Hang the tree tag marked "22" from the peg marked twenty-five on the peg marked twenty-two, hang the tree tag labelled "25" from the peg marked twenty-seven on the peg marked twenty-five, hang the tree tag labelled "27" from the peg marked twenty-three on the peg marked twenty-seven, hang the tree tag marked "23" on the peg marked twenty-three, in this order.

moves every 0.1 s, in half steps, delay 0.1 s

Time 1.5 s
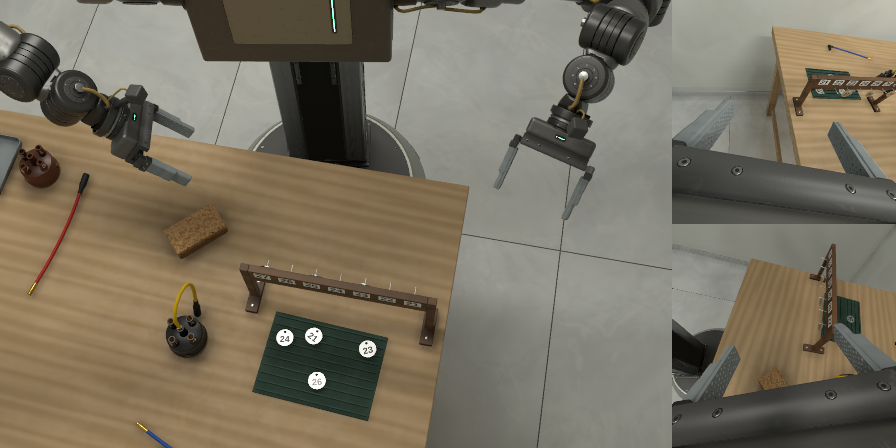C566 R419817426575564485509468406110e317747469 L561824404459555427412498548110e618813501

hold
R500496500 L500496500
R500490500e500490500 L500490500e500490500
R500478500e500478500 L500478500e500478500
R500466500e499466498 L500466500e500466500
R500458500e500458500 L500458500e500458500
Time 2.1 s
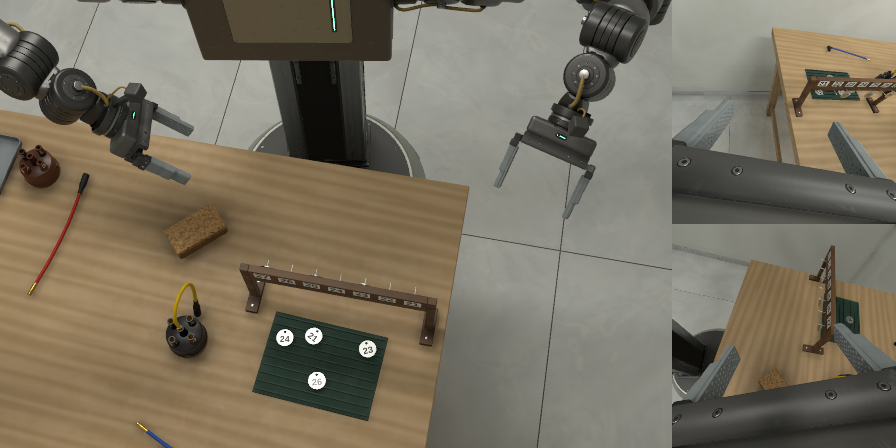C566 R419814426575564485509468406110e317744469 L561822404459555427412498548110e618809501

R500448500e499454504 L500448500e501452498
R500446500e500452506 L500444500e501450498
R500450500e499454504 L500450500e501452498
R498456501e501456502 L500456500e500456500
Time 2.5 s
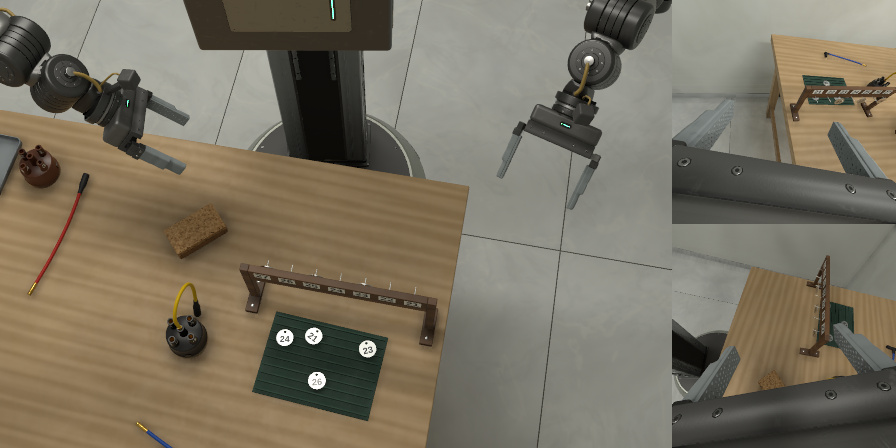C566 R419802426575564485509468406110e317734470 L561810404459555427412498548110e619799500

R500458500e500456500 L500460500e499458502
R500458500e500458500 L500458500e500458500
R500458500e500458500 L501458502e500458500
R500458500e500458500 L500456500e500458500
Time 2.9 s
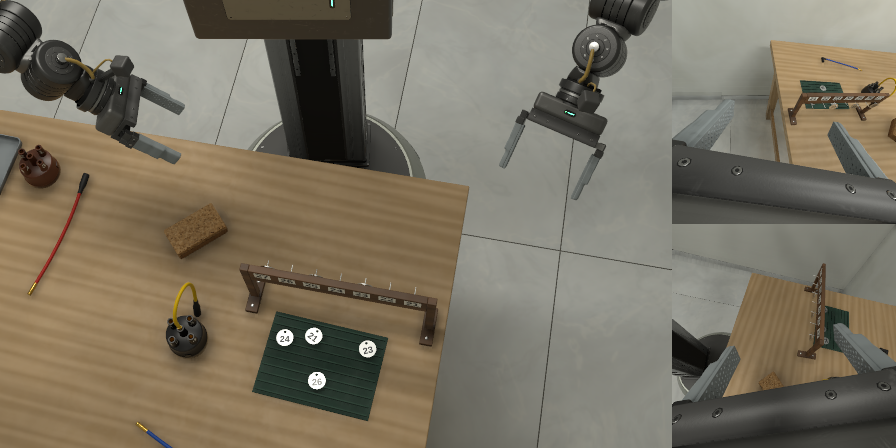C566 R419795426575564485509468406110e317726470 L561803404459555427412498548110e619791500

R500460500e499460498 L498460501e498460501
R500456500e499456498 L498456501e500456500
R500454500e500454500 L500454500e500454500
R500456500e500454500 L500454500e500456500
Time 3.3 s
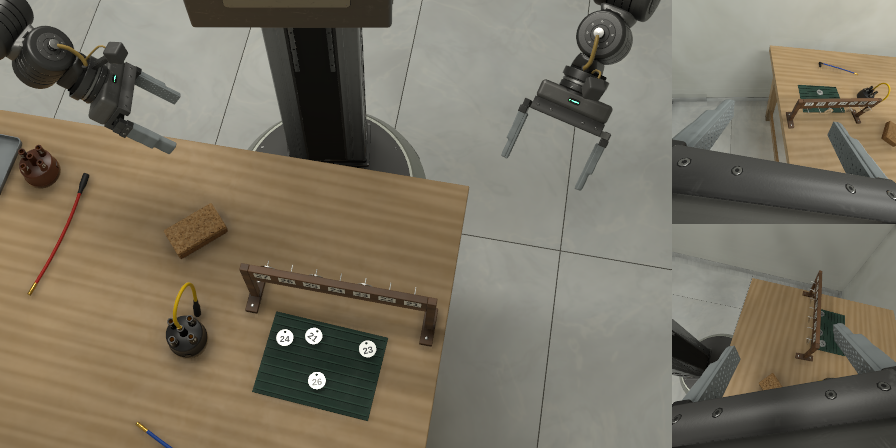C566 R419786426575564485509468406110e317717470 L561794404459555427412498548110e619782500

R501456502e500456500 L500456500e500456500
R500456500e500456500 L500456500e500456500
R500454500e500456500 L500456500e500456500
R498458501e500456500 L500456500e501456502
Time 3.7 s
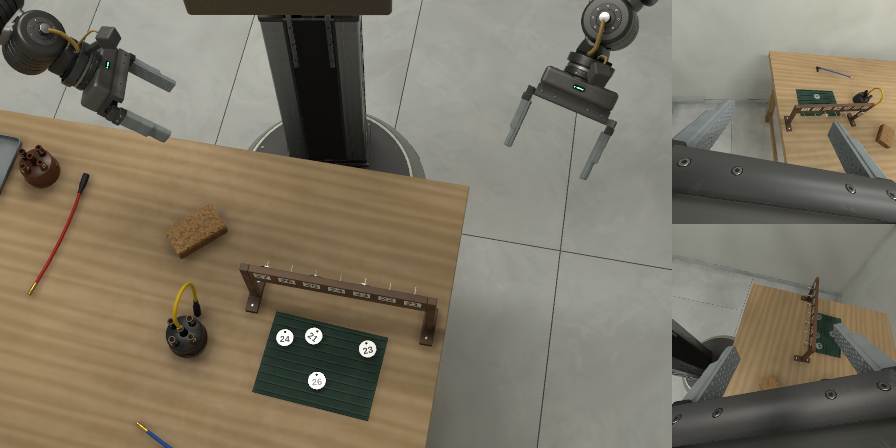C566 R419778426575564485509468406110e317708470 L561786404459555427412498548110e619774500

R498458501e500458500 L500458500e499458502
R500456500e500456500 L500456500e500456500
R500456500e500456500 L500456500e500458500
R500458500e499456498 L500458500e500458500
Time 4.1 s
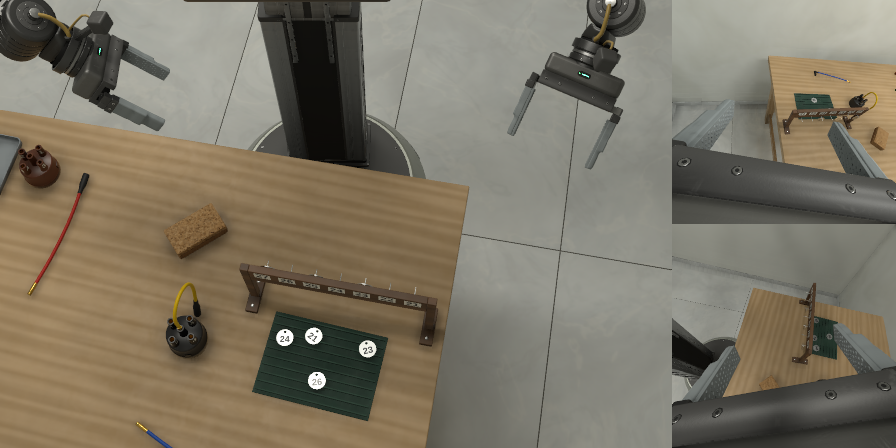C566 R419769426575564485509468406110e317700470 L561777404459555427412498548110e619765500

R500462500e501458496 L500462500e499460504
R500472500e500464494 L500472500e497466505
R500484500e501478496 L501484502e499480504
hold
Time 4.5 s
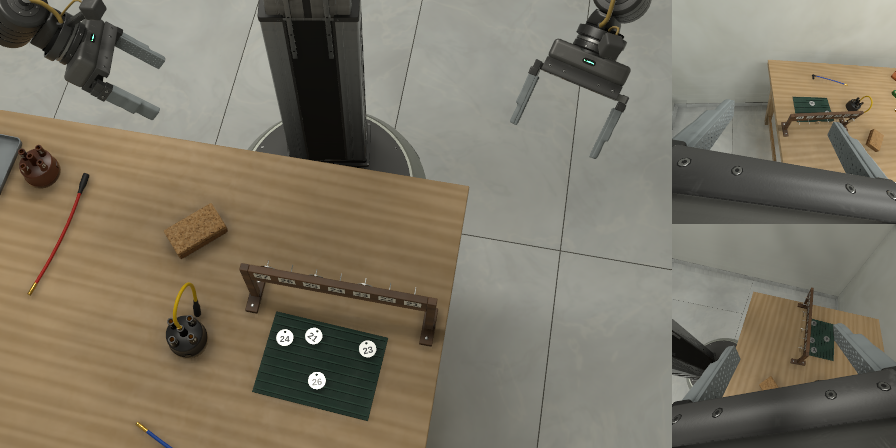C566 R419763426575564485509468406110e317693469 L561770404459555427412498548110e618759501

hold
hold
hold
hold
B501500496
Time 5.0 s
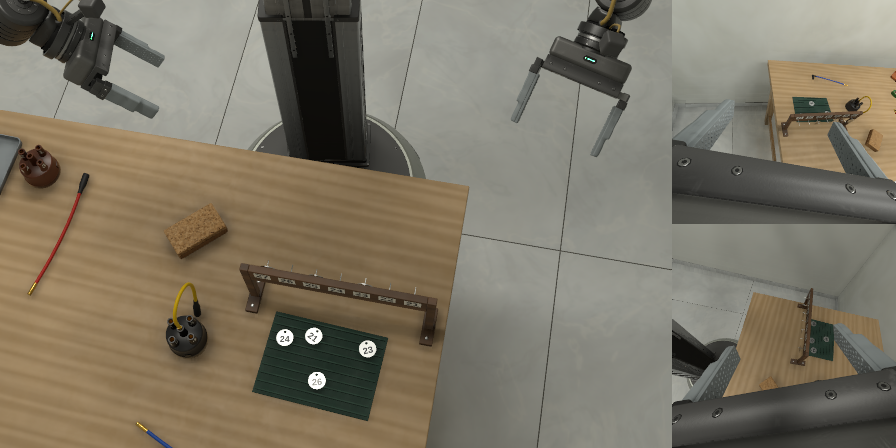C566 R419762426575564485509468406110e317693469 L561770404459555427412498548110e618758501

B505500484
R500500500 B511500465
R497502497 L496500495 B517499448
L493500491 B520499436
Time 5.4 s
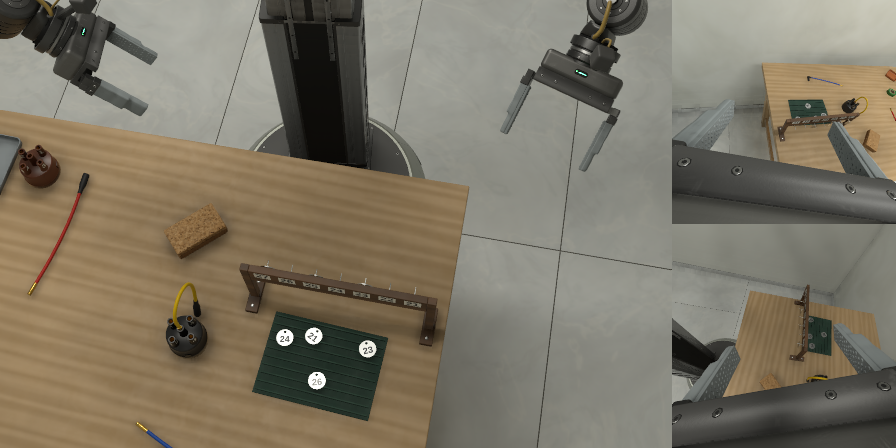C566 R409762427573564477499468405110e314693478 L548770389451554432418498557110e616759484

R492502494 L491500492 B521499435
B519499441
L499498504 B515499452
B509500469
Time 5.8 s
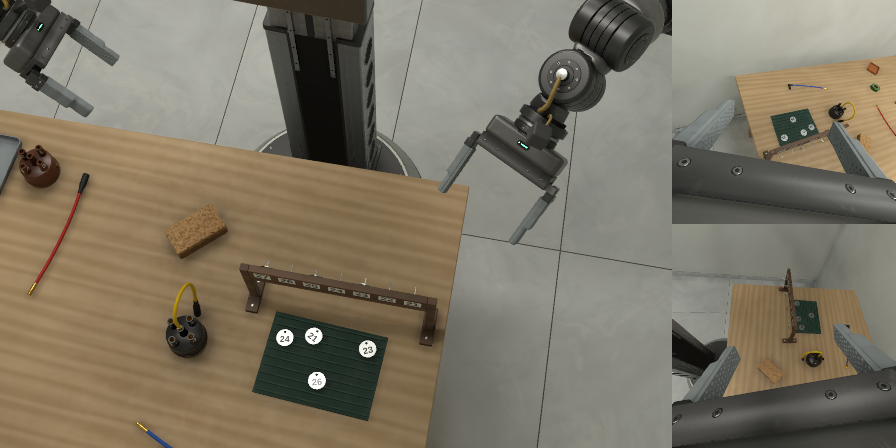C566 R395762428569564467485468406110e308693496 L527770370442555440427498568110e608758451

L506498507
R507498504 L510498505
hold
hold
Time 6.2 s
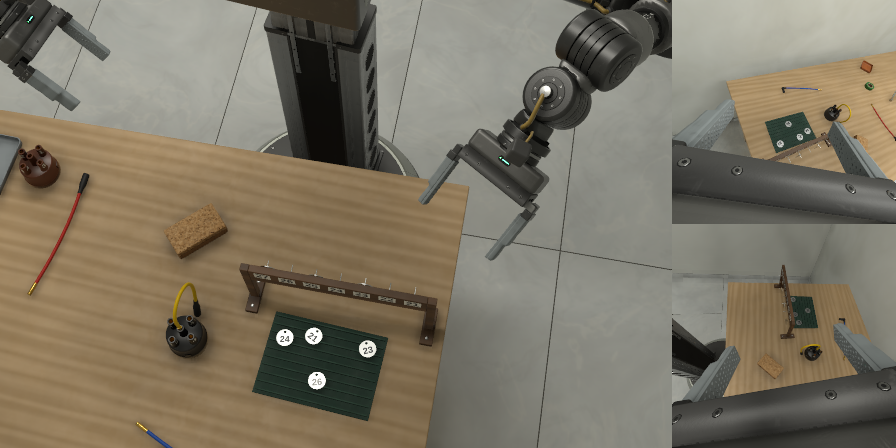C566 R394762429568564465483468407110e308693498 L525770369441555441428498570110e606758447

hold
L496500499
hold
hold
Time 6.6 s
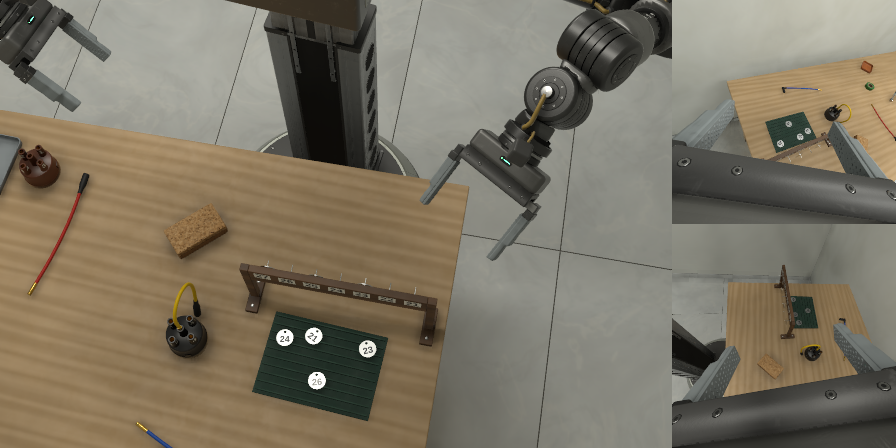C566 R394762429568564465483468407110e308693498 L525770369441555441428498570110e606758447

hold
hold
hold
hold
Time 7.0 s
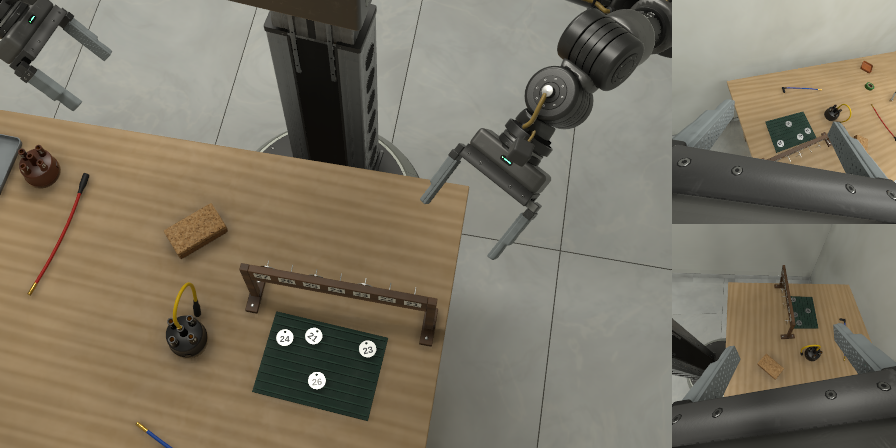C566 R394762429568564465483468407110e308693498 L525770369441555441428498570110e606758447

L499502498502498501500
L501508496506492507500
L502516491510484514500
L501526489514476521500e491524505
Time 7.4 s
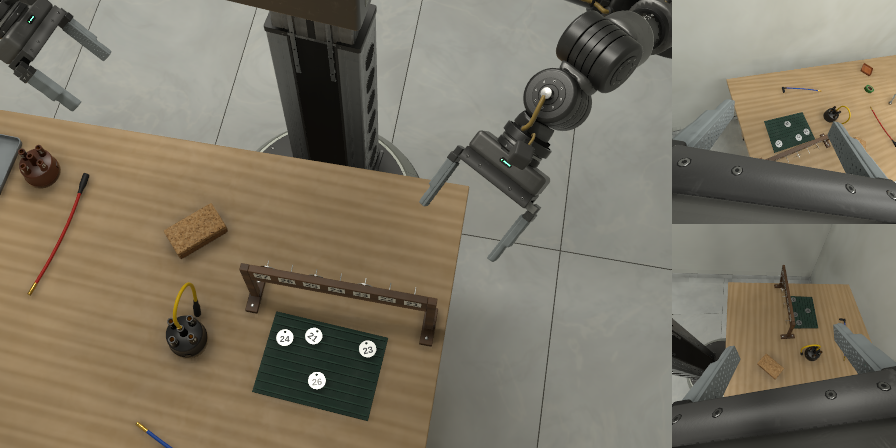C566 R394762429568564465483468407110e308693498 L525772368441554440425492566110e606759448

L500534485520468526500e491532505
L499542482526462532500e488536503
L497550482529456537500e487540504
L495558483534450544500e483546507
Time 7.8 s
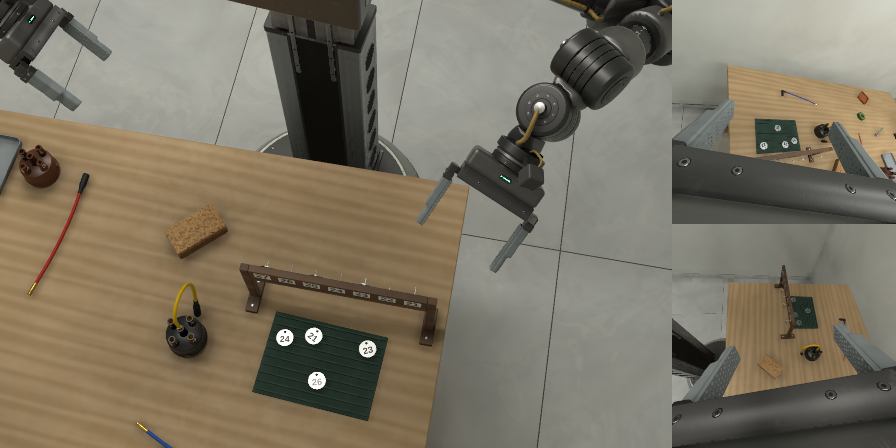C566 R394762429568564465483468407110e308693498 L525781365447553434415462538110e604766448

L491566484537444550500e478554504
L490576486540438553500e476556505
L485584492543434556500e472560504
L479590498544432560500e468560505
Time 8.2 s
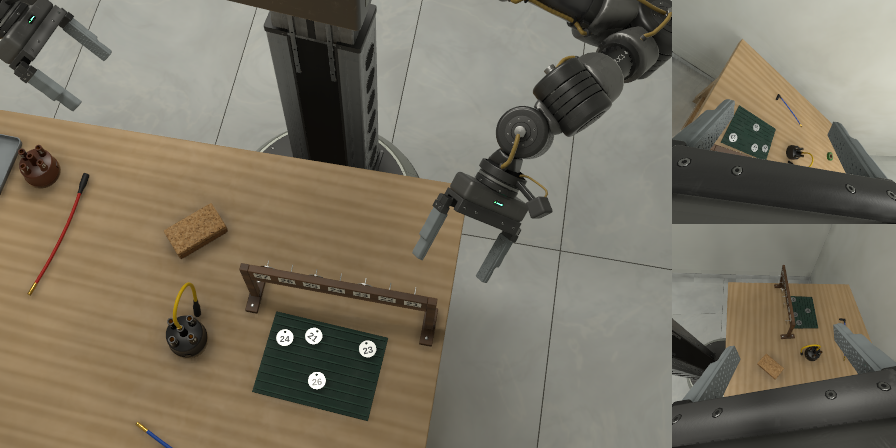C566 R394762429568564465483468407110e308693498 L523794362455554429427432495110e599777449

L470594504545430564500e461564503
L463598515547426563500e460564497
L457598523547424563500e455562494
L451594533544424560500e452560493
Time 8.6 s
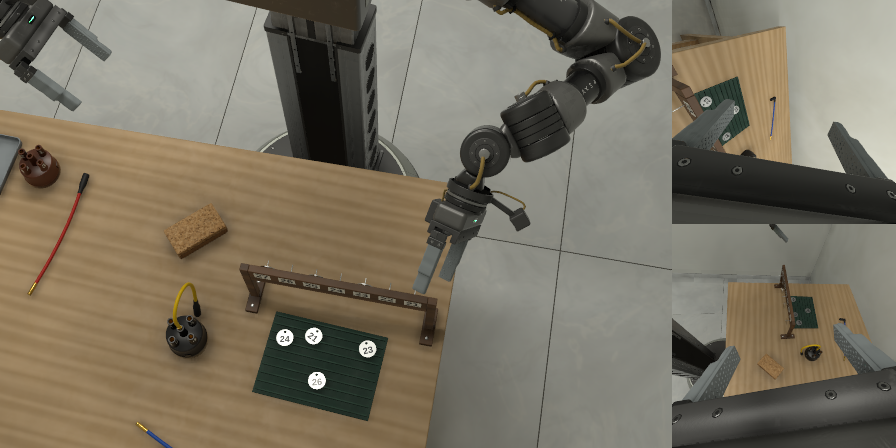C566 R394762429568564465483468407110e308693498 L516813364467560427476420445110e591789449

L446594543544424558500e448560494
L440590553543426554500e445556491
L439582557539428549500e444550487
L439574563537430543500e447548484
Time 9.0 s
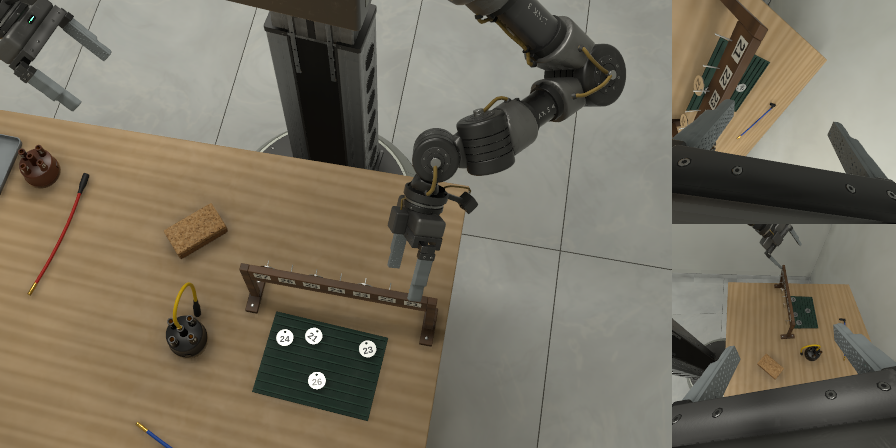C566 R394762429568564465483468407110e308693498 L504831374479570432538442428110e580801448

L440566567534434538500e446542484
L443558570530438533500e446538484
L448550571525442528500e450534485
L453542568522446525500e452530487
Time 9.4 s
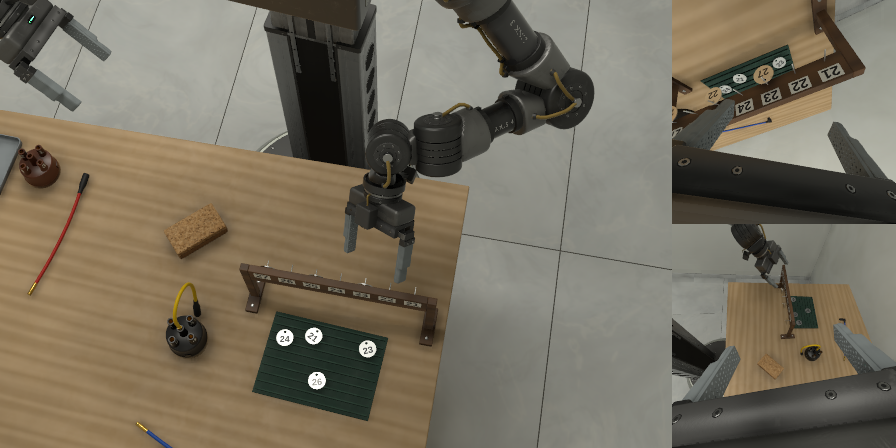C566 R394762429568564465483468407110e308693498 L493842387489579440577469445110e570809444

L460534564518452520500e454528492
L467526557515458515500e459522493
L473518551512464511500e463520494
L477512542509470510500e469516494
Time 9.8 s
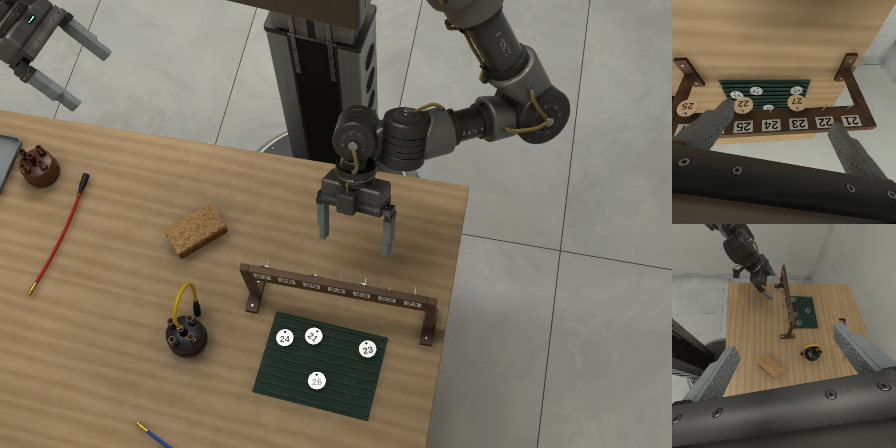C566 R394762429568564465483468407110e308693498 L486848398497584446593483469110e561813442

L484510532506478507500e477512498
L490506522503486503500e483508499
L496504514502492501500e491504498
hold
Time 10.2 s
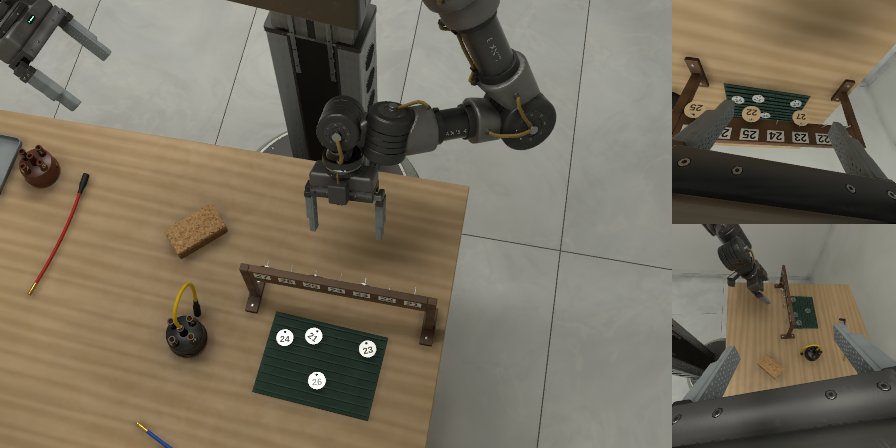C566 R394762429568564465483468407110e308693498 L484849403501586449597487479110e558815442

hold
L498502499500500500460
L490510493500500500460
L480518483500500500460
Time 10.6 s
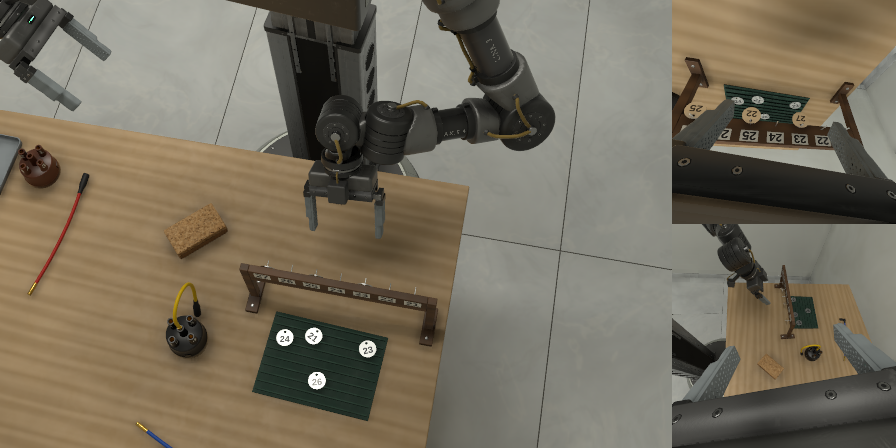C566 R394762429568564465483468407110e308693498 L483850403501586449597487480102e557815441

L474526474500500500460
L469528471500500500460
L468532470500502500469
L466532470
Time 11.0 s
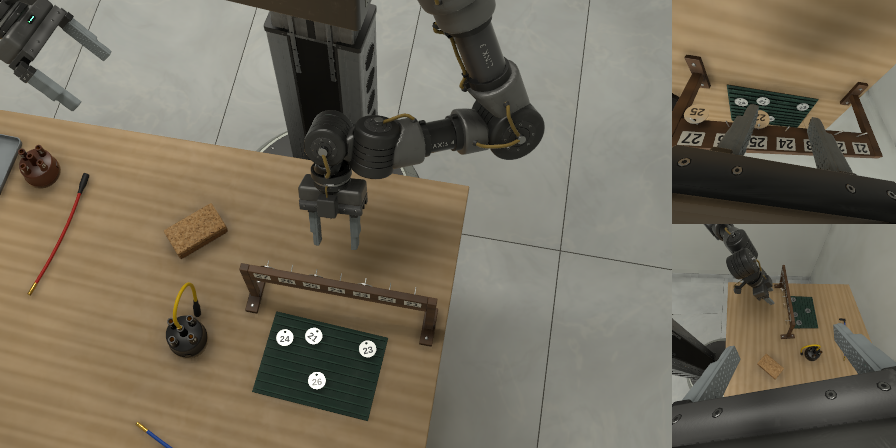C566 R394762429568564465483468407110e308693498 L477855398501586449597487479044e552816436

L468532470
L469530471
L475524470
L481516470
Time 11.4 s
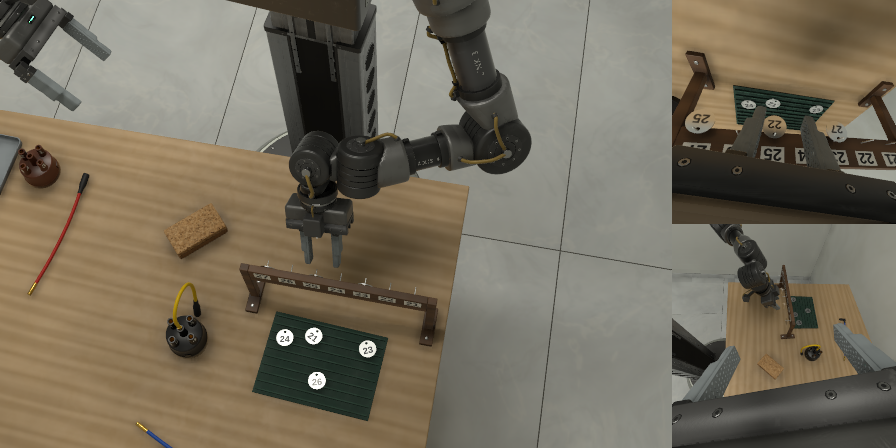C566 R394762429568564465483468407110e308693498 L471861392501586449597487479042e546815430

L490510472
L495506476
L497502484501500502500
L497500490
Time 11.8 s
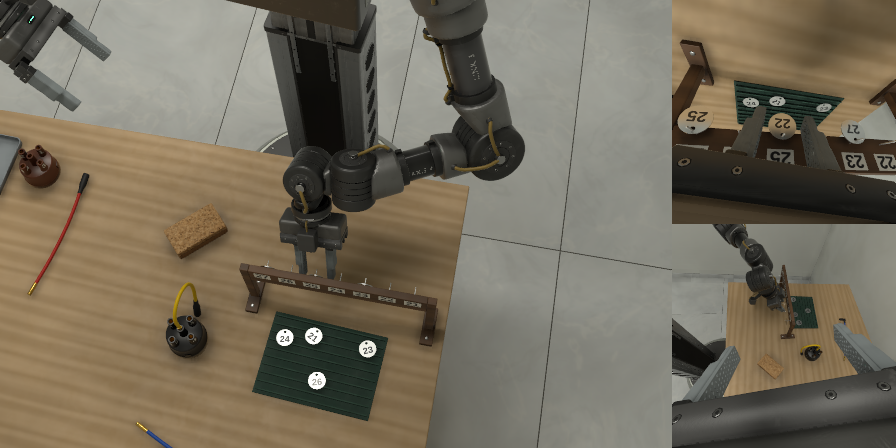C566 R394762429568564465483468407110e308693498 L470863387500586449597487479042e544815428

L499500496
hold
hold
L500500500500500500485
hold
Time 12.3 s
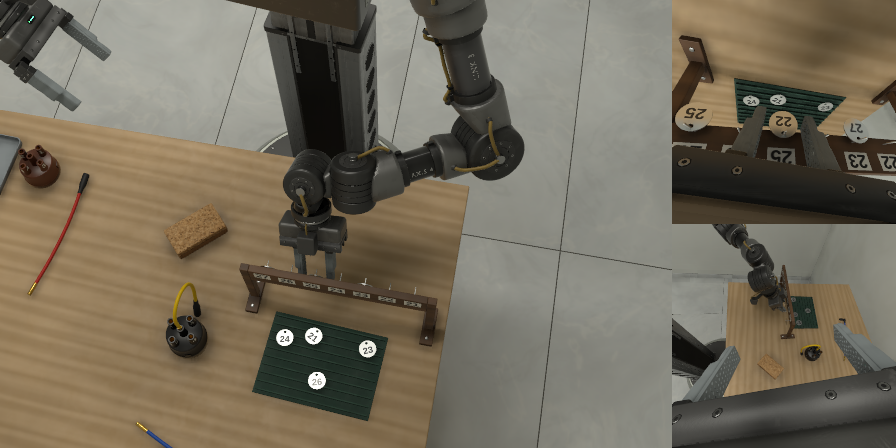C566 R394762429568564465483468407110e308693498 L470863386500586449597488479042e544815428

hold
hold
hold
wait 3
L502498506
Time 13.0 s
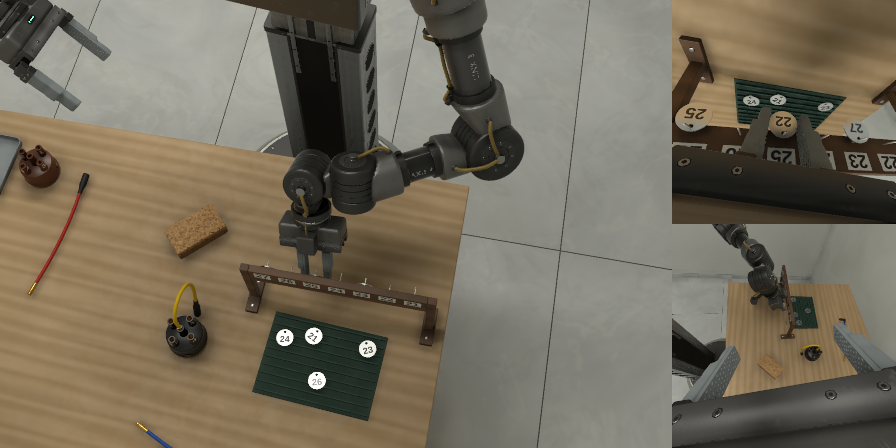C566 R394762429568564465483468407110e308693498 L470863386500586449597488479031e544815428

L503496512
L506494519
L507494525
L510494535
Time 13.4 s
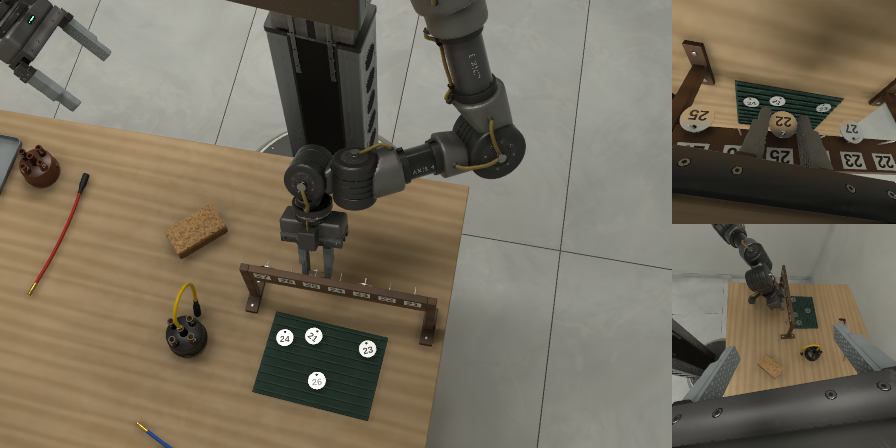C566 R394762429568564465483468407110e308693498 L470862389500586449597488479031e545815429

L515494539
L542494530501500496500
L570496511500500492500
L592498494501500489500
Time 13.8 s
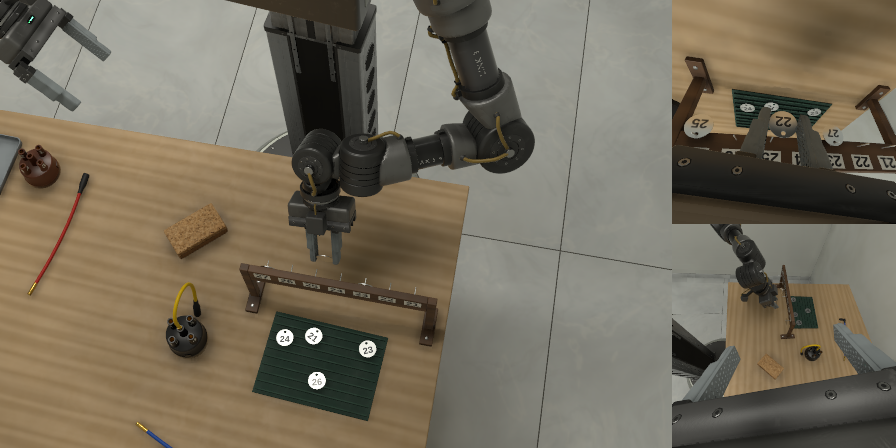C566 R394762429568564465483468407110e308693498 L478861395502586449597485479031e552814432

L599498484499498488500
L602500479501498487500
L597500474499500488500
L580502473501500489500
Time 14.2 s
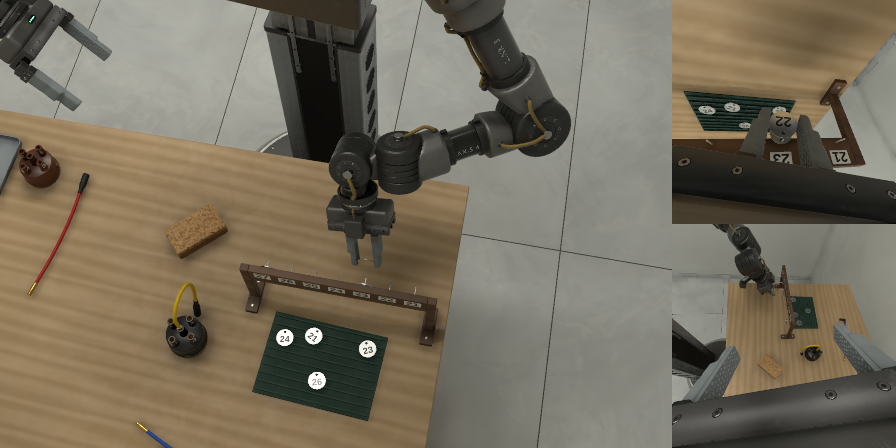C566 R394762429568564465483468407110e308693498 L497861391509586450595478479031e566809438

L554502470498500492500
L527504469
L509502473499500498500
L499504482
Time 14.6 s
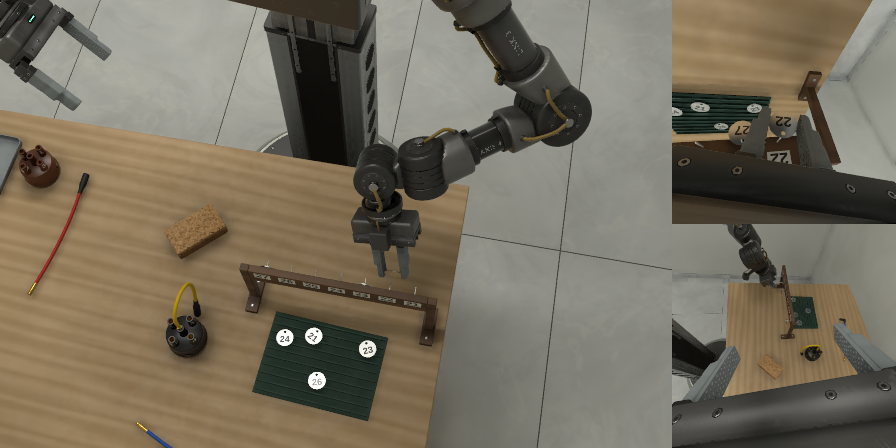C566 R394762429568564465483468407110e308693498 L505861385512585449594474479031e570807439

L498502492
L500498494
hold
hold
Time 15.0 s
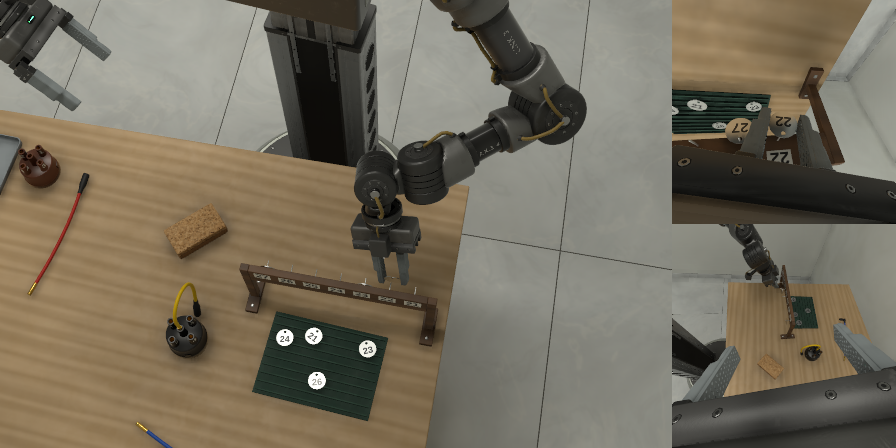C566 R394762429568564465483468407110e308693498 L504862384512585449594474479031e569808440

hold
hold
L498500499
L497502497
L498502492
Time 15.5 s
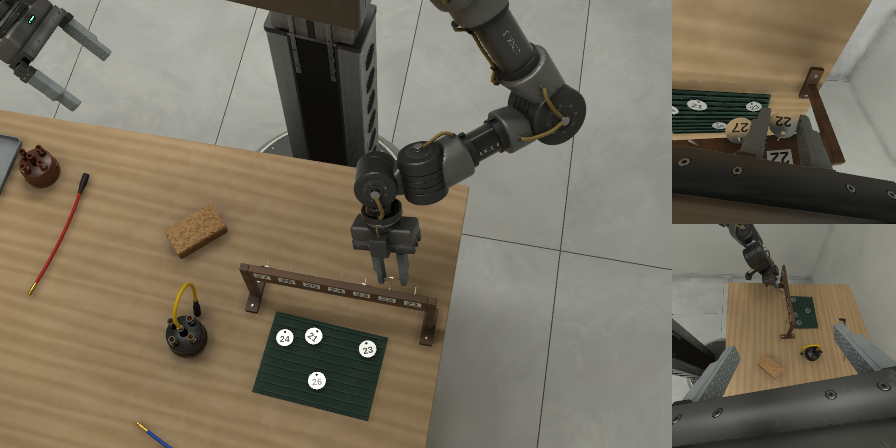C566 R394762429568564465483468407110e308693498 L504862384512585449594474479031e568808439

L497502490
L497502488
L496502487
L498500486
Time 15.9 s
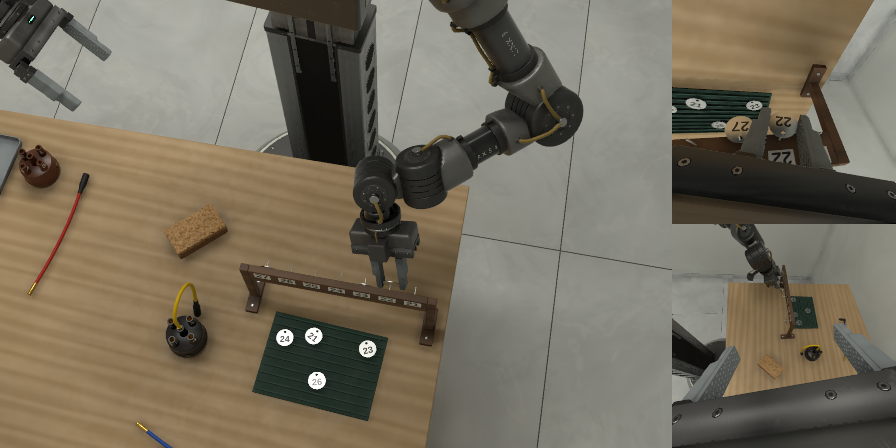C566 R394762429568564465483468407110e308693498 L504862382512585449594474479031e567809439

L498502486
L497502490
L498502492
hold
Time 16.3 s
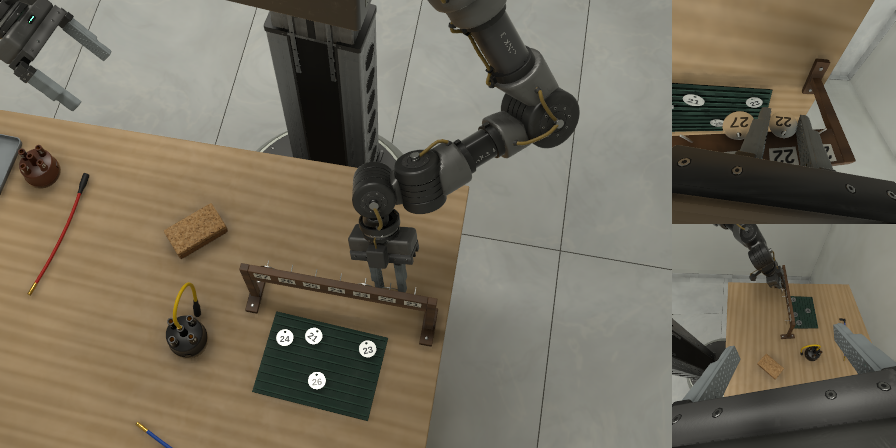C566 R394762429568564465483468407110e308693498 L503863379512585449594474479031e566809439

hold
hold
L500500500500500500510
L500500500500500500506
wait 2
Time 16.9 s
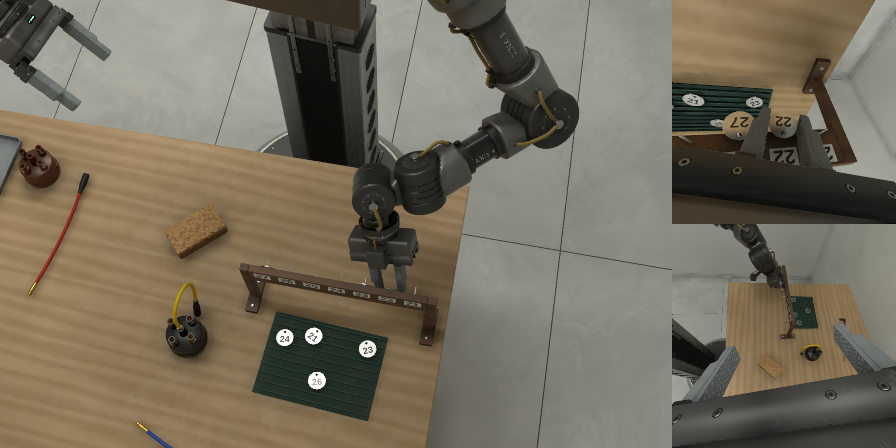C566 R394762429568564465483468407110e308693498 L503863379512585449594474479037e566809438

hold
hold
hold
L504498513
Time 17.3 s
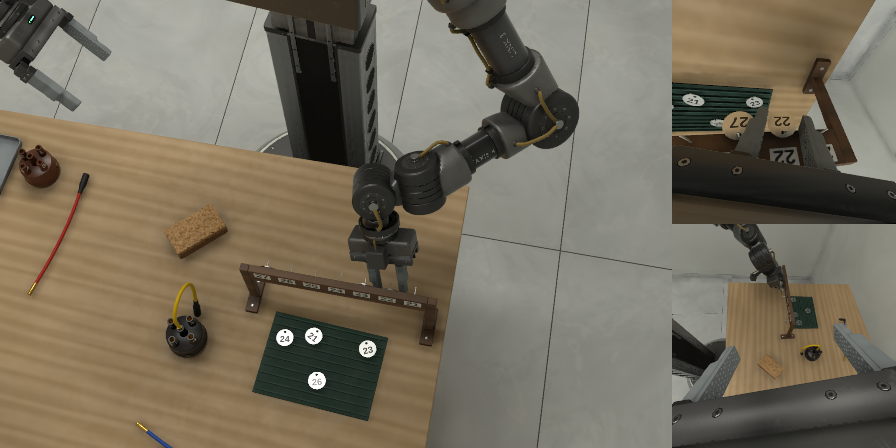C566 R394762429568564465483468407110e308693498 L503863379512585449594474479037e566809438

L506496529
L509492545
L502490549500500500505
L472492548499500504500
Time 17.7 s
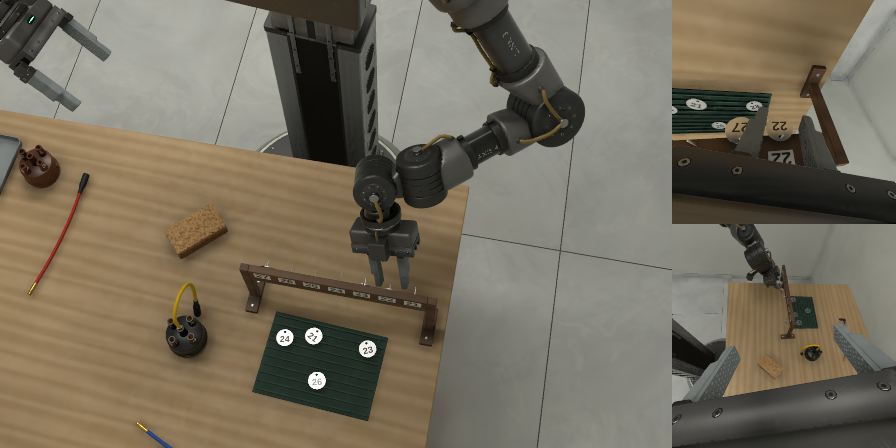C566 R394762429568564465483468407110e308693498 L504862385512585449594474479037e570807438

L437496541500500508500
L411500532501500510500e441530482
L401502524501500510500e427536486
L398500521499500513500e423532478
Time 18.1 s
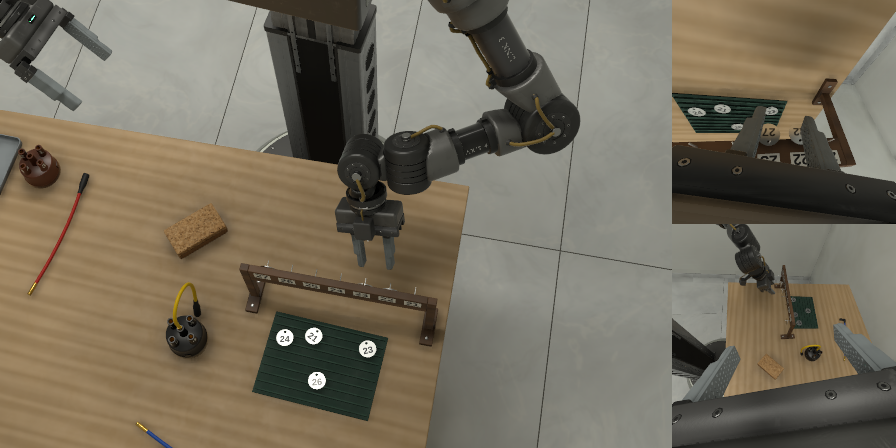C566 R394762429568564465483468407110e308693498 L492861393508586449596479479042e560811434

L398500521499500513500
L398500523499500513500
L400500521501500512500
L400500521501500512500
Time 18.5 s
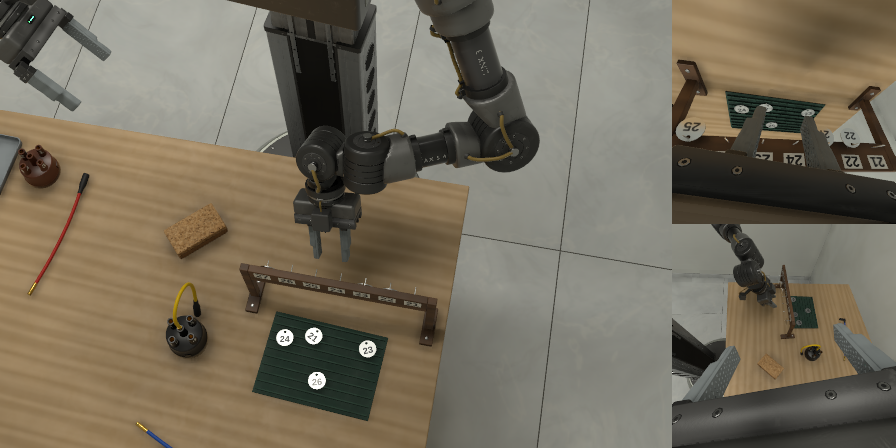C566 R394762429568564465483468407110e308693498 L472861397501586449597487480042e545816429

L402500520501500512500
L417500516499500511500
L434500511500502508500
L458502500
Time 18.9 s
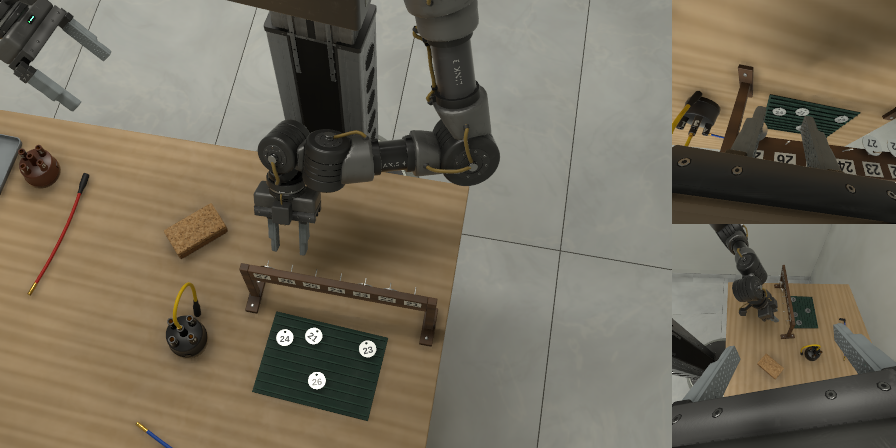C566 R394762429568564465483468407110e308693498 L454861400494586449598494480042e531817425

L476504490501500504500
L490502486
L497502490
L499500496
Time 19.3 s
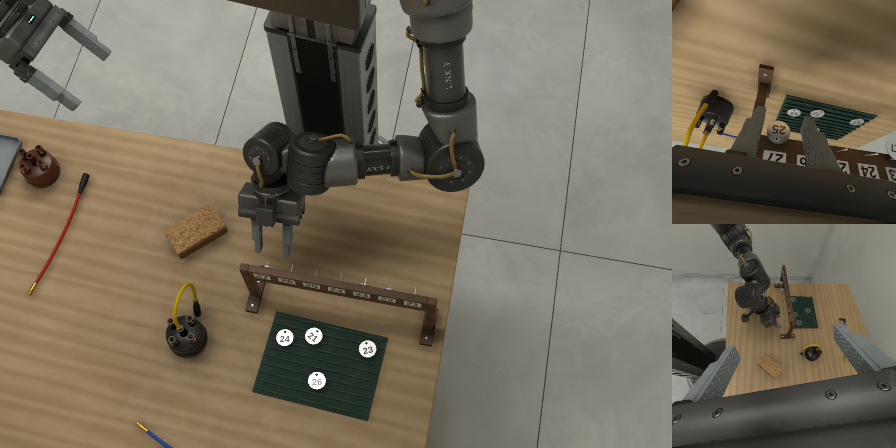C566 R394762429568564465483468407110e308693498 L449862399493586449598496480042e529817424

hold
hold
hold
L499502488
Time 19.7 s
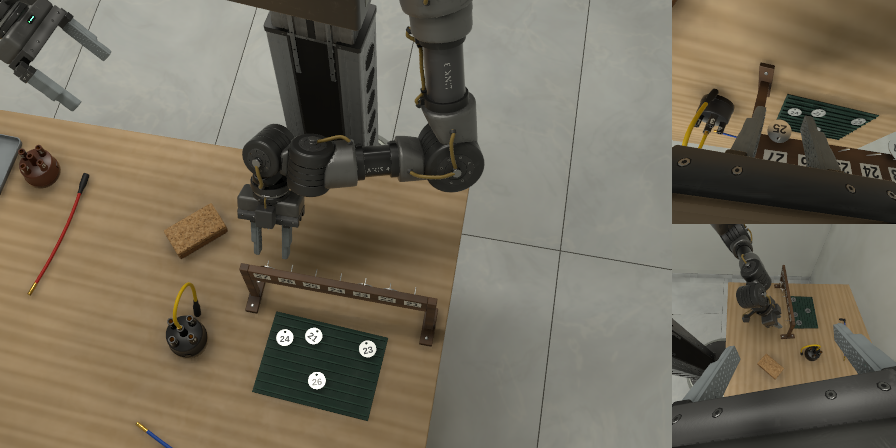C566 R394762429568564465483468407110e308693498 L449862399492586449598497480042e529817424

L497504476
L496504470
L494504473
L495504476
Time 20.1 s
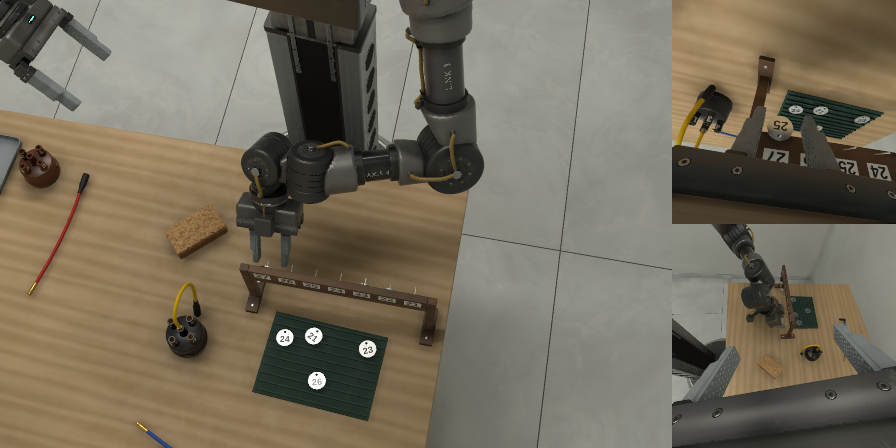C566 R394762429568564465483468407110e308693498 L448862394493586449598496480042e528816422

L497504482
L499502488
L498500494
hold
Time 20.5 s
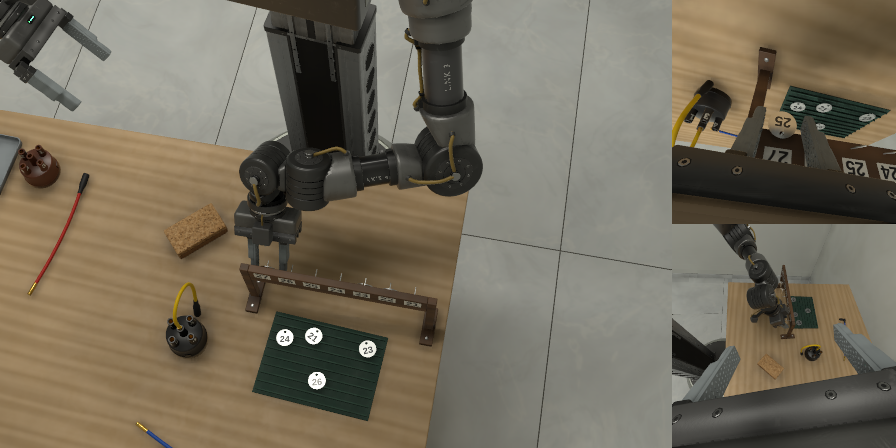C566 R394762429568564465483468407110e308693498 L448863391492586449598496480042e527815421

L500500500
L500500500500500500485
hold
hold
hold
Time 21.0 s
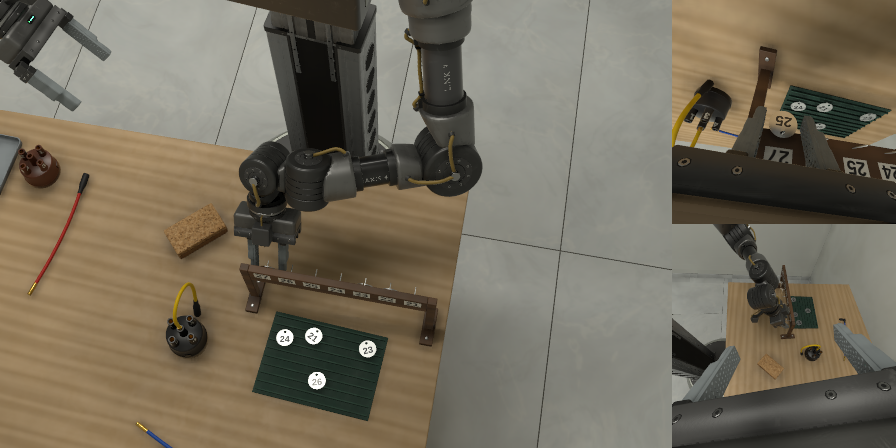C566 R394762429568564465483468407110e308693498 L447863391492586449598496480032e527815421

hold
hold
L502498506
L503496512
L506494519
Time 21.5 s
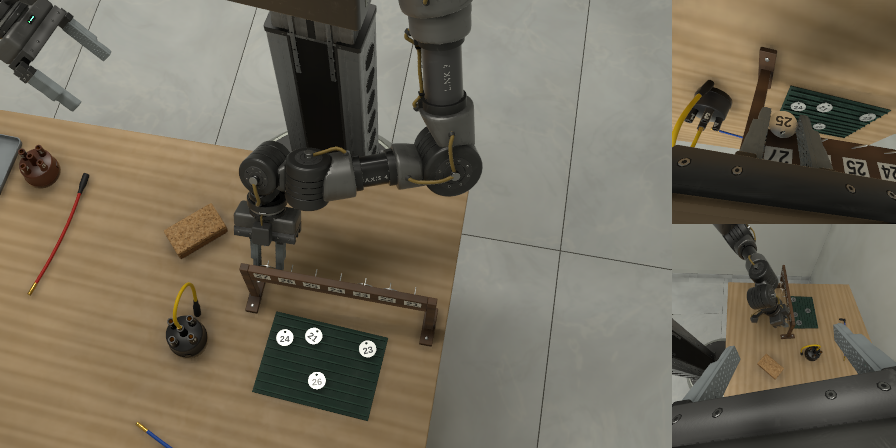C566 R394762429568564465483468407110e308693498 L448863392492586449598497480031e528816422

L507494525
L507494533
L512494536499500498500
L536494529499500496500
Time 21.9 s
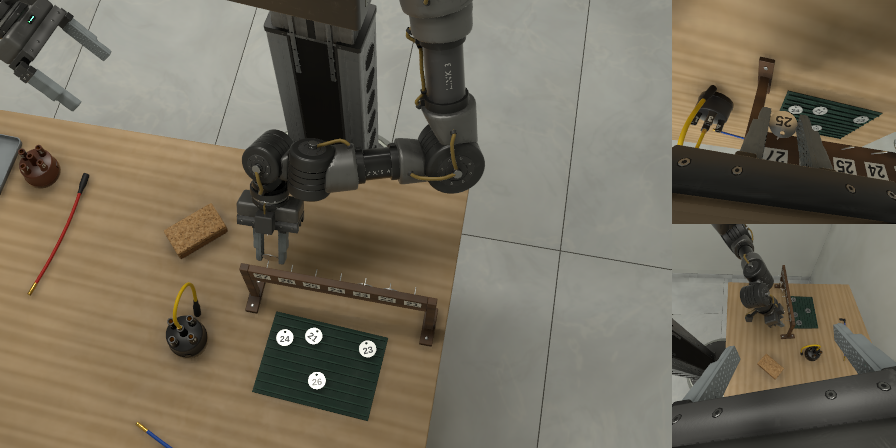C566 R394762429568564465483468407110e308693498 L449861398493586449598496479031e529817424

L561494518500500494500
L585496500499500490500
L594500486501500489500e571496530
L580502473499500490500e560494520
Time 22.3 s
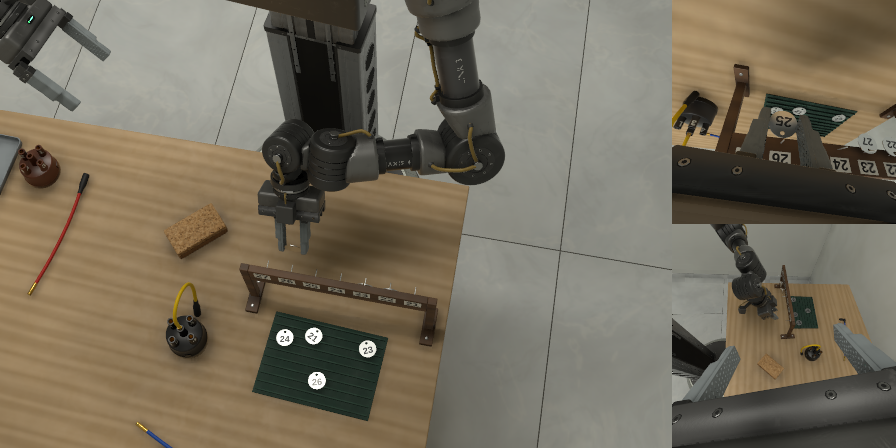C566 R394762429568564465483468407110e308693498 L464861399497586449597491479031e541816428

L555504467500500492500e539494514
L526502468
L509504473
L501504481
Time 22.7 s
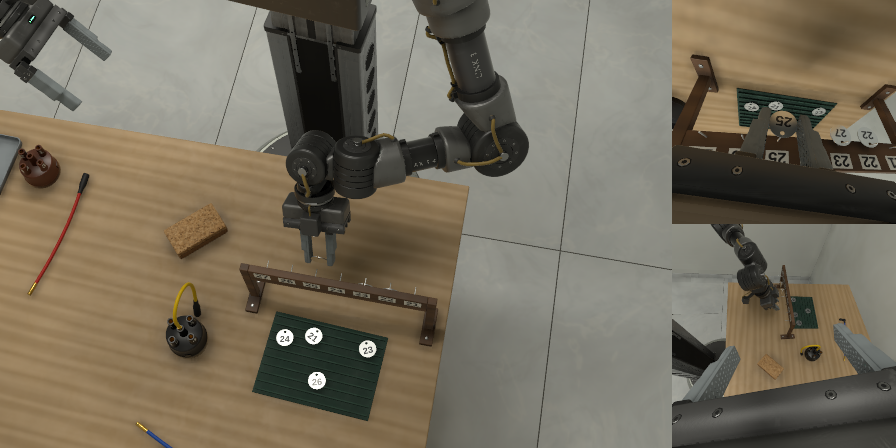C566 R394762429568564465483468407110e308693498 L471861393500586449597487479031e546815429

L499502490
hold
hold
hold
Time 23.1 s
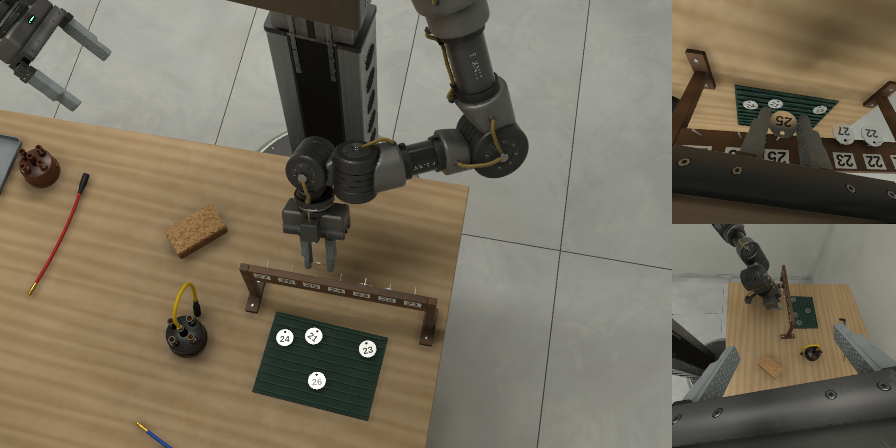C566 R394762429568564465483468407110e308693498 L471862392500586449597487479031e546815429

hold
L498500494
L497502490
L497502488
L499502488
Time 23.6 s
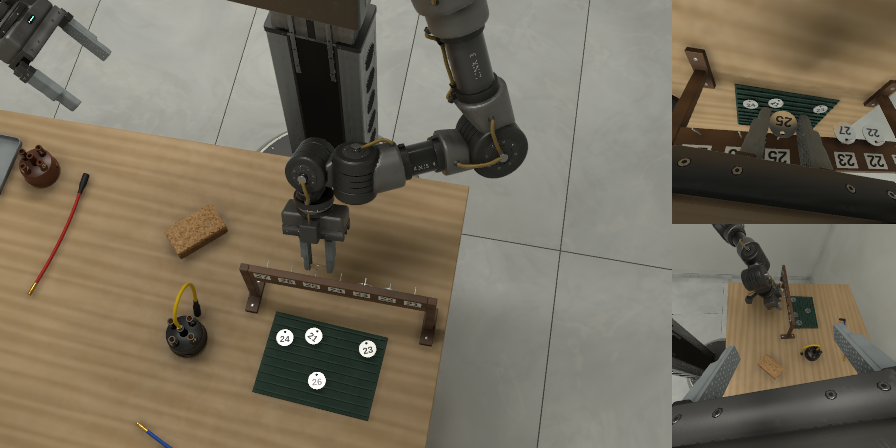C566 R394762429568564465483468407110e308693498 L471862390500586449597487479031e545815429

L498502486
L498502486
L496502487
L496502487
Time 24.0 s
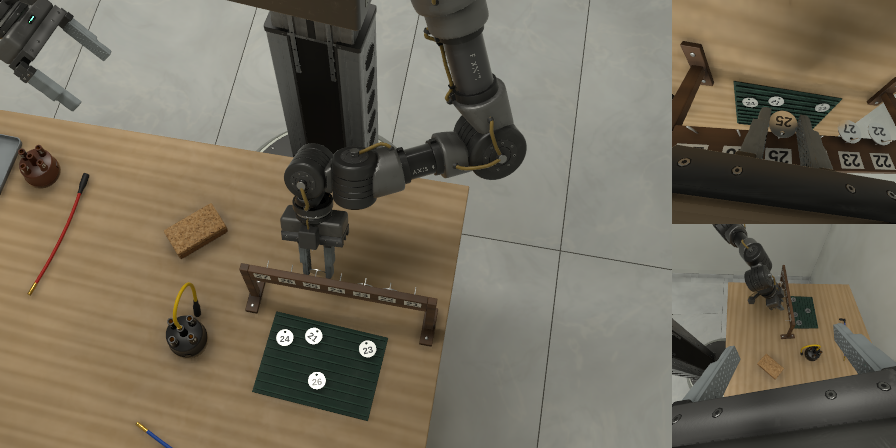C566 R394762429568564465483468407110e308693498 L470862388500586449597487479031e545815428

L497502490
L500502494
hold
hold
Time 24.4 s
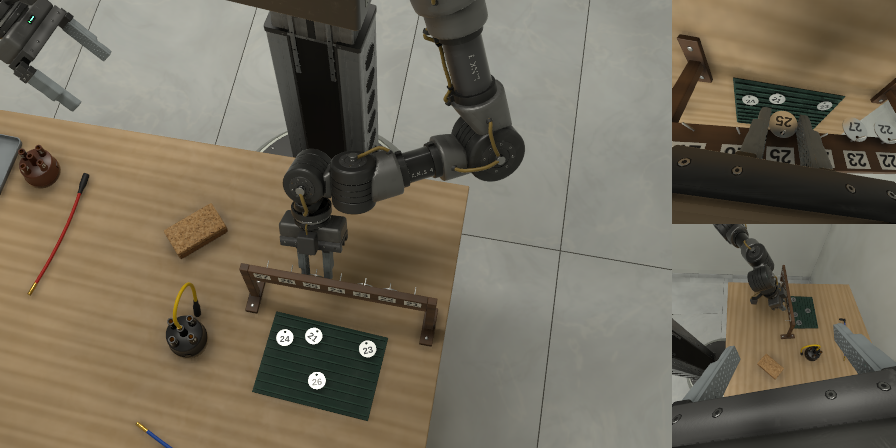C566 R394762429568564465483468407110e308693498 L470863386500586449597487479031e544815427

hold
L500500500500500500511
hold
hold
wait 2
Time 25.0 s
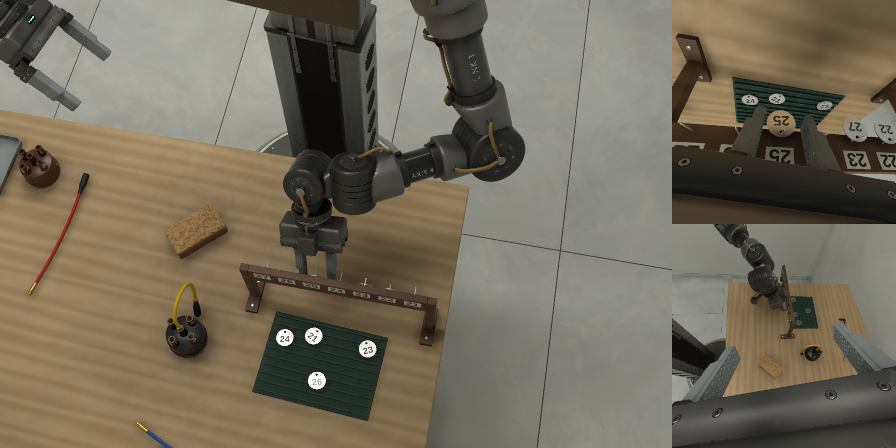C566 R394762429568564465483468407110e308693498 L470863386500586449597487479042e544815427

hold
hold
hold
hold
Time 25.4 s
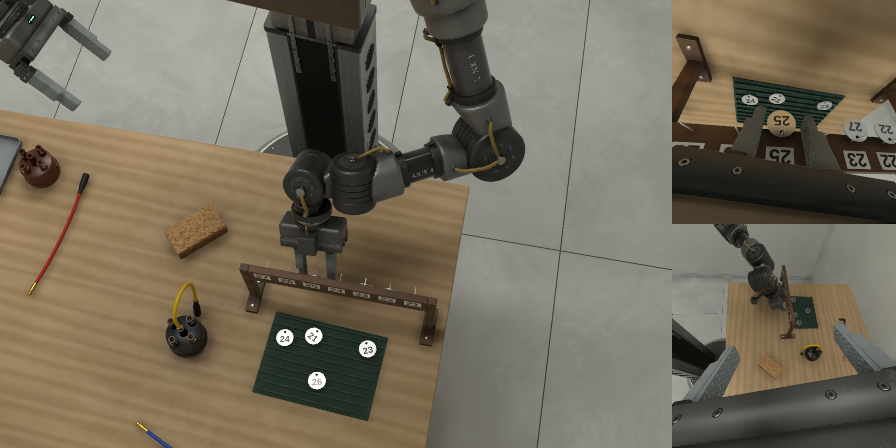C566 R394762429568564465483468407110e308693498 L470863386500586449597487479042e544815427

hold
hold
L502498514
L506496527
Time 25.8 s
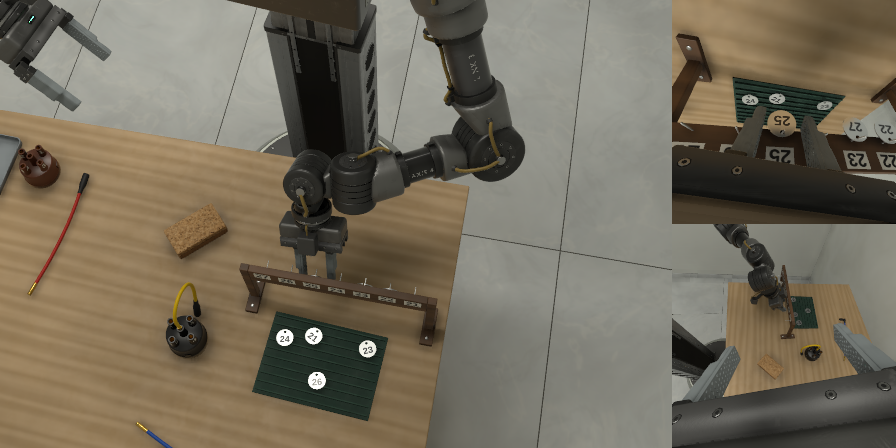C566 R394762429568564465483468407110e308693498 L470863386500586449597487479042e544815427

L510492541
L517490543500500500495
L539492535501500496500
L563496517500500492500
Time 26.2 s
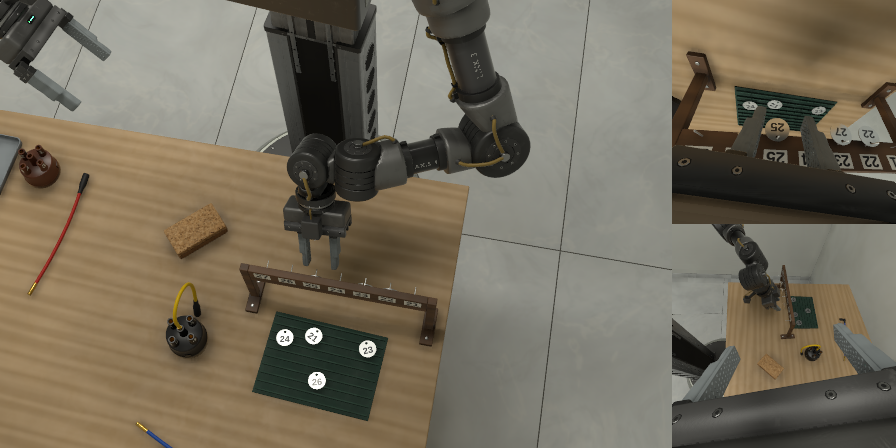C566 R394762429568564465483468407110e308693498 L474861394501586449597486479037e549815430

L581498500499498490500
L584500488502498491500
L574502483502498491500
L555502482500500494500
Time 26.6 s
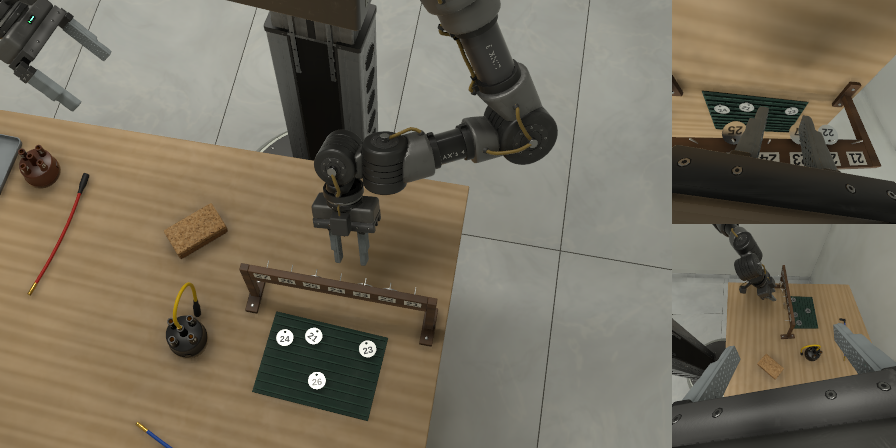C566 R394762429568564465483468407110e308693498 L491861393507586449596480480037e560811435

L532500480
L513502482499500498500
L502502485
L499502490
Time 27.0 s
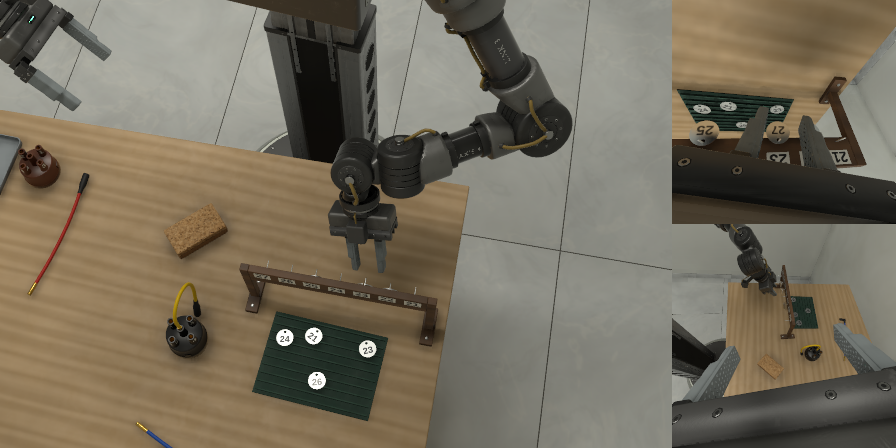C566 R394762429568564465483468407110e308693498 L493861390508586449596479480037e563810435

hold
hold
hold
L497502488
L495504476
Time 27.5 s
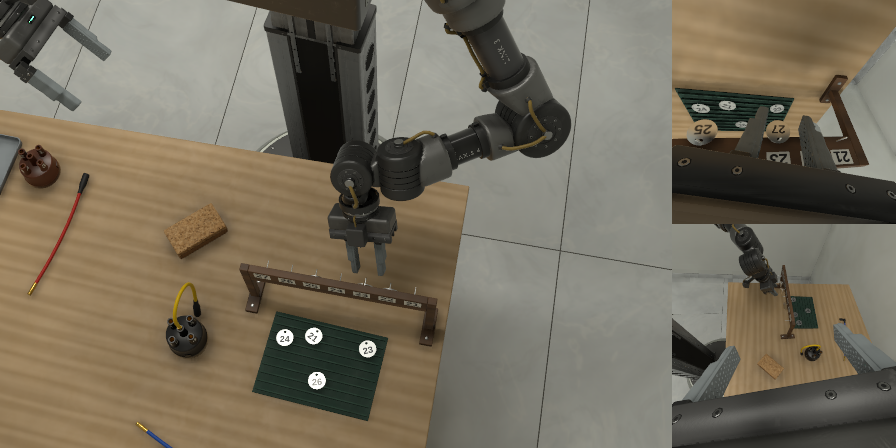C566 R394762429568564465483468407110e308693498 L493862389508586449596479480037e562810435

L494504471
L494504473
L496504478
L495502483
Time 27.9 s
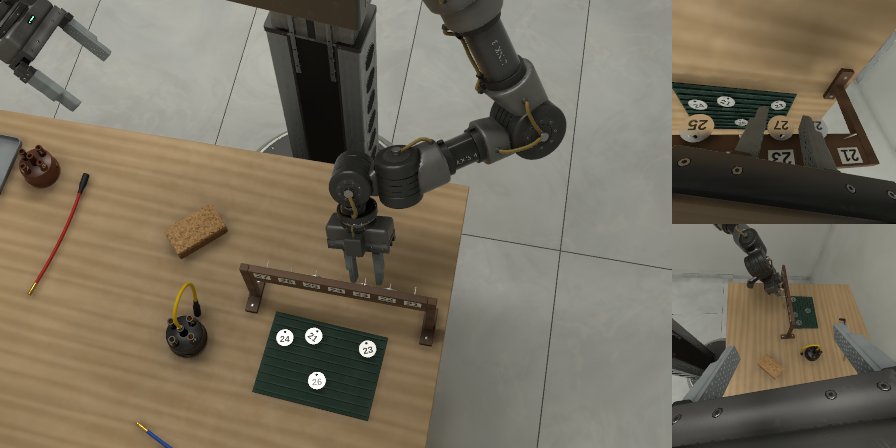C566 R394762429568564465483468407110e308693498 L492863384508586449596479480037e560811434

L497502488
hold
hold
hold
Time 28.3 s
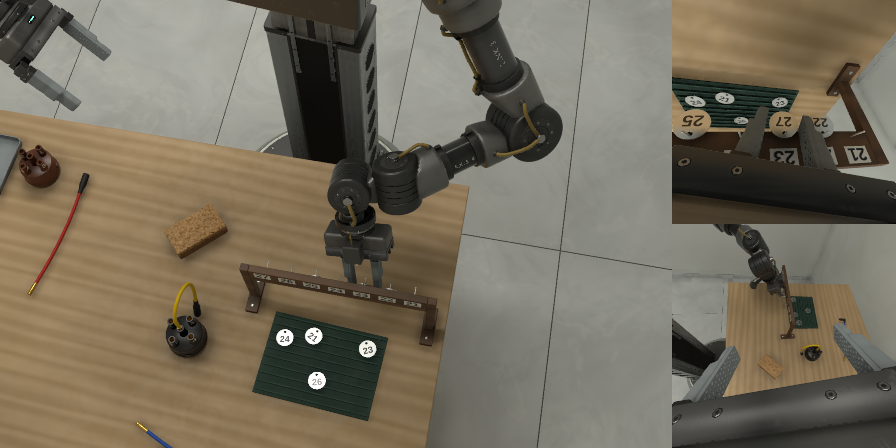C566 R394762429568564465483468407110e308693498 L492863382508586449596479480037e559811434

L500498500499500498490
hold
hold
hold
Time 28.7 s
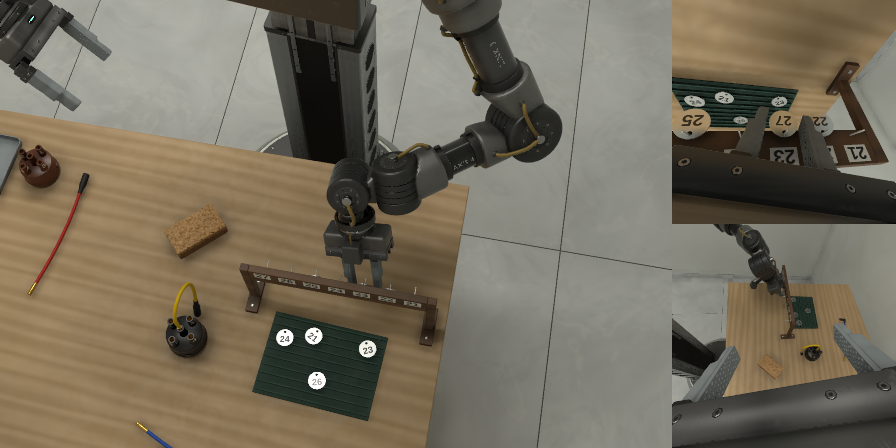C566 R394762429568564465483468407110e308693498 L492863381509585449595478480032e559811434

hold
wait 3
L501498504
L503496510
L505494517
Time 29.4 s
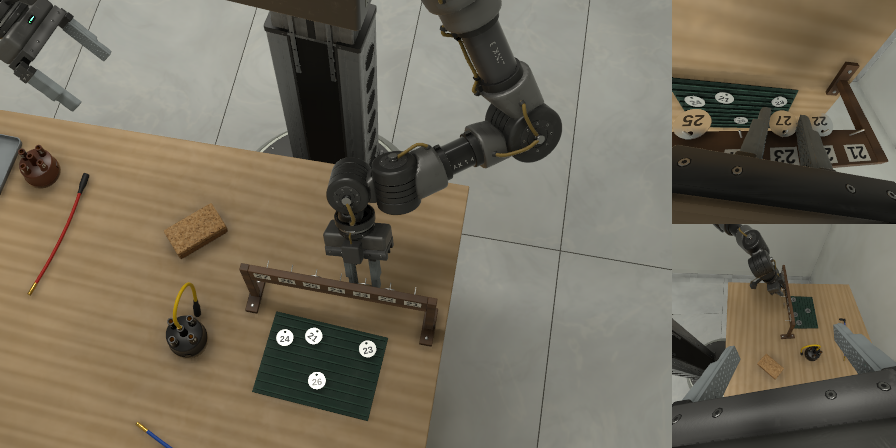C566 R394762429568564465483468407110e308693498 L492862382509586449595478480031e559811434

L507494525
L507494533
L503494541
L479494543501500504500
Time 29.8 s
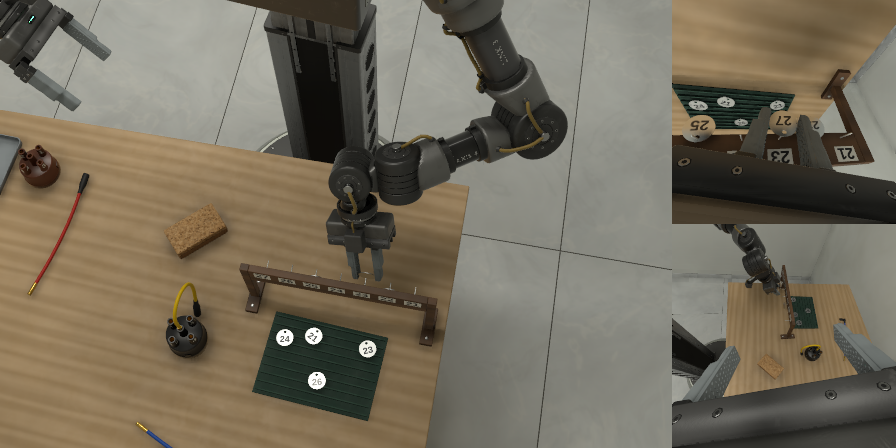C566 R394762429568564465483468407110e308693498 L493861388509585449595478480031e562810435

L450494542500500506500
L416496535501500510500e441526490
L400500527501500512500e425530486
L392502523502500514500e416528485
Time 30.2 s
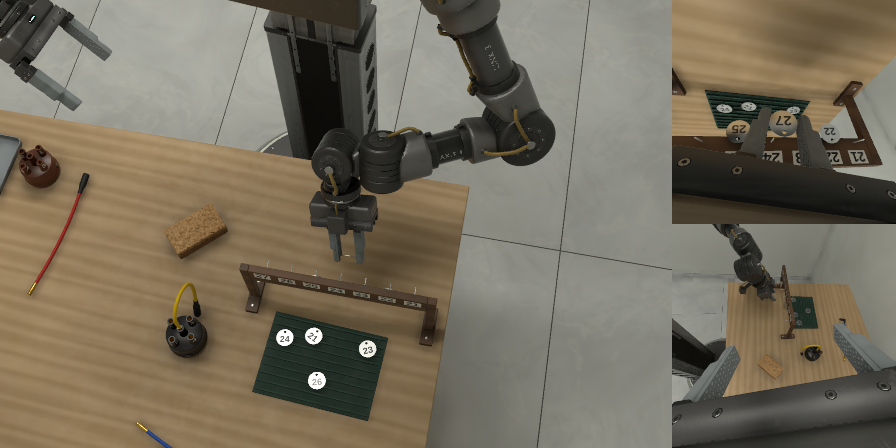C566 R394762429568564465483468407110e308693498 L479860395504586449597484480031e553814433

L392500523500502515500e416520476
L394498522499502513500e416516476
L398500521501502512500
L413502510501500510500
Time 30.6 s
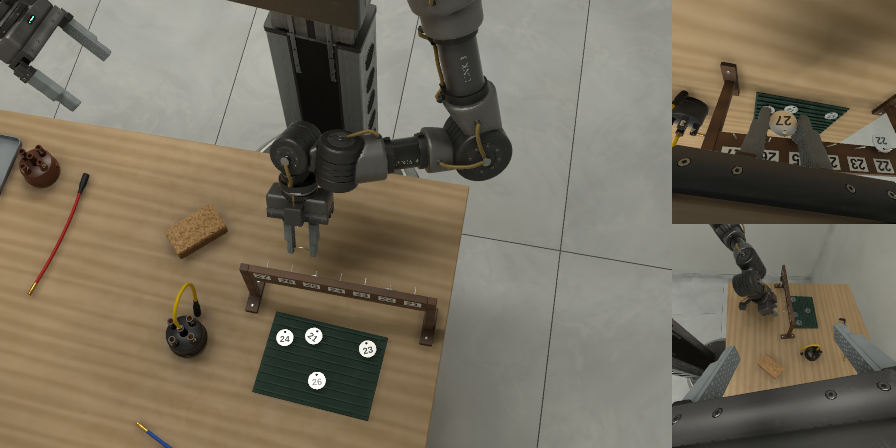C566 R394762429568564465483468407110e308693498 L458861400496586449598492479031e536817428

L432502497501500510500
L458504485
L478504481
L493504483
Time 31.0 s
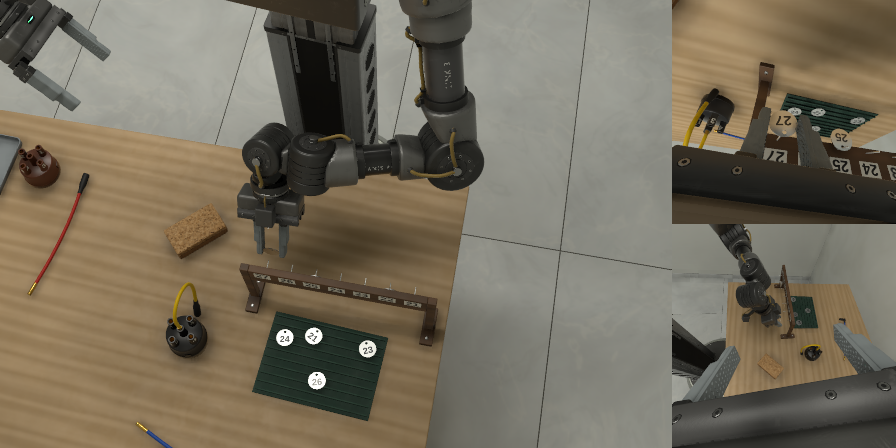C566 R394762429568564465483468407110e308693498 L448861397492586449598496479031e528817424

L499500488
hold
L499500498
hold
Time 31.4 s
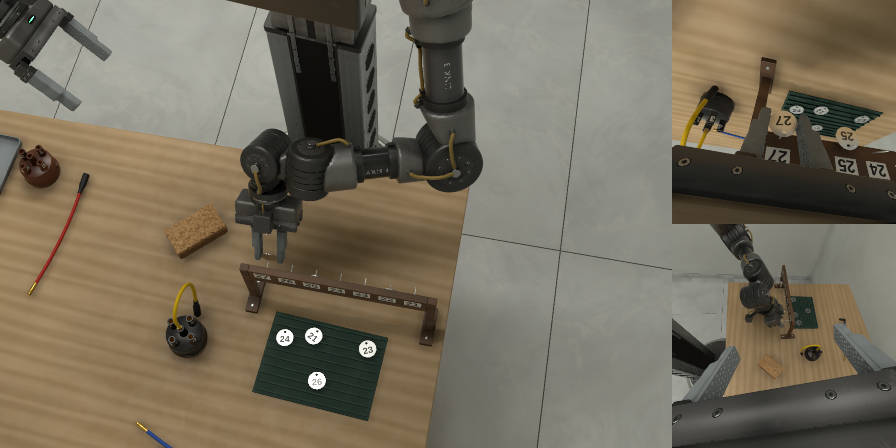C566 R394762429568564465483468407110e308693498 L448861396492586449598497479031e528817424

hold
hold
L501500496
L500502492
L499502490
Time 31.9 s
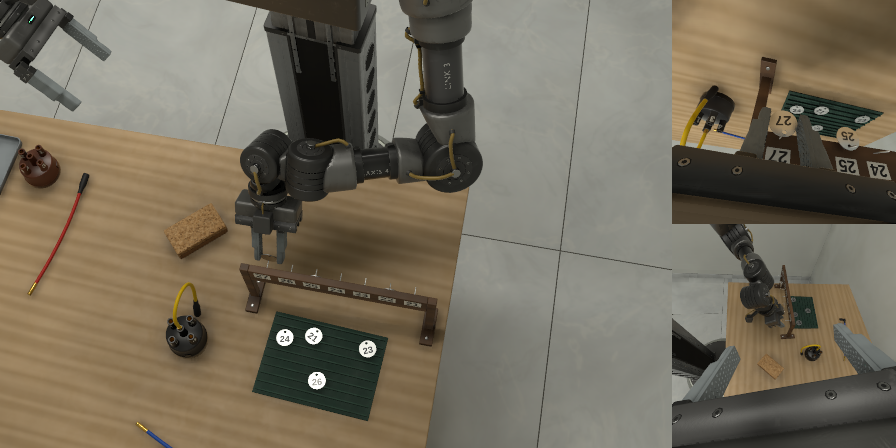C566 R394762429568564465483468407110e308693498 L448862395492586449598496479031e528817424

L499502490
L499502488
L498502486
L498502486
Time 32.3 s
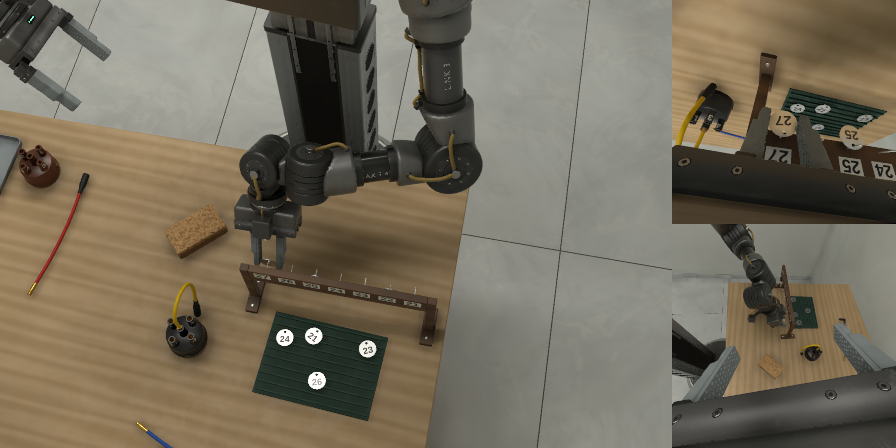C566 R394762429568564465483468407110e308693498 L448862393492586449598496479031e527816423

L497502488
L497502490
L498502492
hold
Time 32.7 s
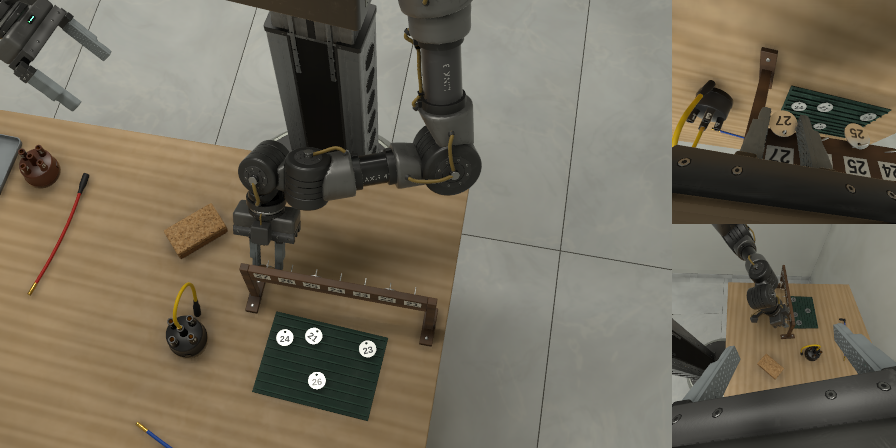C566 R394762429568564465483468407110e308693498 L447863391492586449598496479031e527816422

hold
hold
L500500500500500500511
hold
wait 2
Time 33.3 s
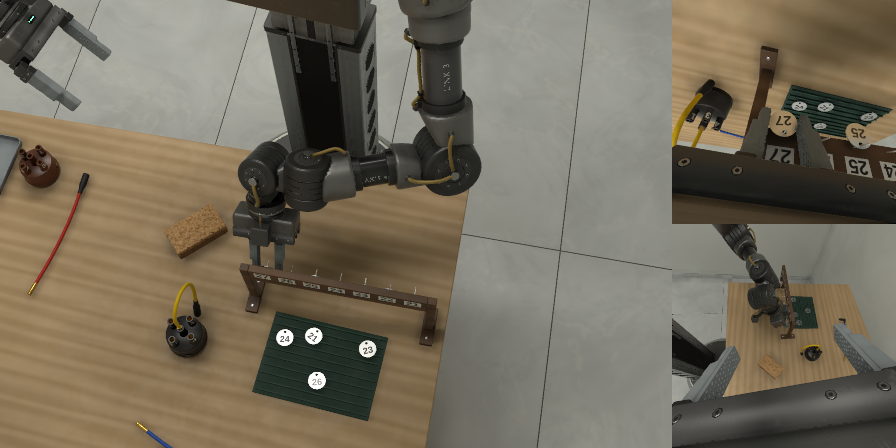C566 R394762429568564465483468407110e308693498 L447863391492586449598496479041e527816422

hold
hold
hold
hold
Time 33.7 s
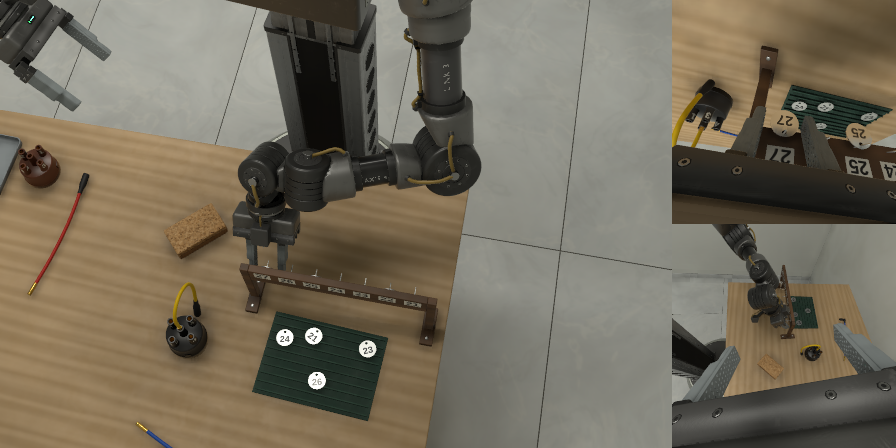C566 R394762429568564465483468407110e308693498 L447863391492586449598496479042e527816422

hold
L504496515
L507492531
L511482545499502502500
L509466547500504506500
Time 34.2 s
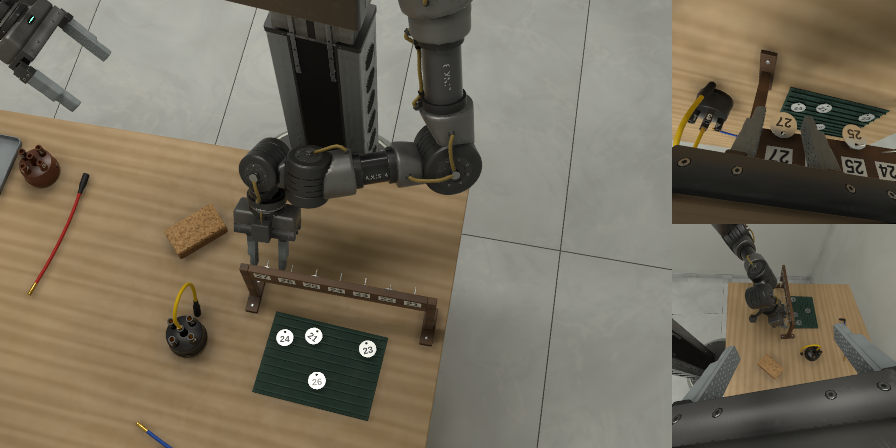C566 R394762429568564465483468407110e308693498 L448862394492586449598497479042e528817423

L509436545498510515500
L506408534496514522500
L506392505491514519500e532508532
L508396469485510513500e519506522
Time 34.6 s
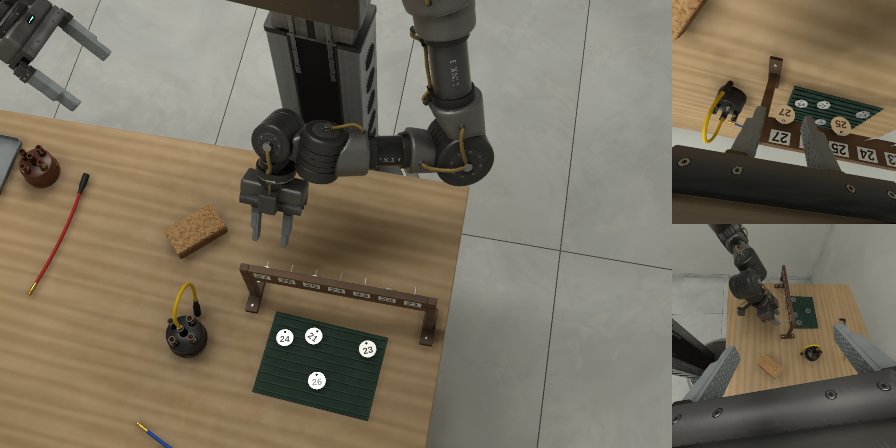C566 R394762429568564465483468407110e308693498 L449848402479583449596507472042e535818430

L514432427484502503500e505496494
L520470396487494491500e497488470
L526510382493486483500e489488470
L533532382501484481500e481494478
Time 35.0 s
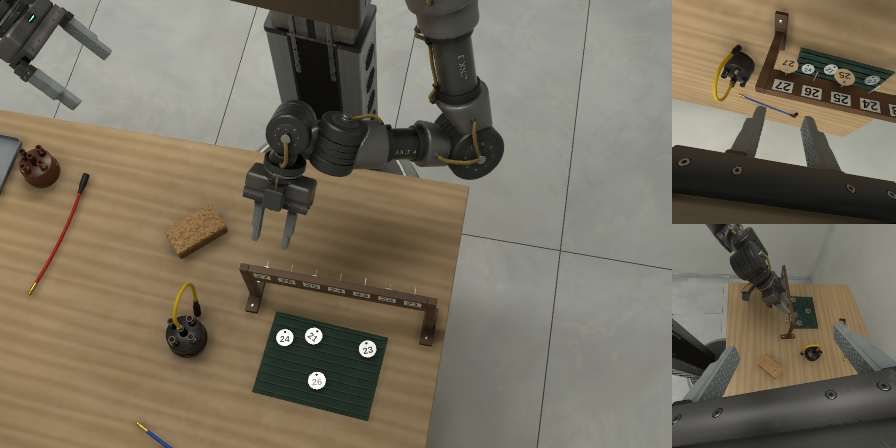C566 R394762429568564465483468407110e308693498 L452837388480579442596504471042e535818427

L539548395509484481500e475504499
L547556403515484481500e464512512
L553564416524486483500e446520528
L561572424533488484500
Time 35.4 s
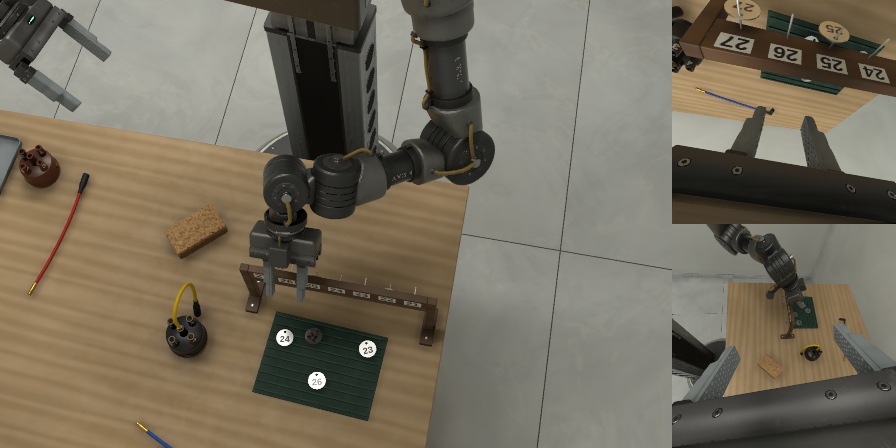C566 R394762429568564465483468407110e308693498 L460846367496584446598493482042e527820429

L570578440544492487500
L578580454553496489500
L585580478564500490500
L586574494567504493500
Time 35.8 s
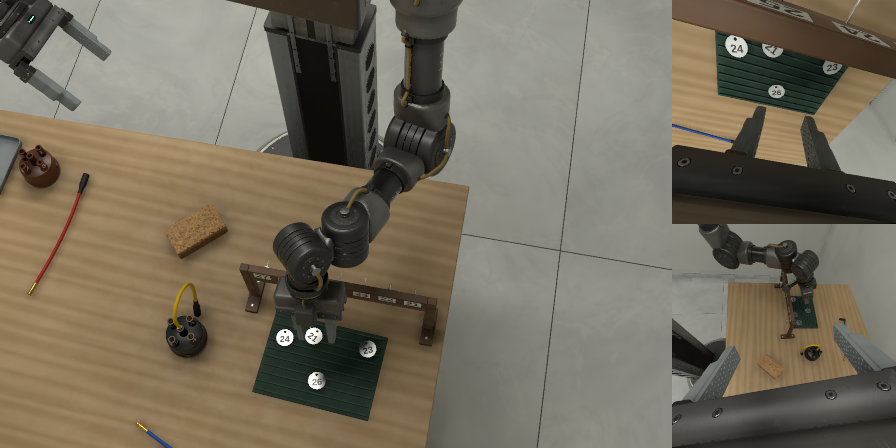C566 R394762429568564465483468407110e308693498 L475861356506597475598490483042e510821432

L575562508564506498500
L560548514552506502500
L542530515538506502500
L529518513525504501500
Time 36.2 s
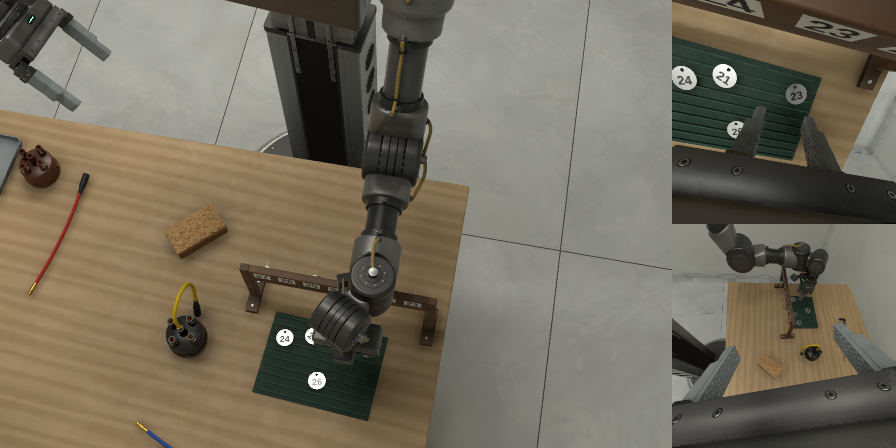C566 R394762429568564465483468407110e308693498 L488873357506599515597498477042e505815421

L516508506515502500500
L509504504508502500500
L504502501504502499500
hold
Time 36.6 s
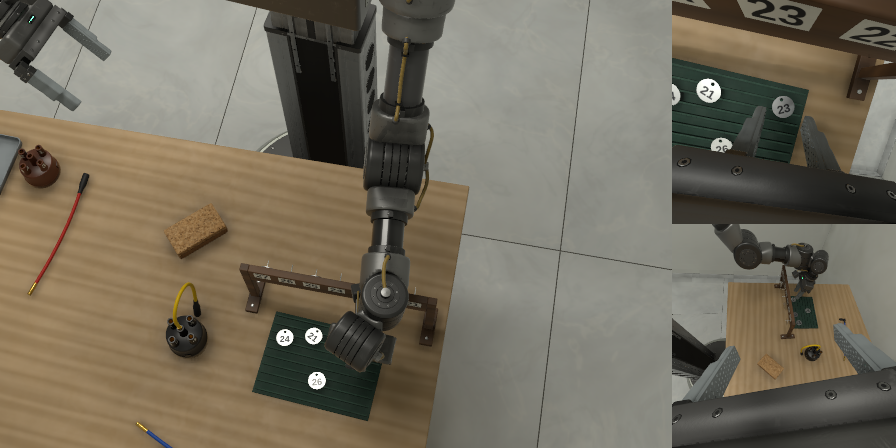C566 R394762429568564465483468407110e308693498 L491875358506597524597500474042e505814418

hold
hold
L499506504504498499497
L500516508510498497497
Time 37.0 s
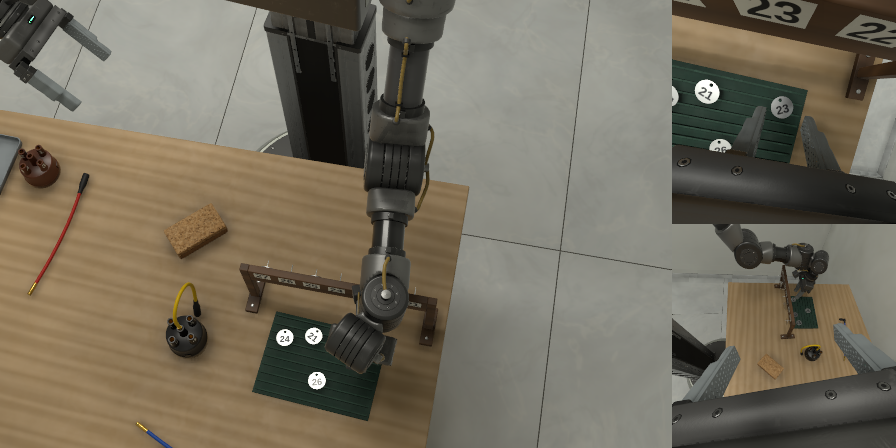C566 R394762429568564465483468407110e308693498 L492875359507596526597500475042e505813418

L501524510515500496500
L503530510519500494500
L500530508517500495500
L502528506513500496500
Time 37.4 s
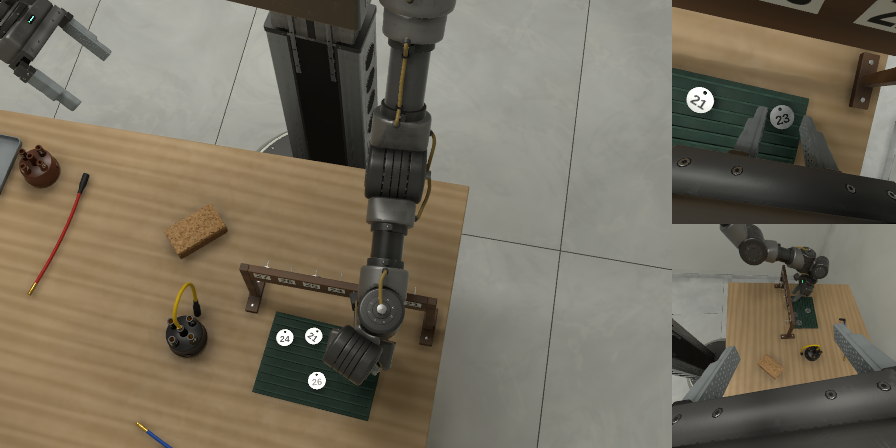C566 R394762429568564465483468407110e308693498 L492881360510592537597500475039e506809411

L502524506510500499500
L501520504506500500500
L501512502504500499500
L501508502
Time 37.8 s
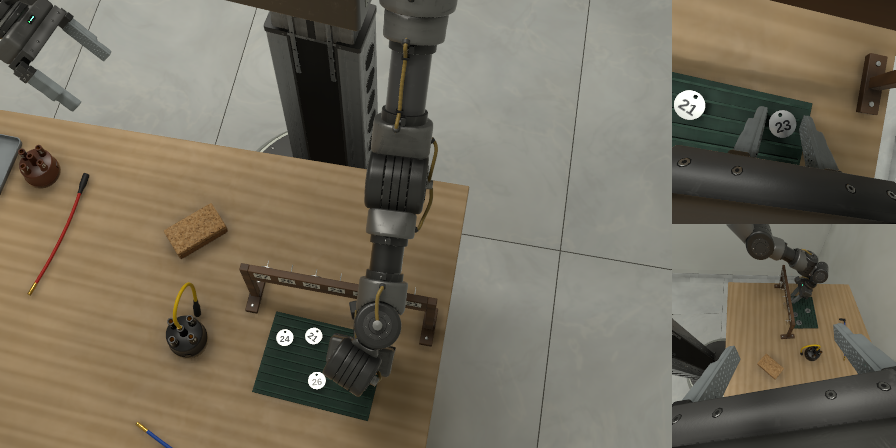C566 R394762429568564465483468407110e308693498 L492885361511590542597500475039e506805406

hold
hold
hold
L500500500500500500488
hold
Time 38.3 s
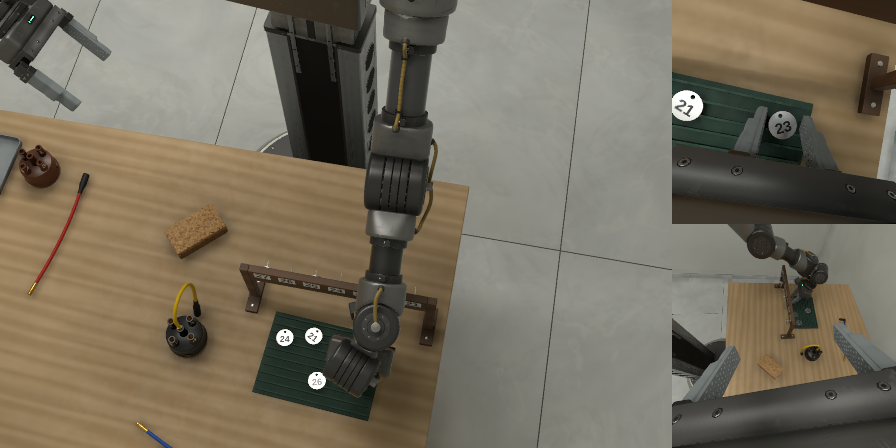C566 R394762429568564465483468407110e308693498 L492885362511590542597500475039e506805405

hold
hold
hold
hold
L498488499494500502500
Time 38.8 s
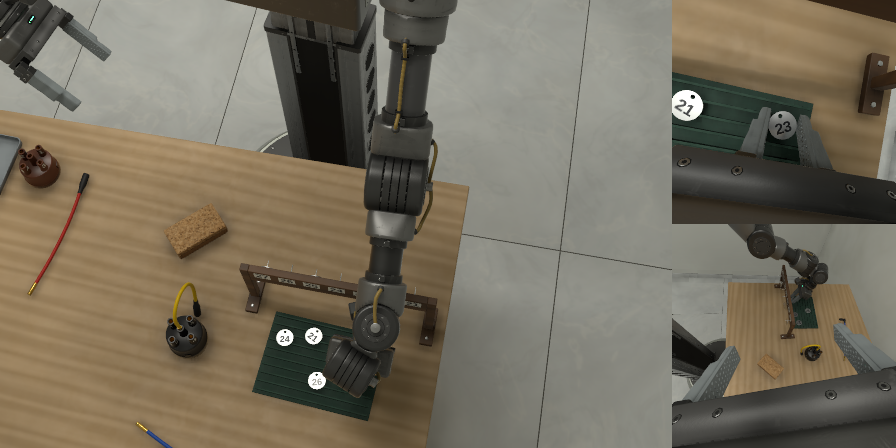C566 R394762429568564465483468407110e308693498 L492885361511590542597500475032e506804405

L498476494488498503500
L501466489478492502500
L506460484467484501500
L508450477454472499500
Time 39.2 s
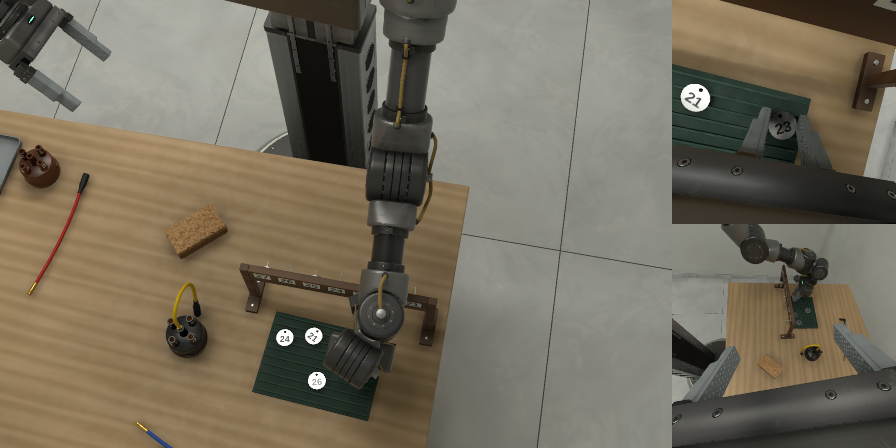C566 R394762429568564465483468407110e308693498 L492880359508595529598498480031e506812415

L510442470444462501500
L508434469439456505500
L508432471438454509500
L507430473438454516500
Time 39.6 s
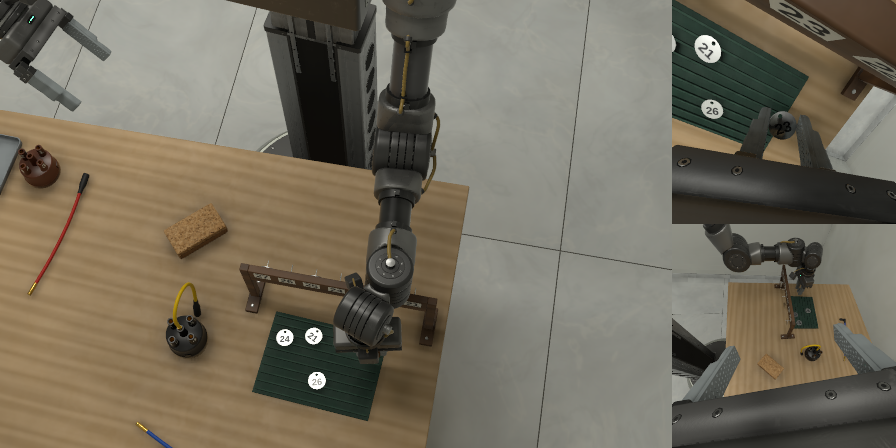C566 R394762429568564465483468407110e308693498 L494867353503600492600498509031e510821432

L505430480436454523500
L502430487438456530500
L503430495440458536500e580516581
L499430504444462543500
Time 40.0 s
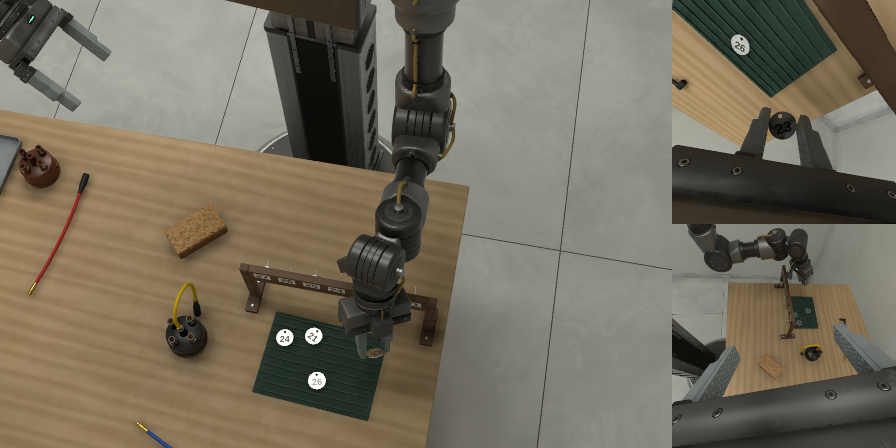C566 R394762429568564465483468407110e308693498 L495853350494588452591525534031e522826448

L496432516447466548500
L492436529452470558500e530506612
L491438542456474563500e516502622
L489444557464480569500e517494624
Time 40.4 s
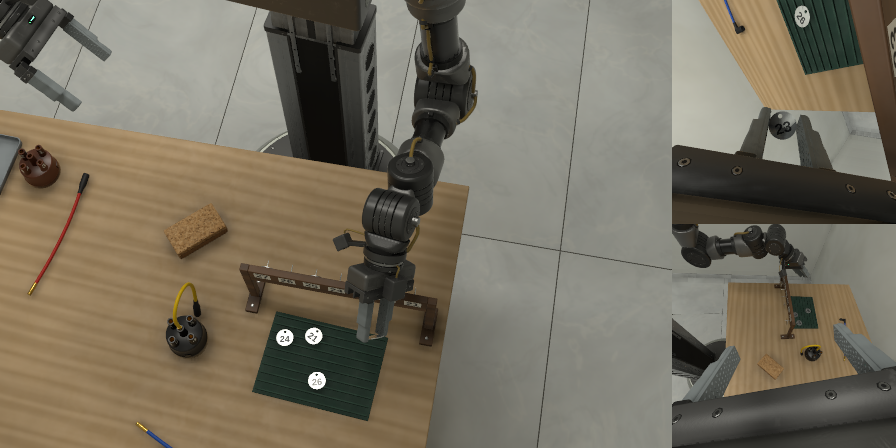C566 R394762429568564465483468407110e308693498 L494841355480562424566566537031e530827468

L487454570471486573500e527486621
L487470585483492578500
L487486593494496579500
L488506597503500582500
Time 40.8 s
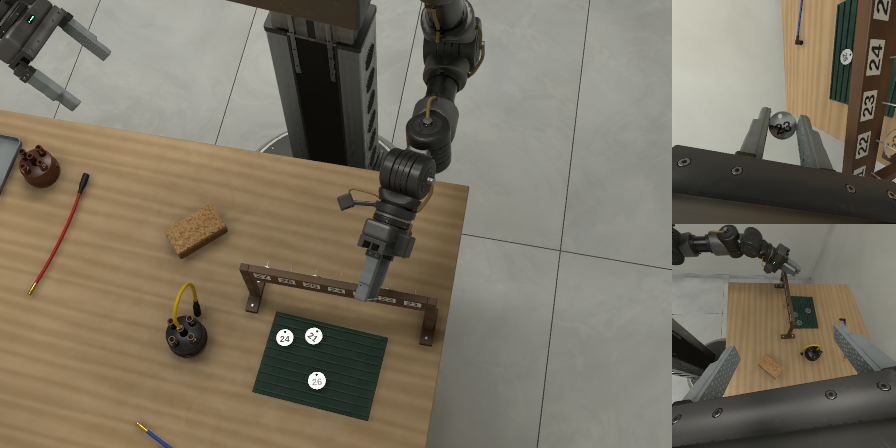C566 R394762429568564465483468407110e308693498 L491834371461537416522593530031e536823490

L488524597511500582500
L494546587514500579500
L501564575518496578500
L512582555517492574500
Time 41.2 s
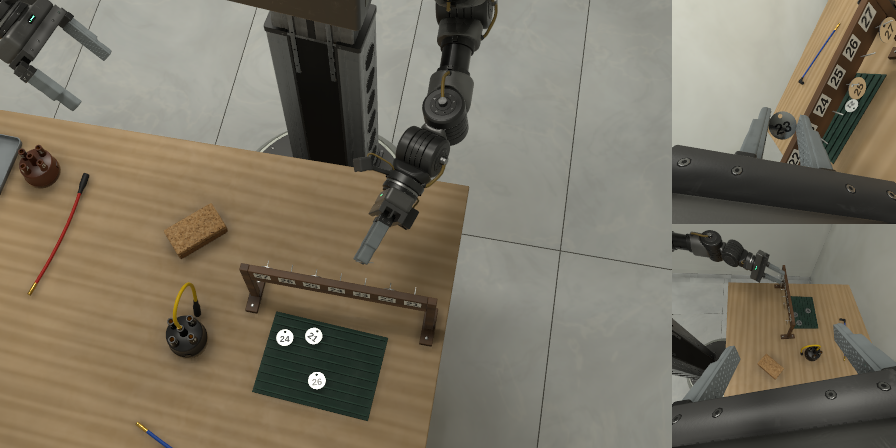C566 R394762429568564465483468407110e308693498 L490842388447518417471588538031e540816506

L518586532515488566500
L515576508510488549500
L510556491506490534500
L505532480503494516500
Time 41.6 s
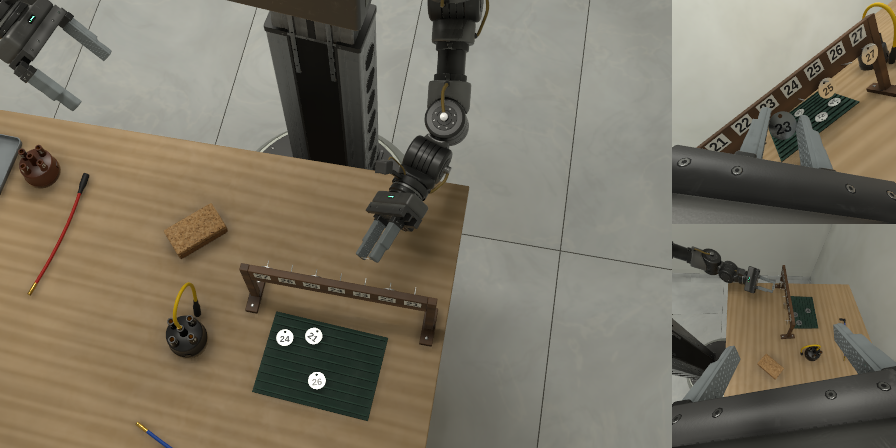C566 R394762429568564465483468407110e308693498 L493857391449504414438567540032e535818505

L500516477
L497504482
L499502488
hold
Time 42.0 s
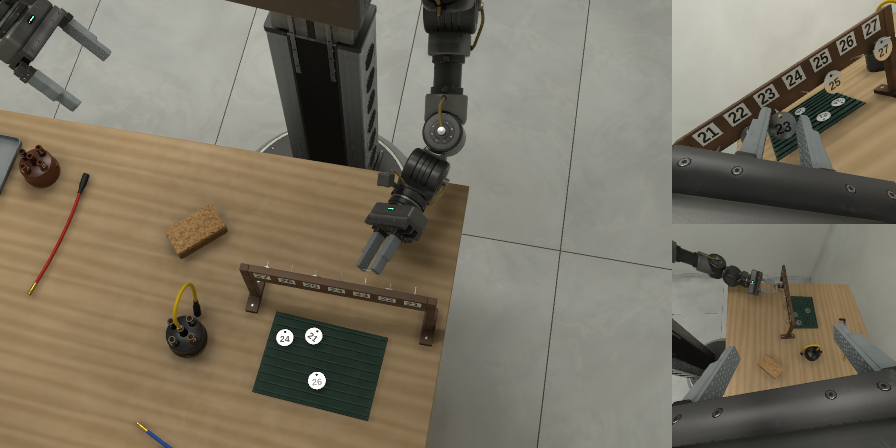C566 R394762429568564465483468407110e308693498 L492858388449504414437567540032e534820502

hold
hold
L498498499
L496498495
L496498493
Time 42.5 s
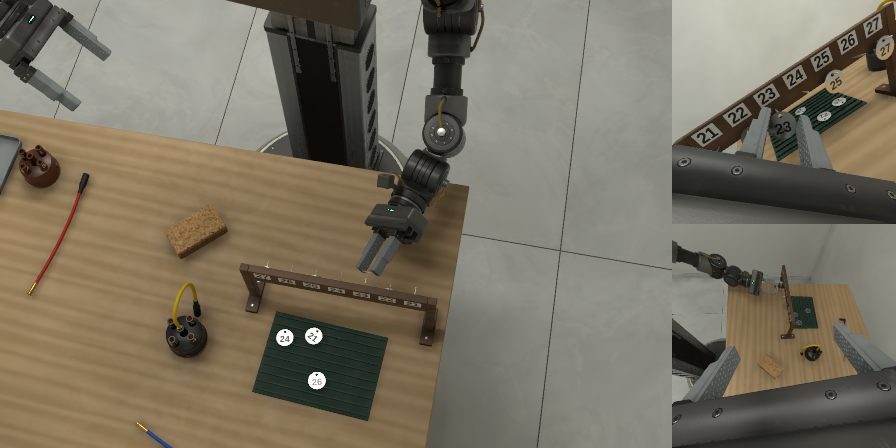C566 R394762429568564465483468407110e308693498 L492858387449505414437567540031e533820501

L497500490
L497502490
L497502488
L497502488
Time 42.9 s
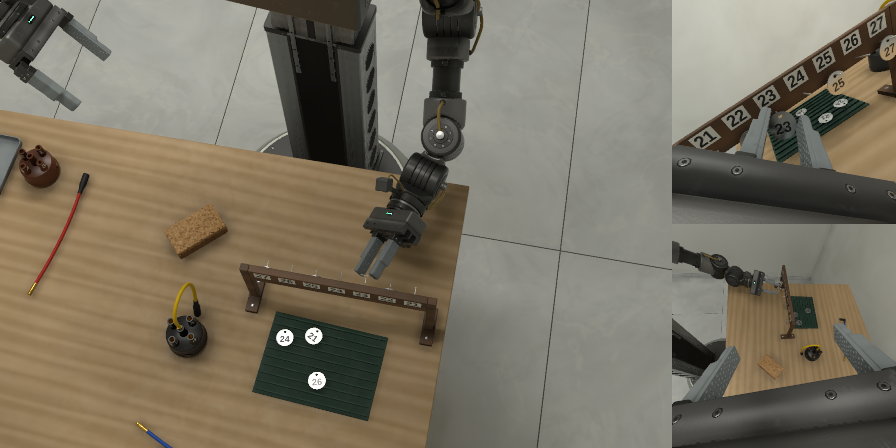C566 R394762429568564465483468407110e308693498 L492859386449504414437567540031e533821499

L499502488
L499502488
L499502488
L497502490
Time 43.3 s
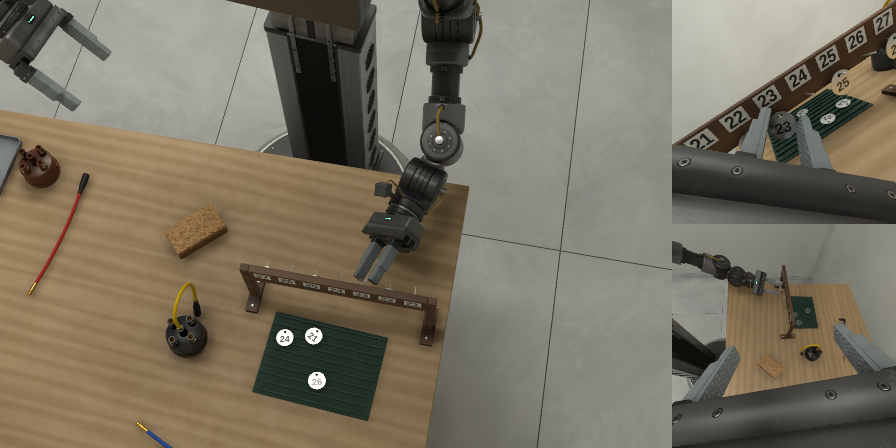C566 R394762429568564465483468407110e308693498 L491859383449504414437567540031e533821497

L498502494
hold
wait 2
L500500500500500500510
L500500500500500500509
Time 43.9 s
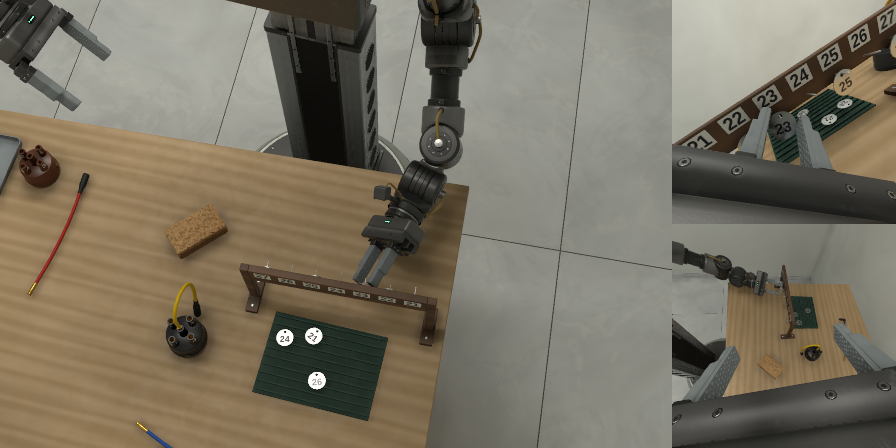C566 R394762429568564465483468407110e308693498 L491859382449505414437567540031e532822496

hold
hold
hold
hold
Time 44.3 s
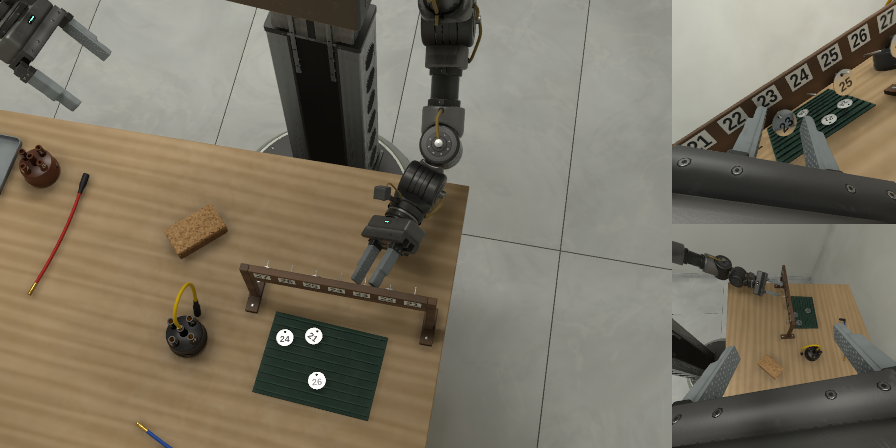C566 R394762429568564465483468407110e308693498 L491859382449505414437567540040e532822496

hold
hold
hold
hold
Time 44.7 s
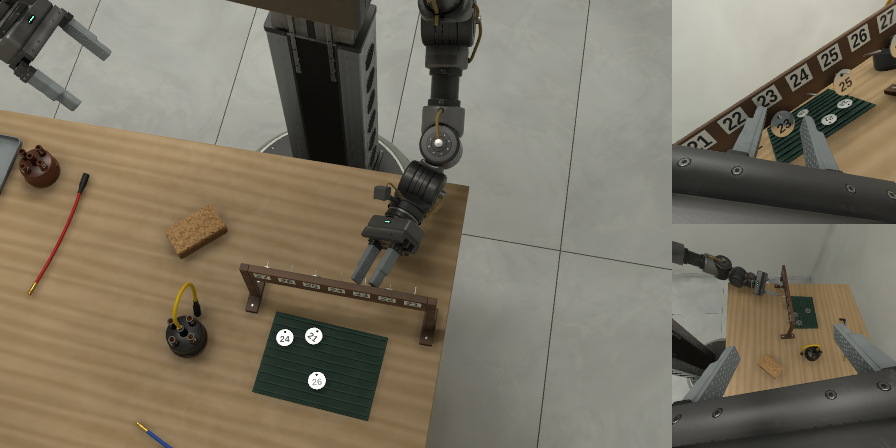C566 R394762429568564465483468407110e308693498 L491859382449505414437567540040e532822496

hold
hold
hold
L504498513
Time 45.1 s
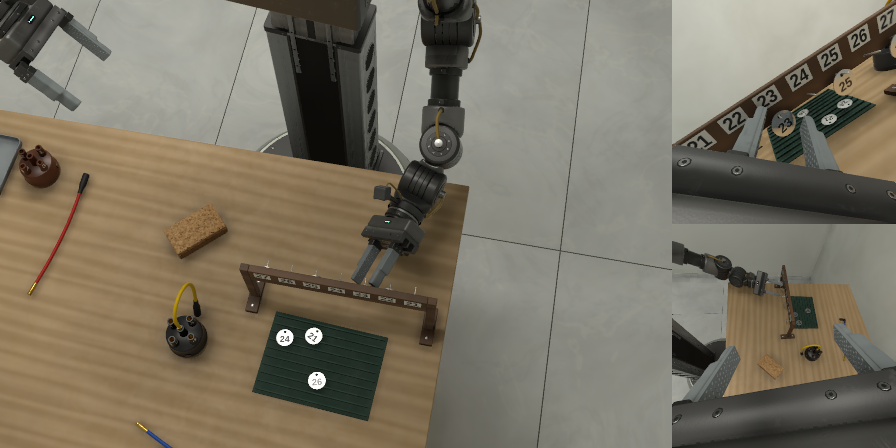C566 R394762429568564465483468407110e308693498 L491859382449505414437567540040e532822496

L506496529
L509492547
L512488557
L516486568
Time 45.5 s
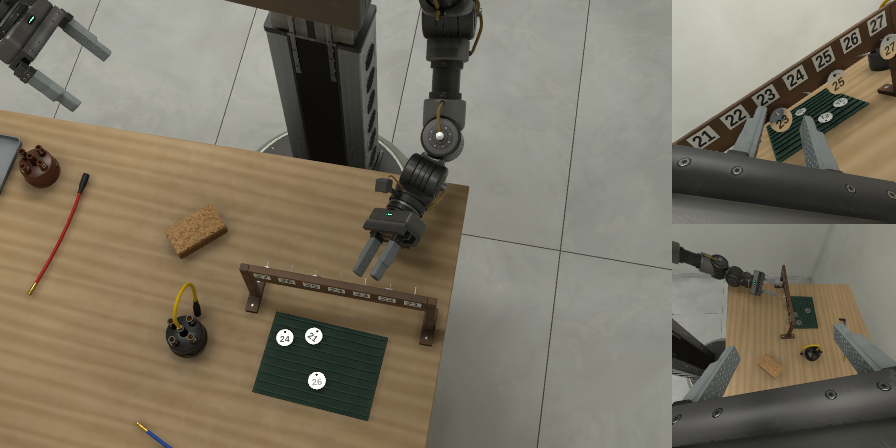C566 R394762429568564465483468407110e308693498 L492858389449505414437567540040e534819504

L518486576
L515488573
L512490563
L509492545
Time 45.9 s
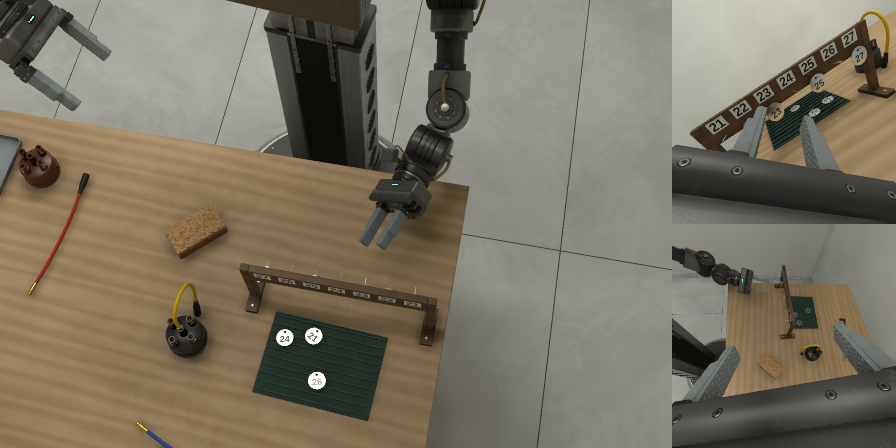C566 R394762429568564465483468407110e308693498 L495856403450505414437567540040e535812515

L507494531
L503496518
L503498510
hold
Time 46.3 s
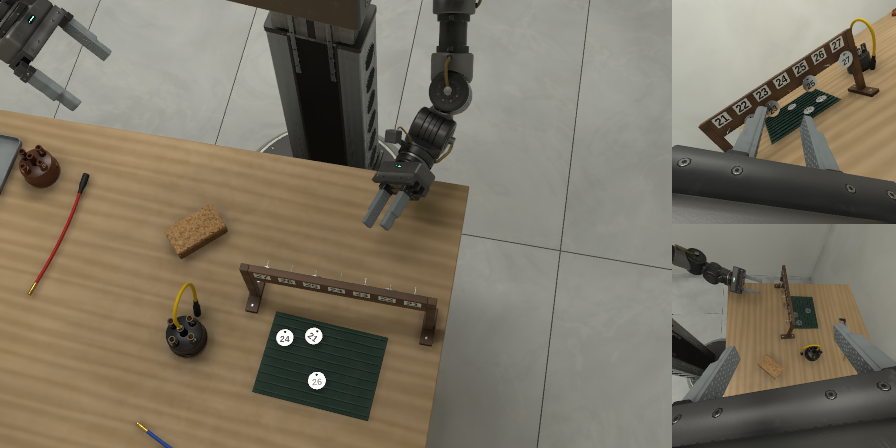C566 R394762429568564465483468407110e308693498 L496855409449505414437567540040e536810519

L501500502
hold
hold
hold
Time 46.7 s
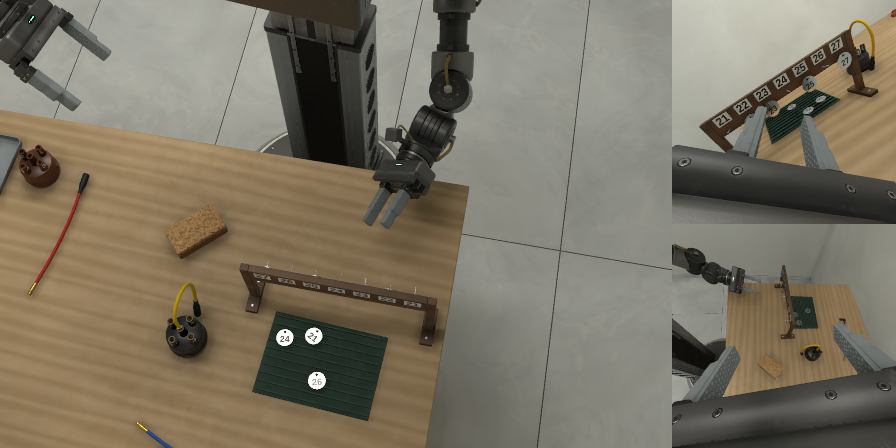C566 R394762429568564465483468407110e308693498 L497855409449504414437567540040e536810519

hold
hold
hold
hold
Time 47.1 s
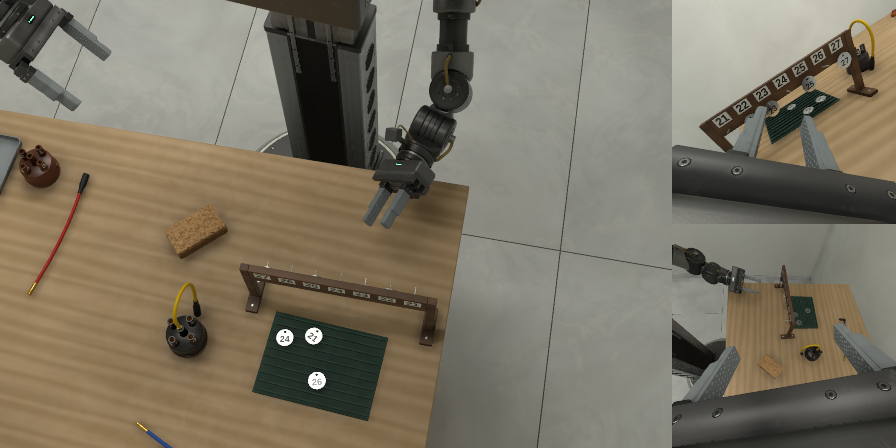C566 R394762429568564465483468407110e308693498 L497855409449505414437567540040e536810519

done
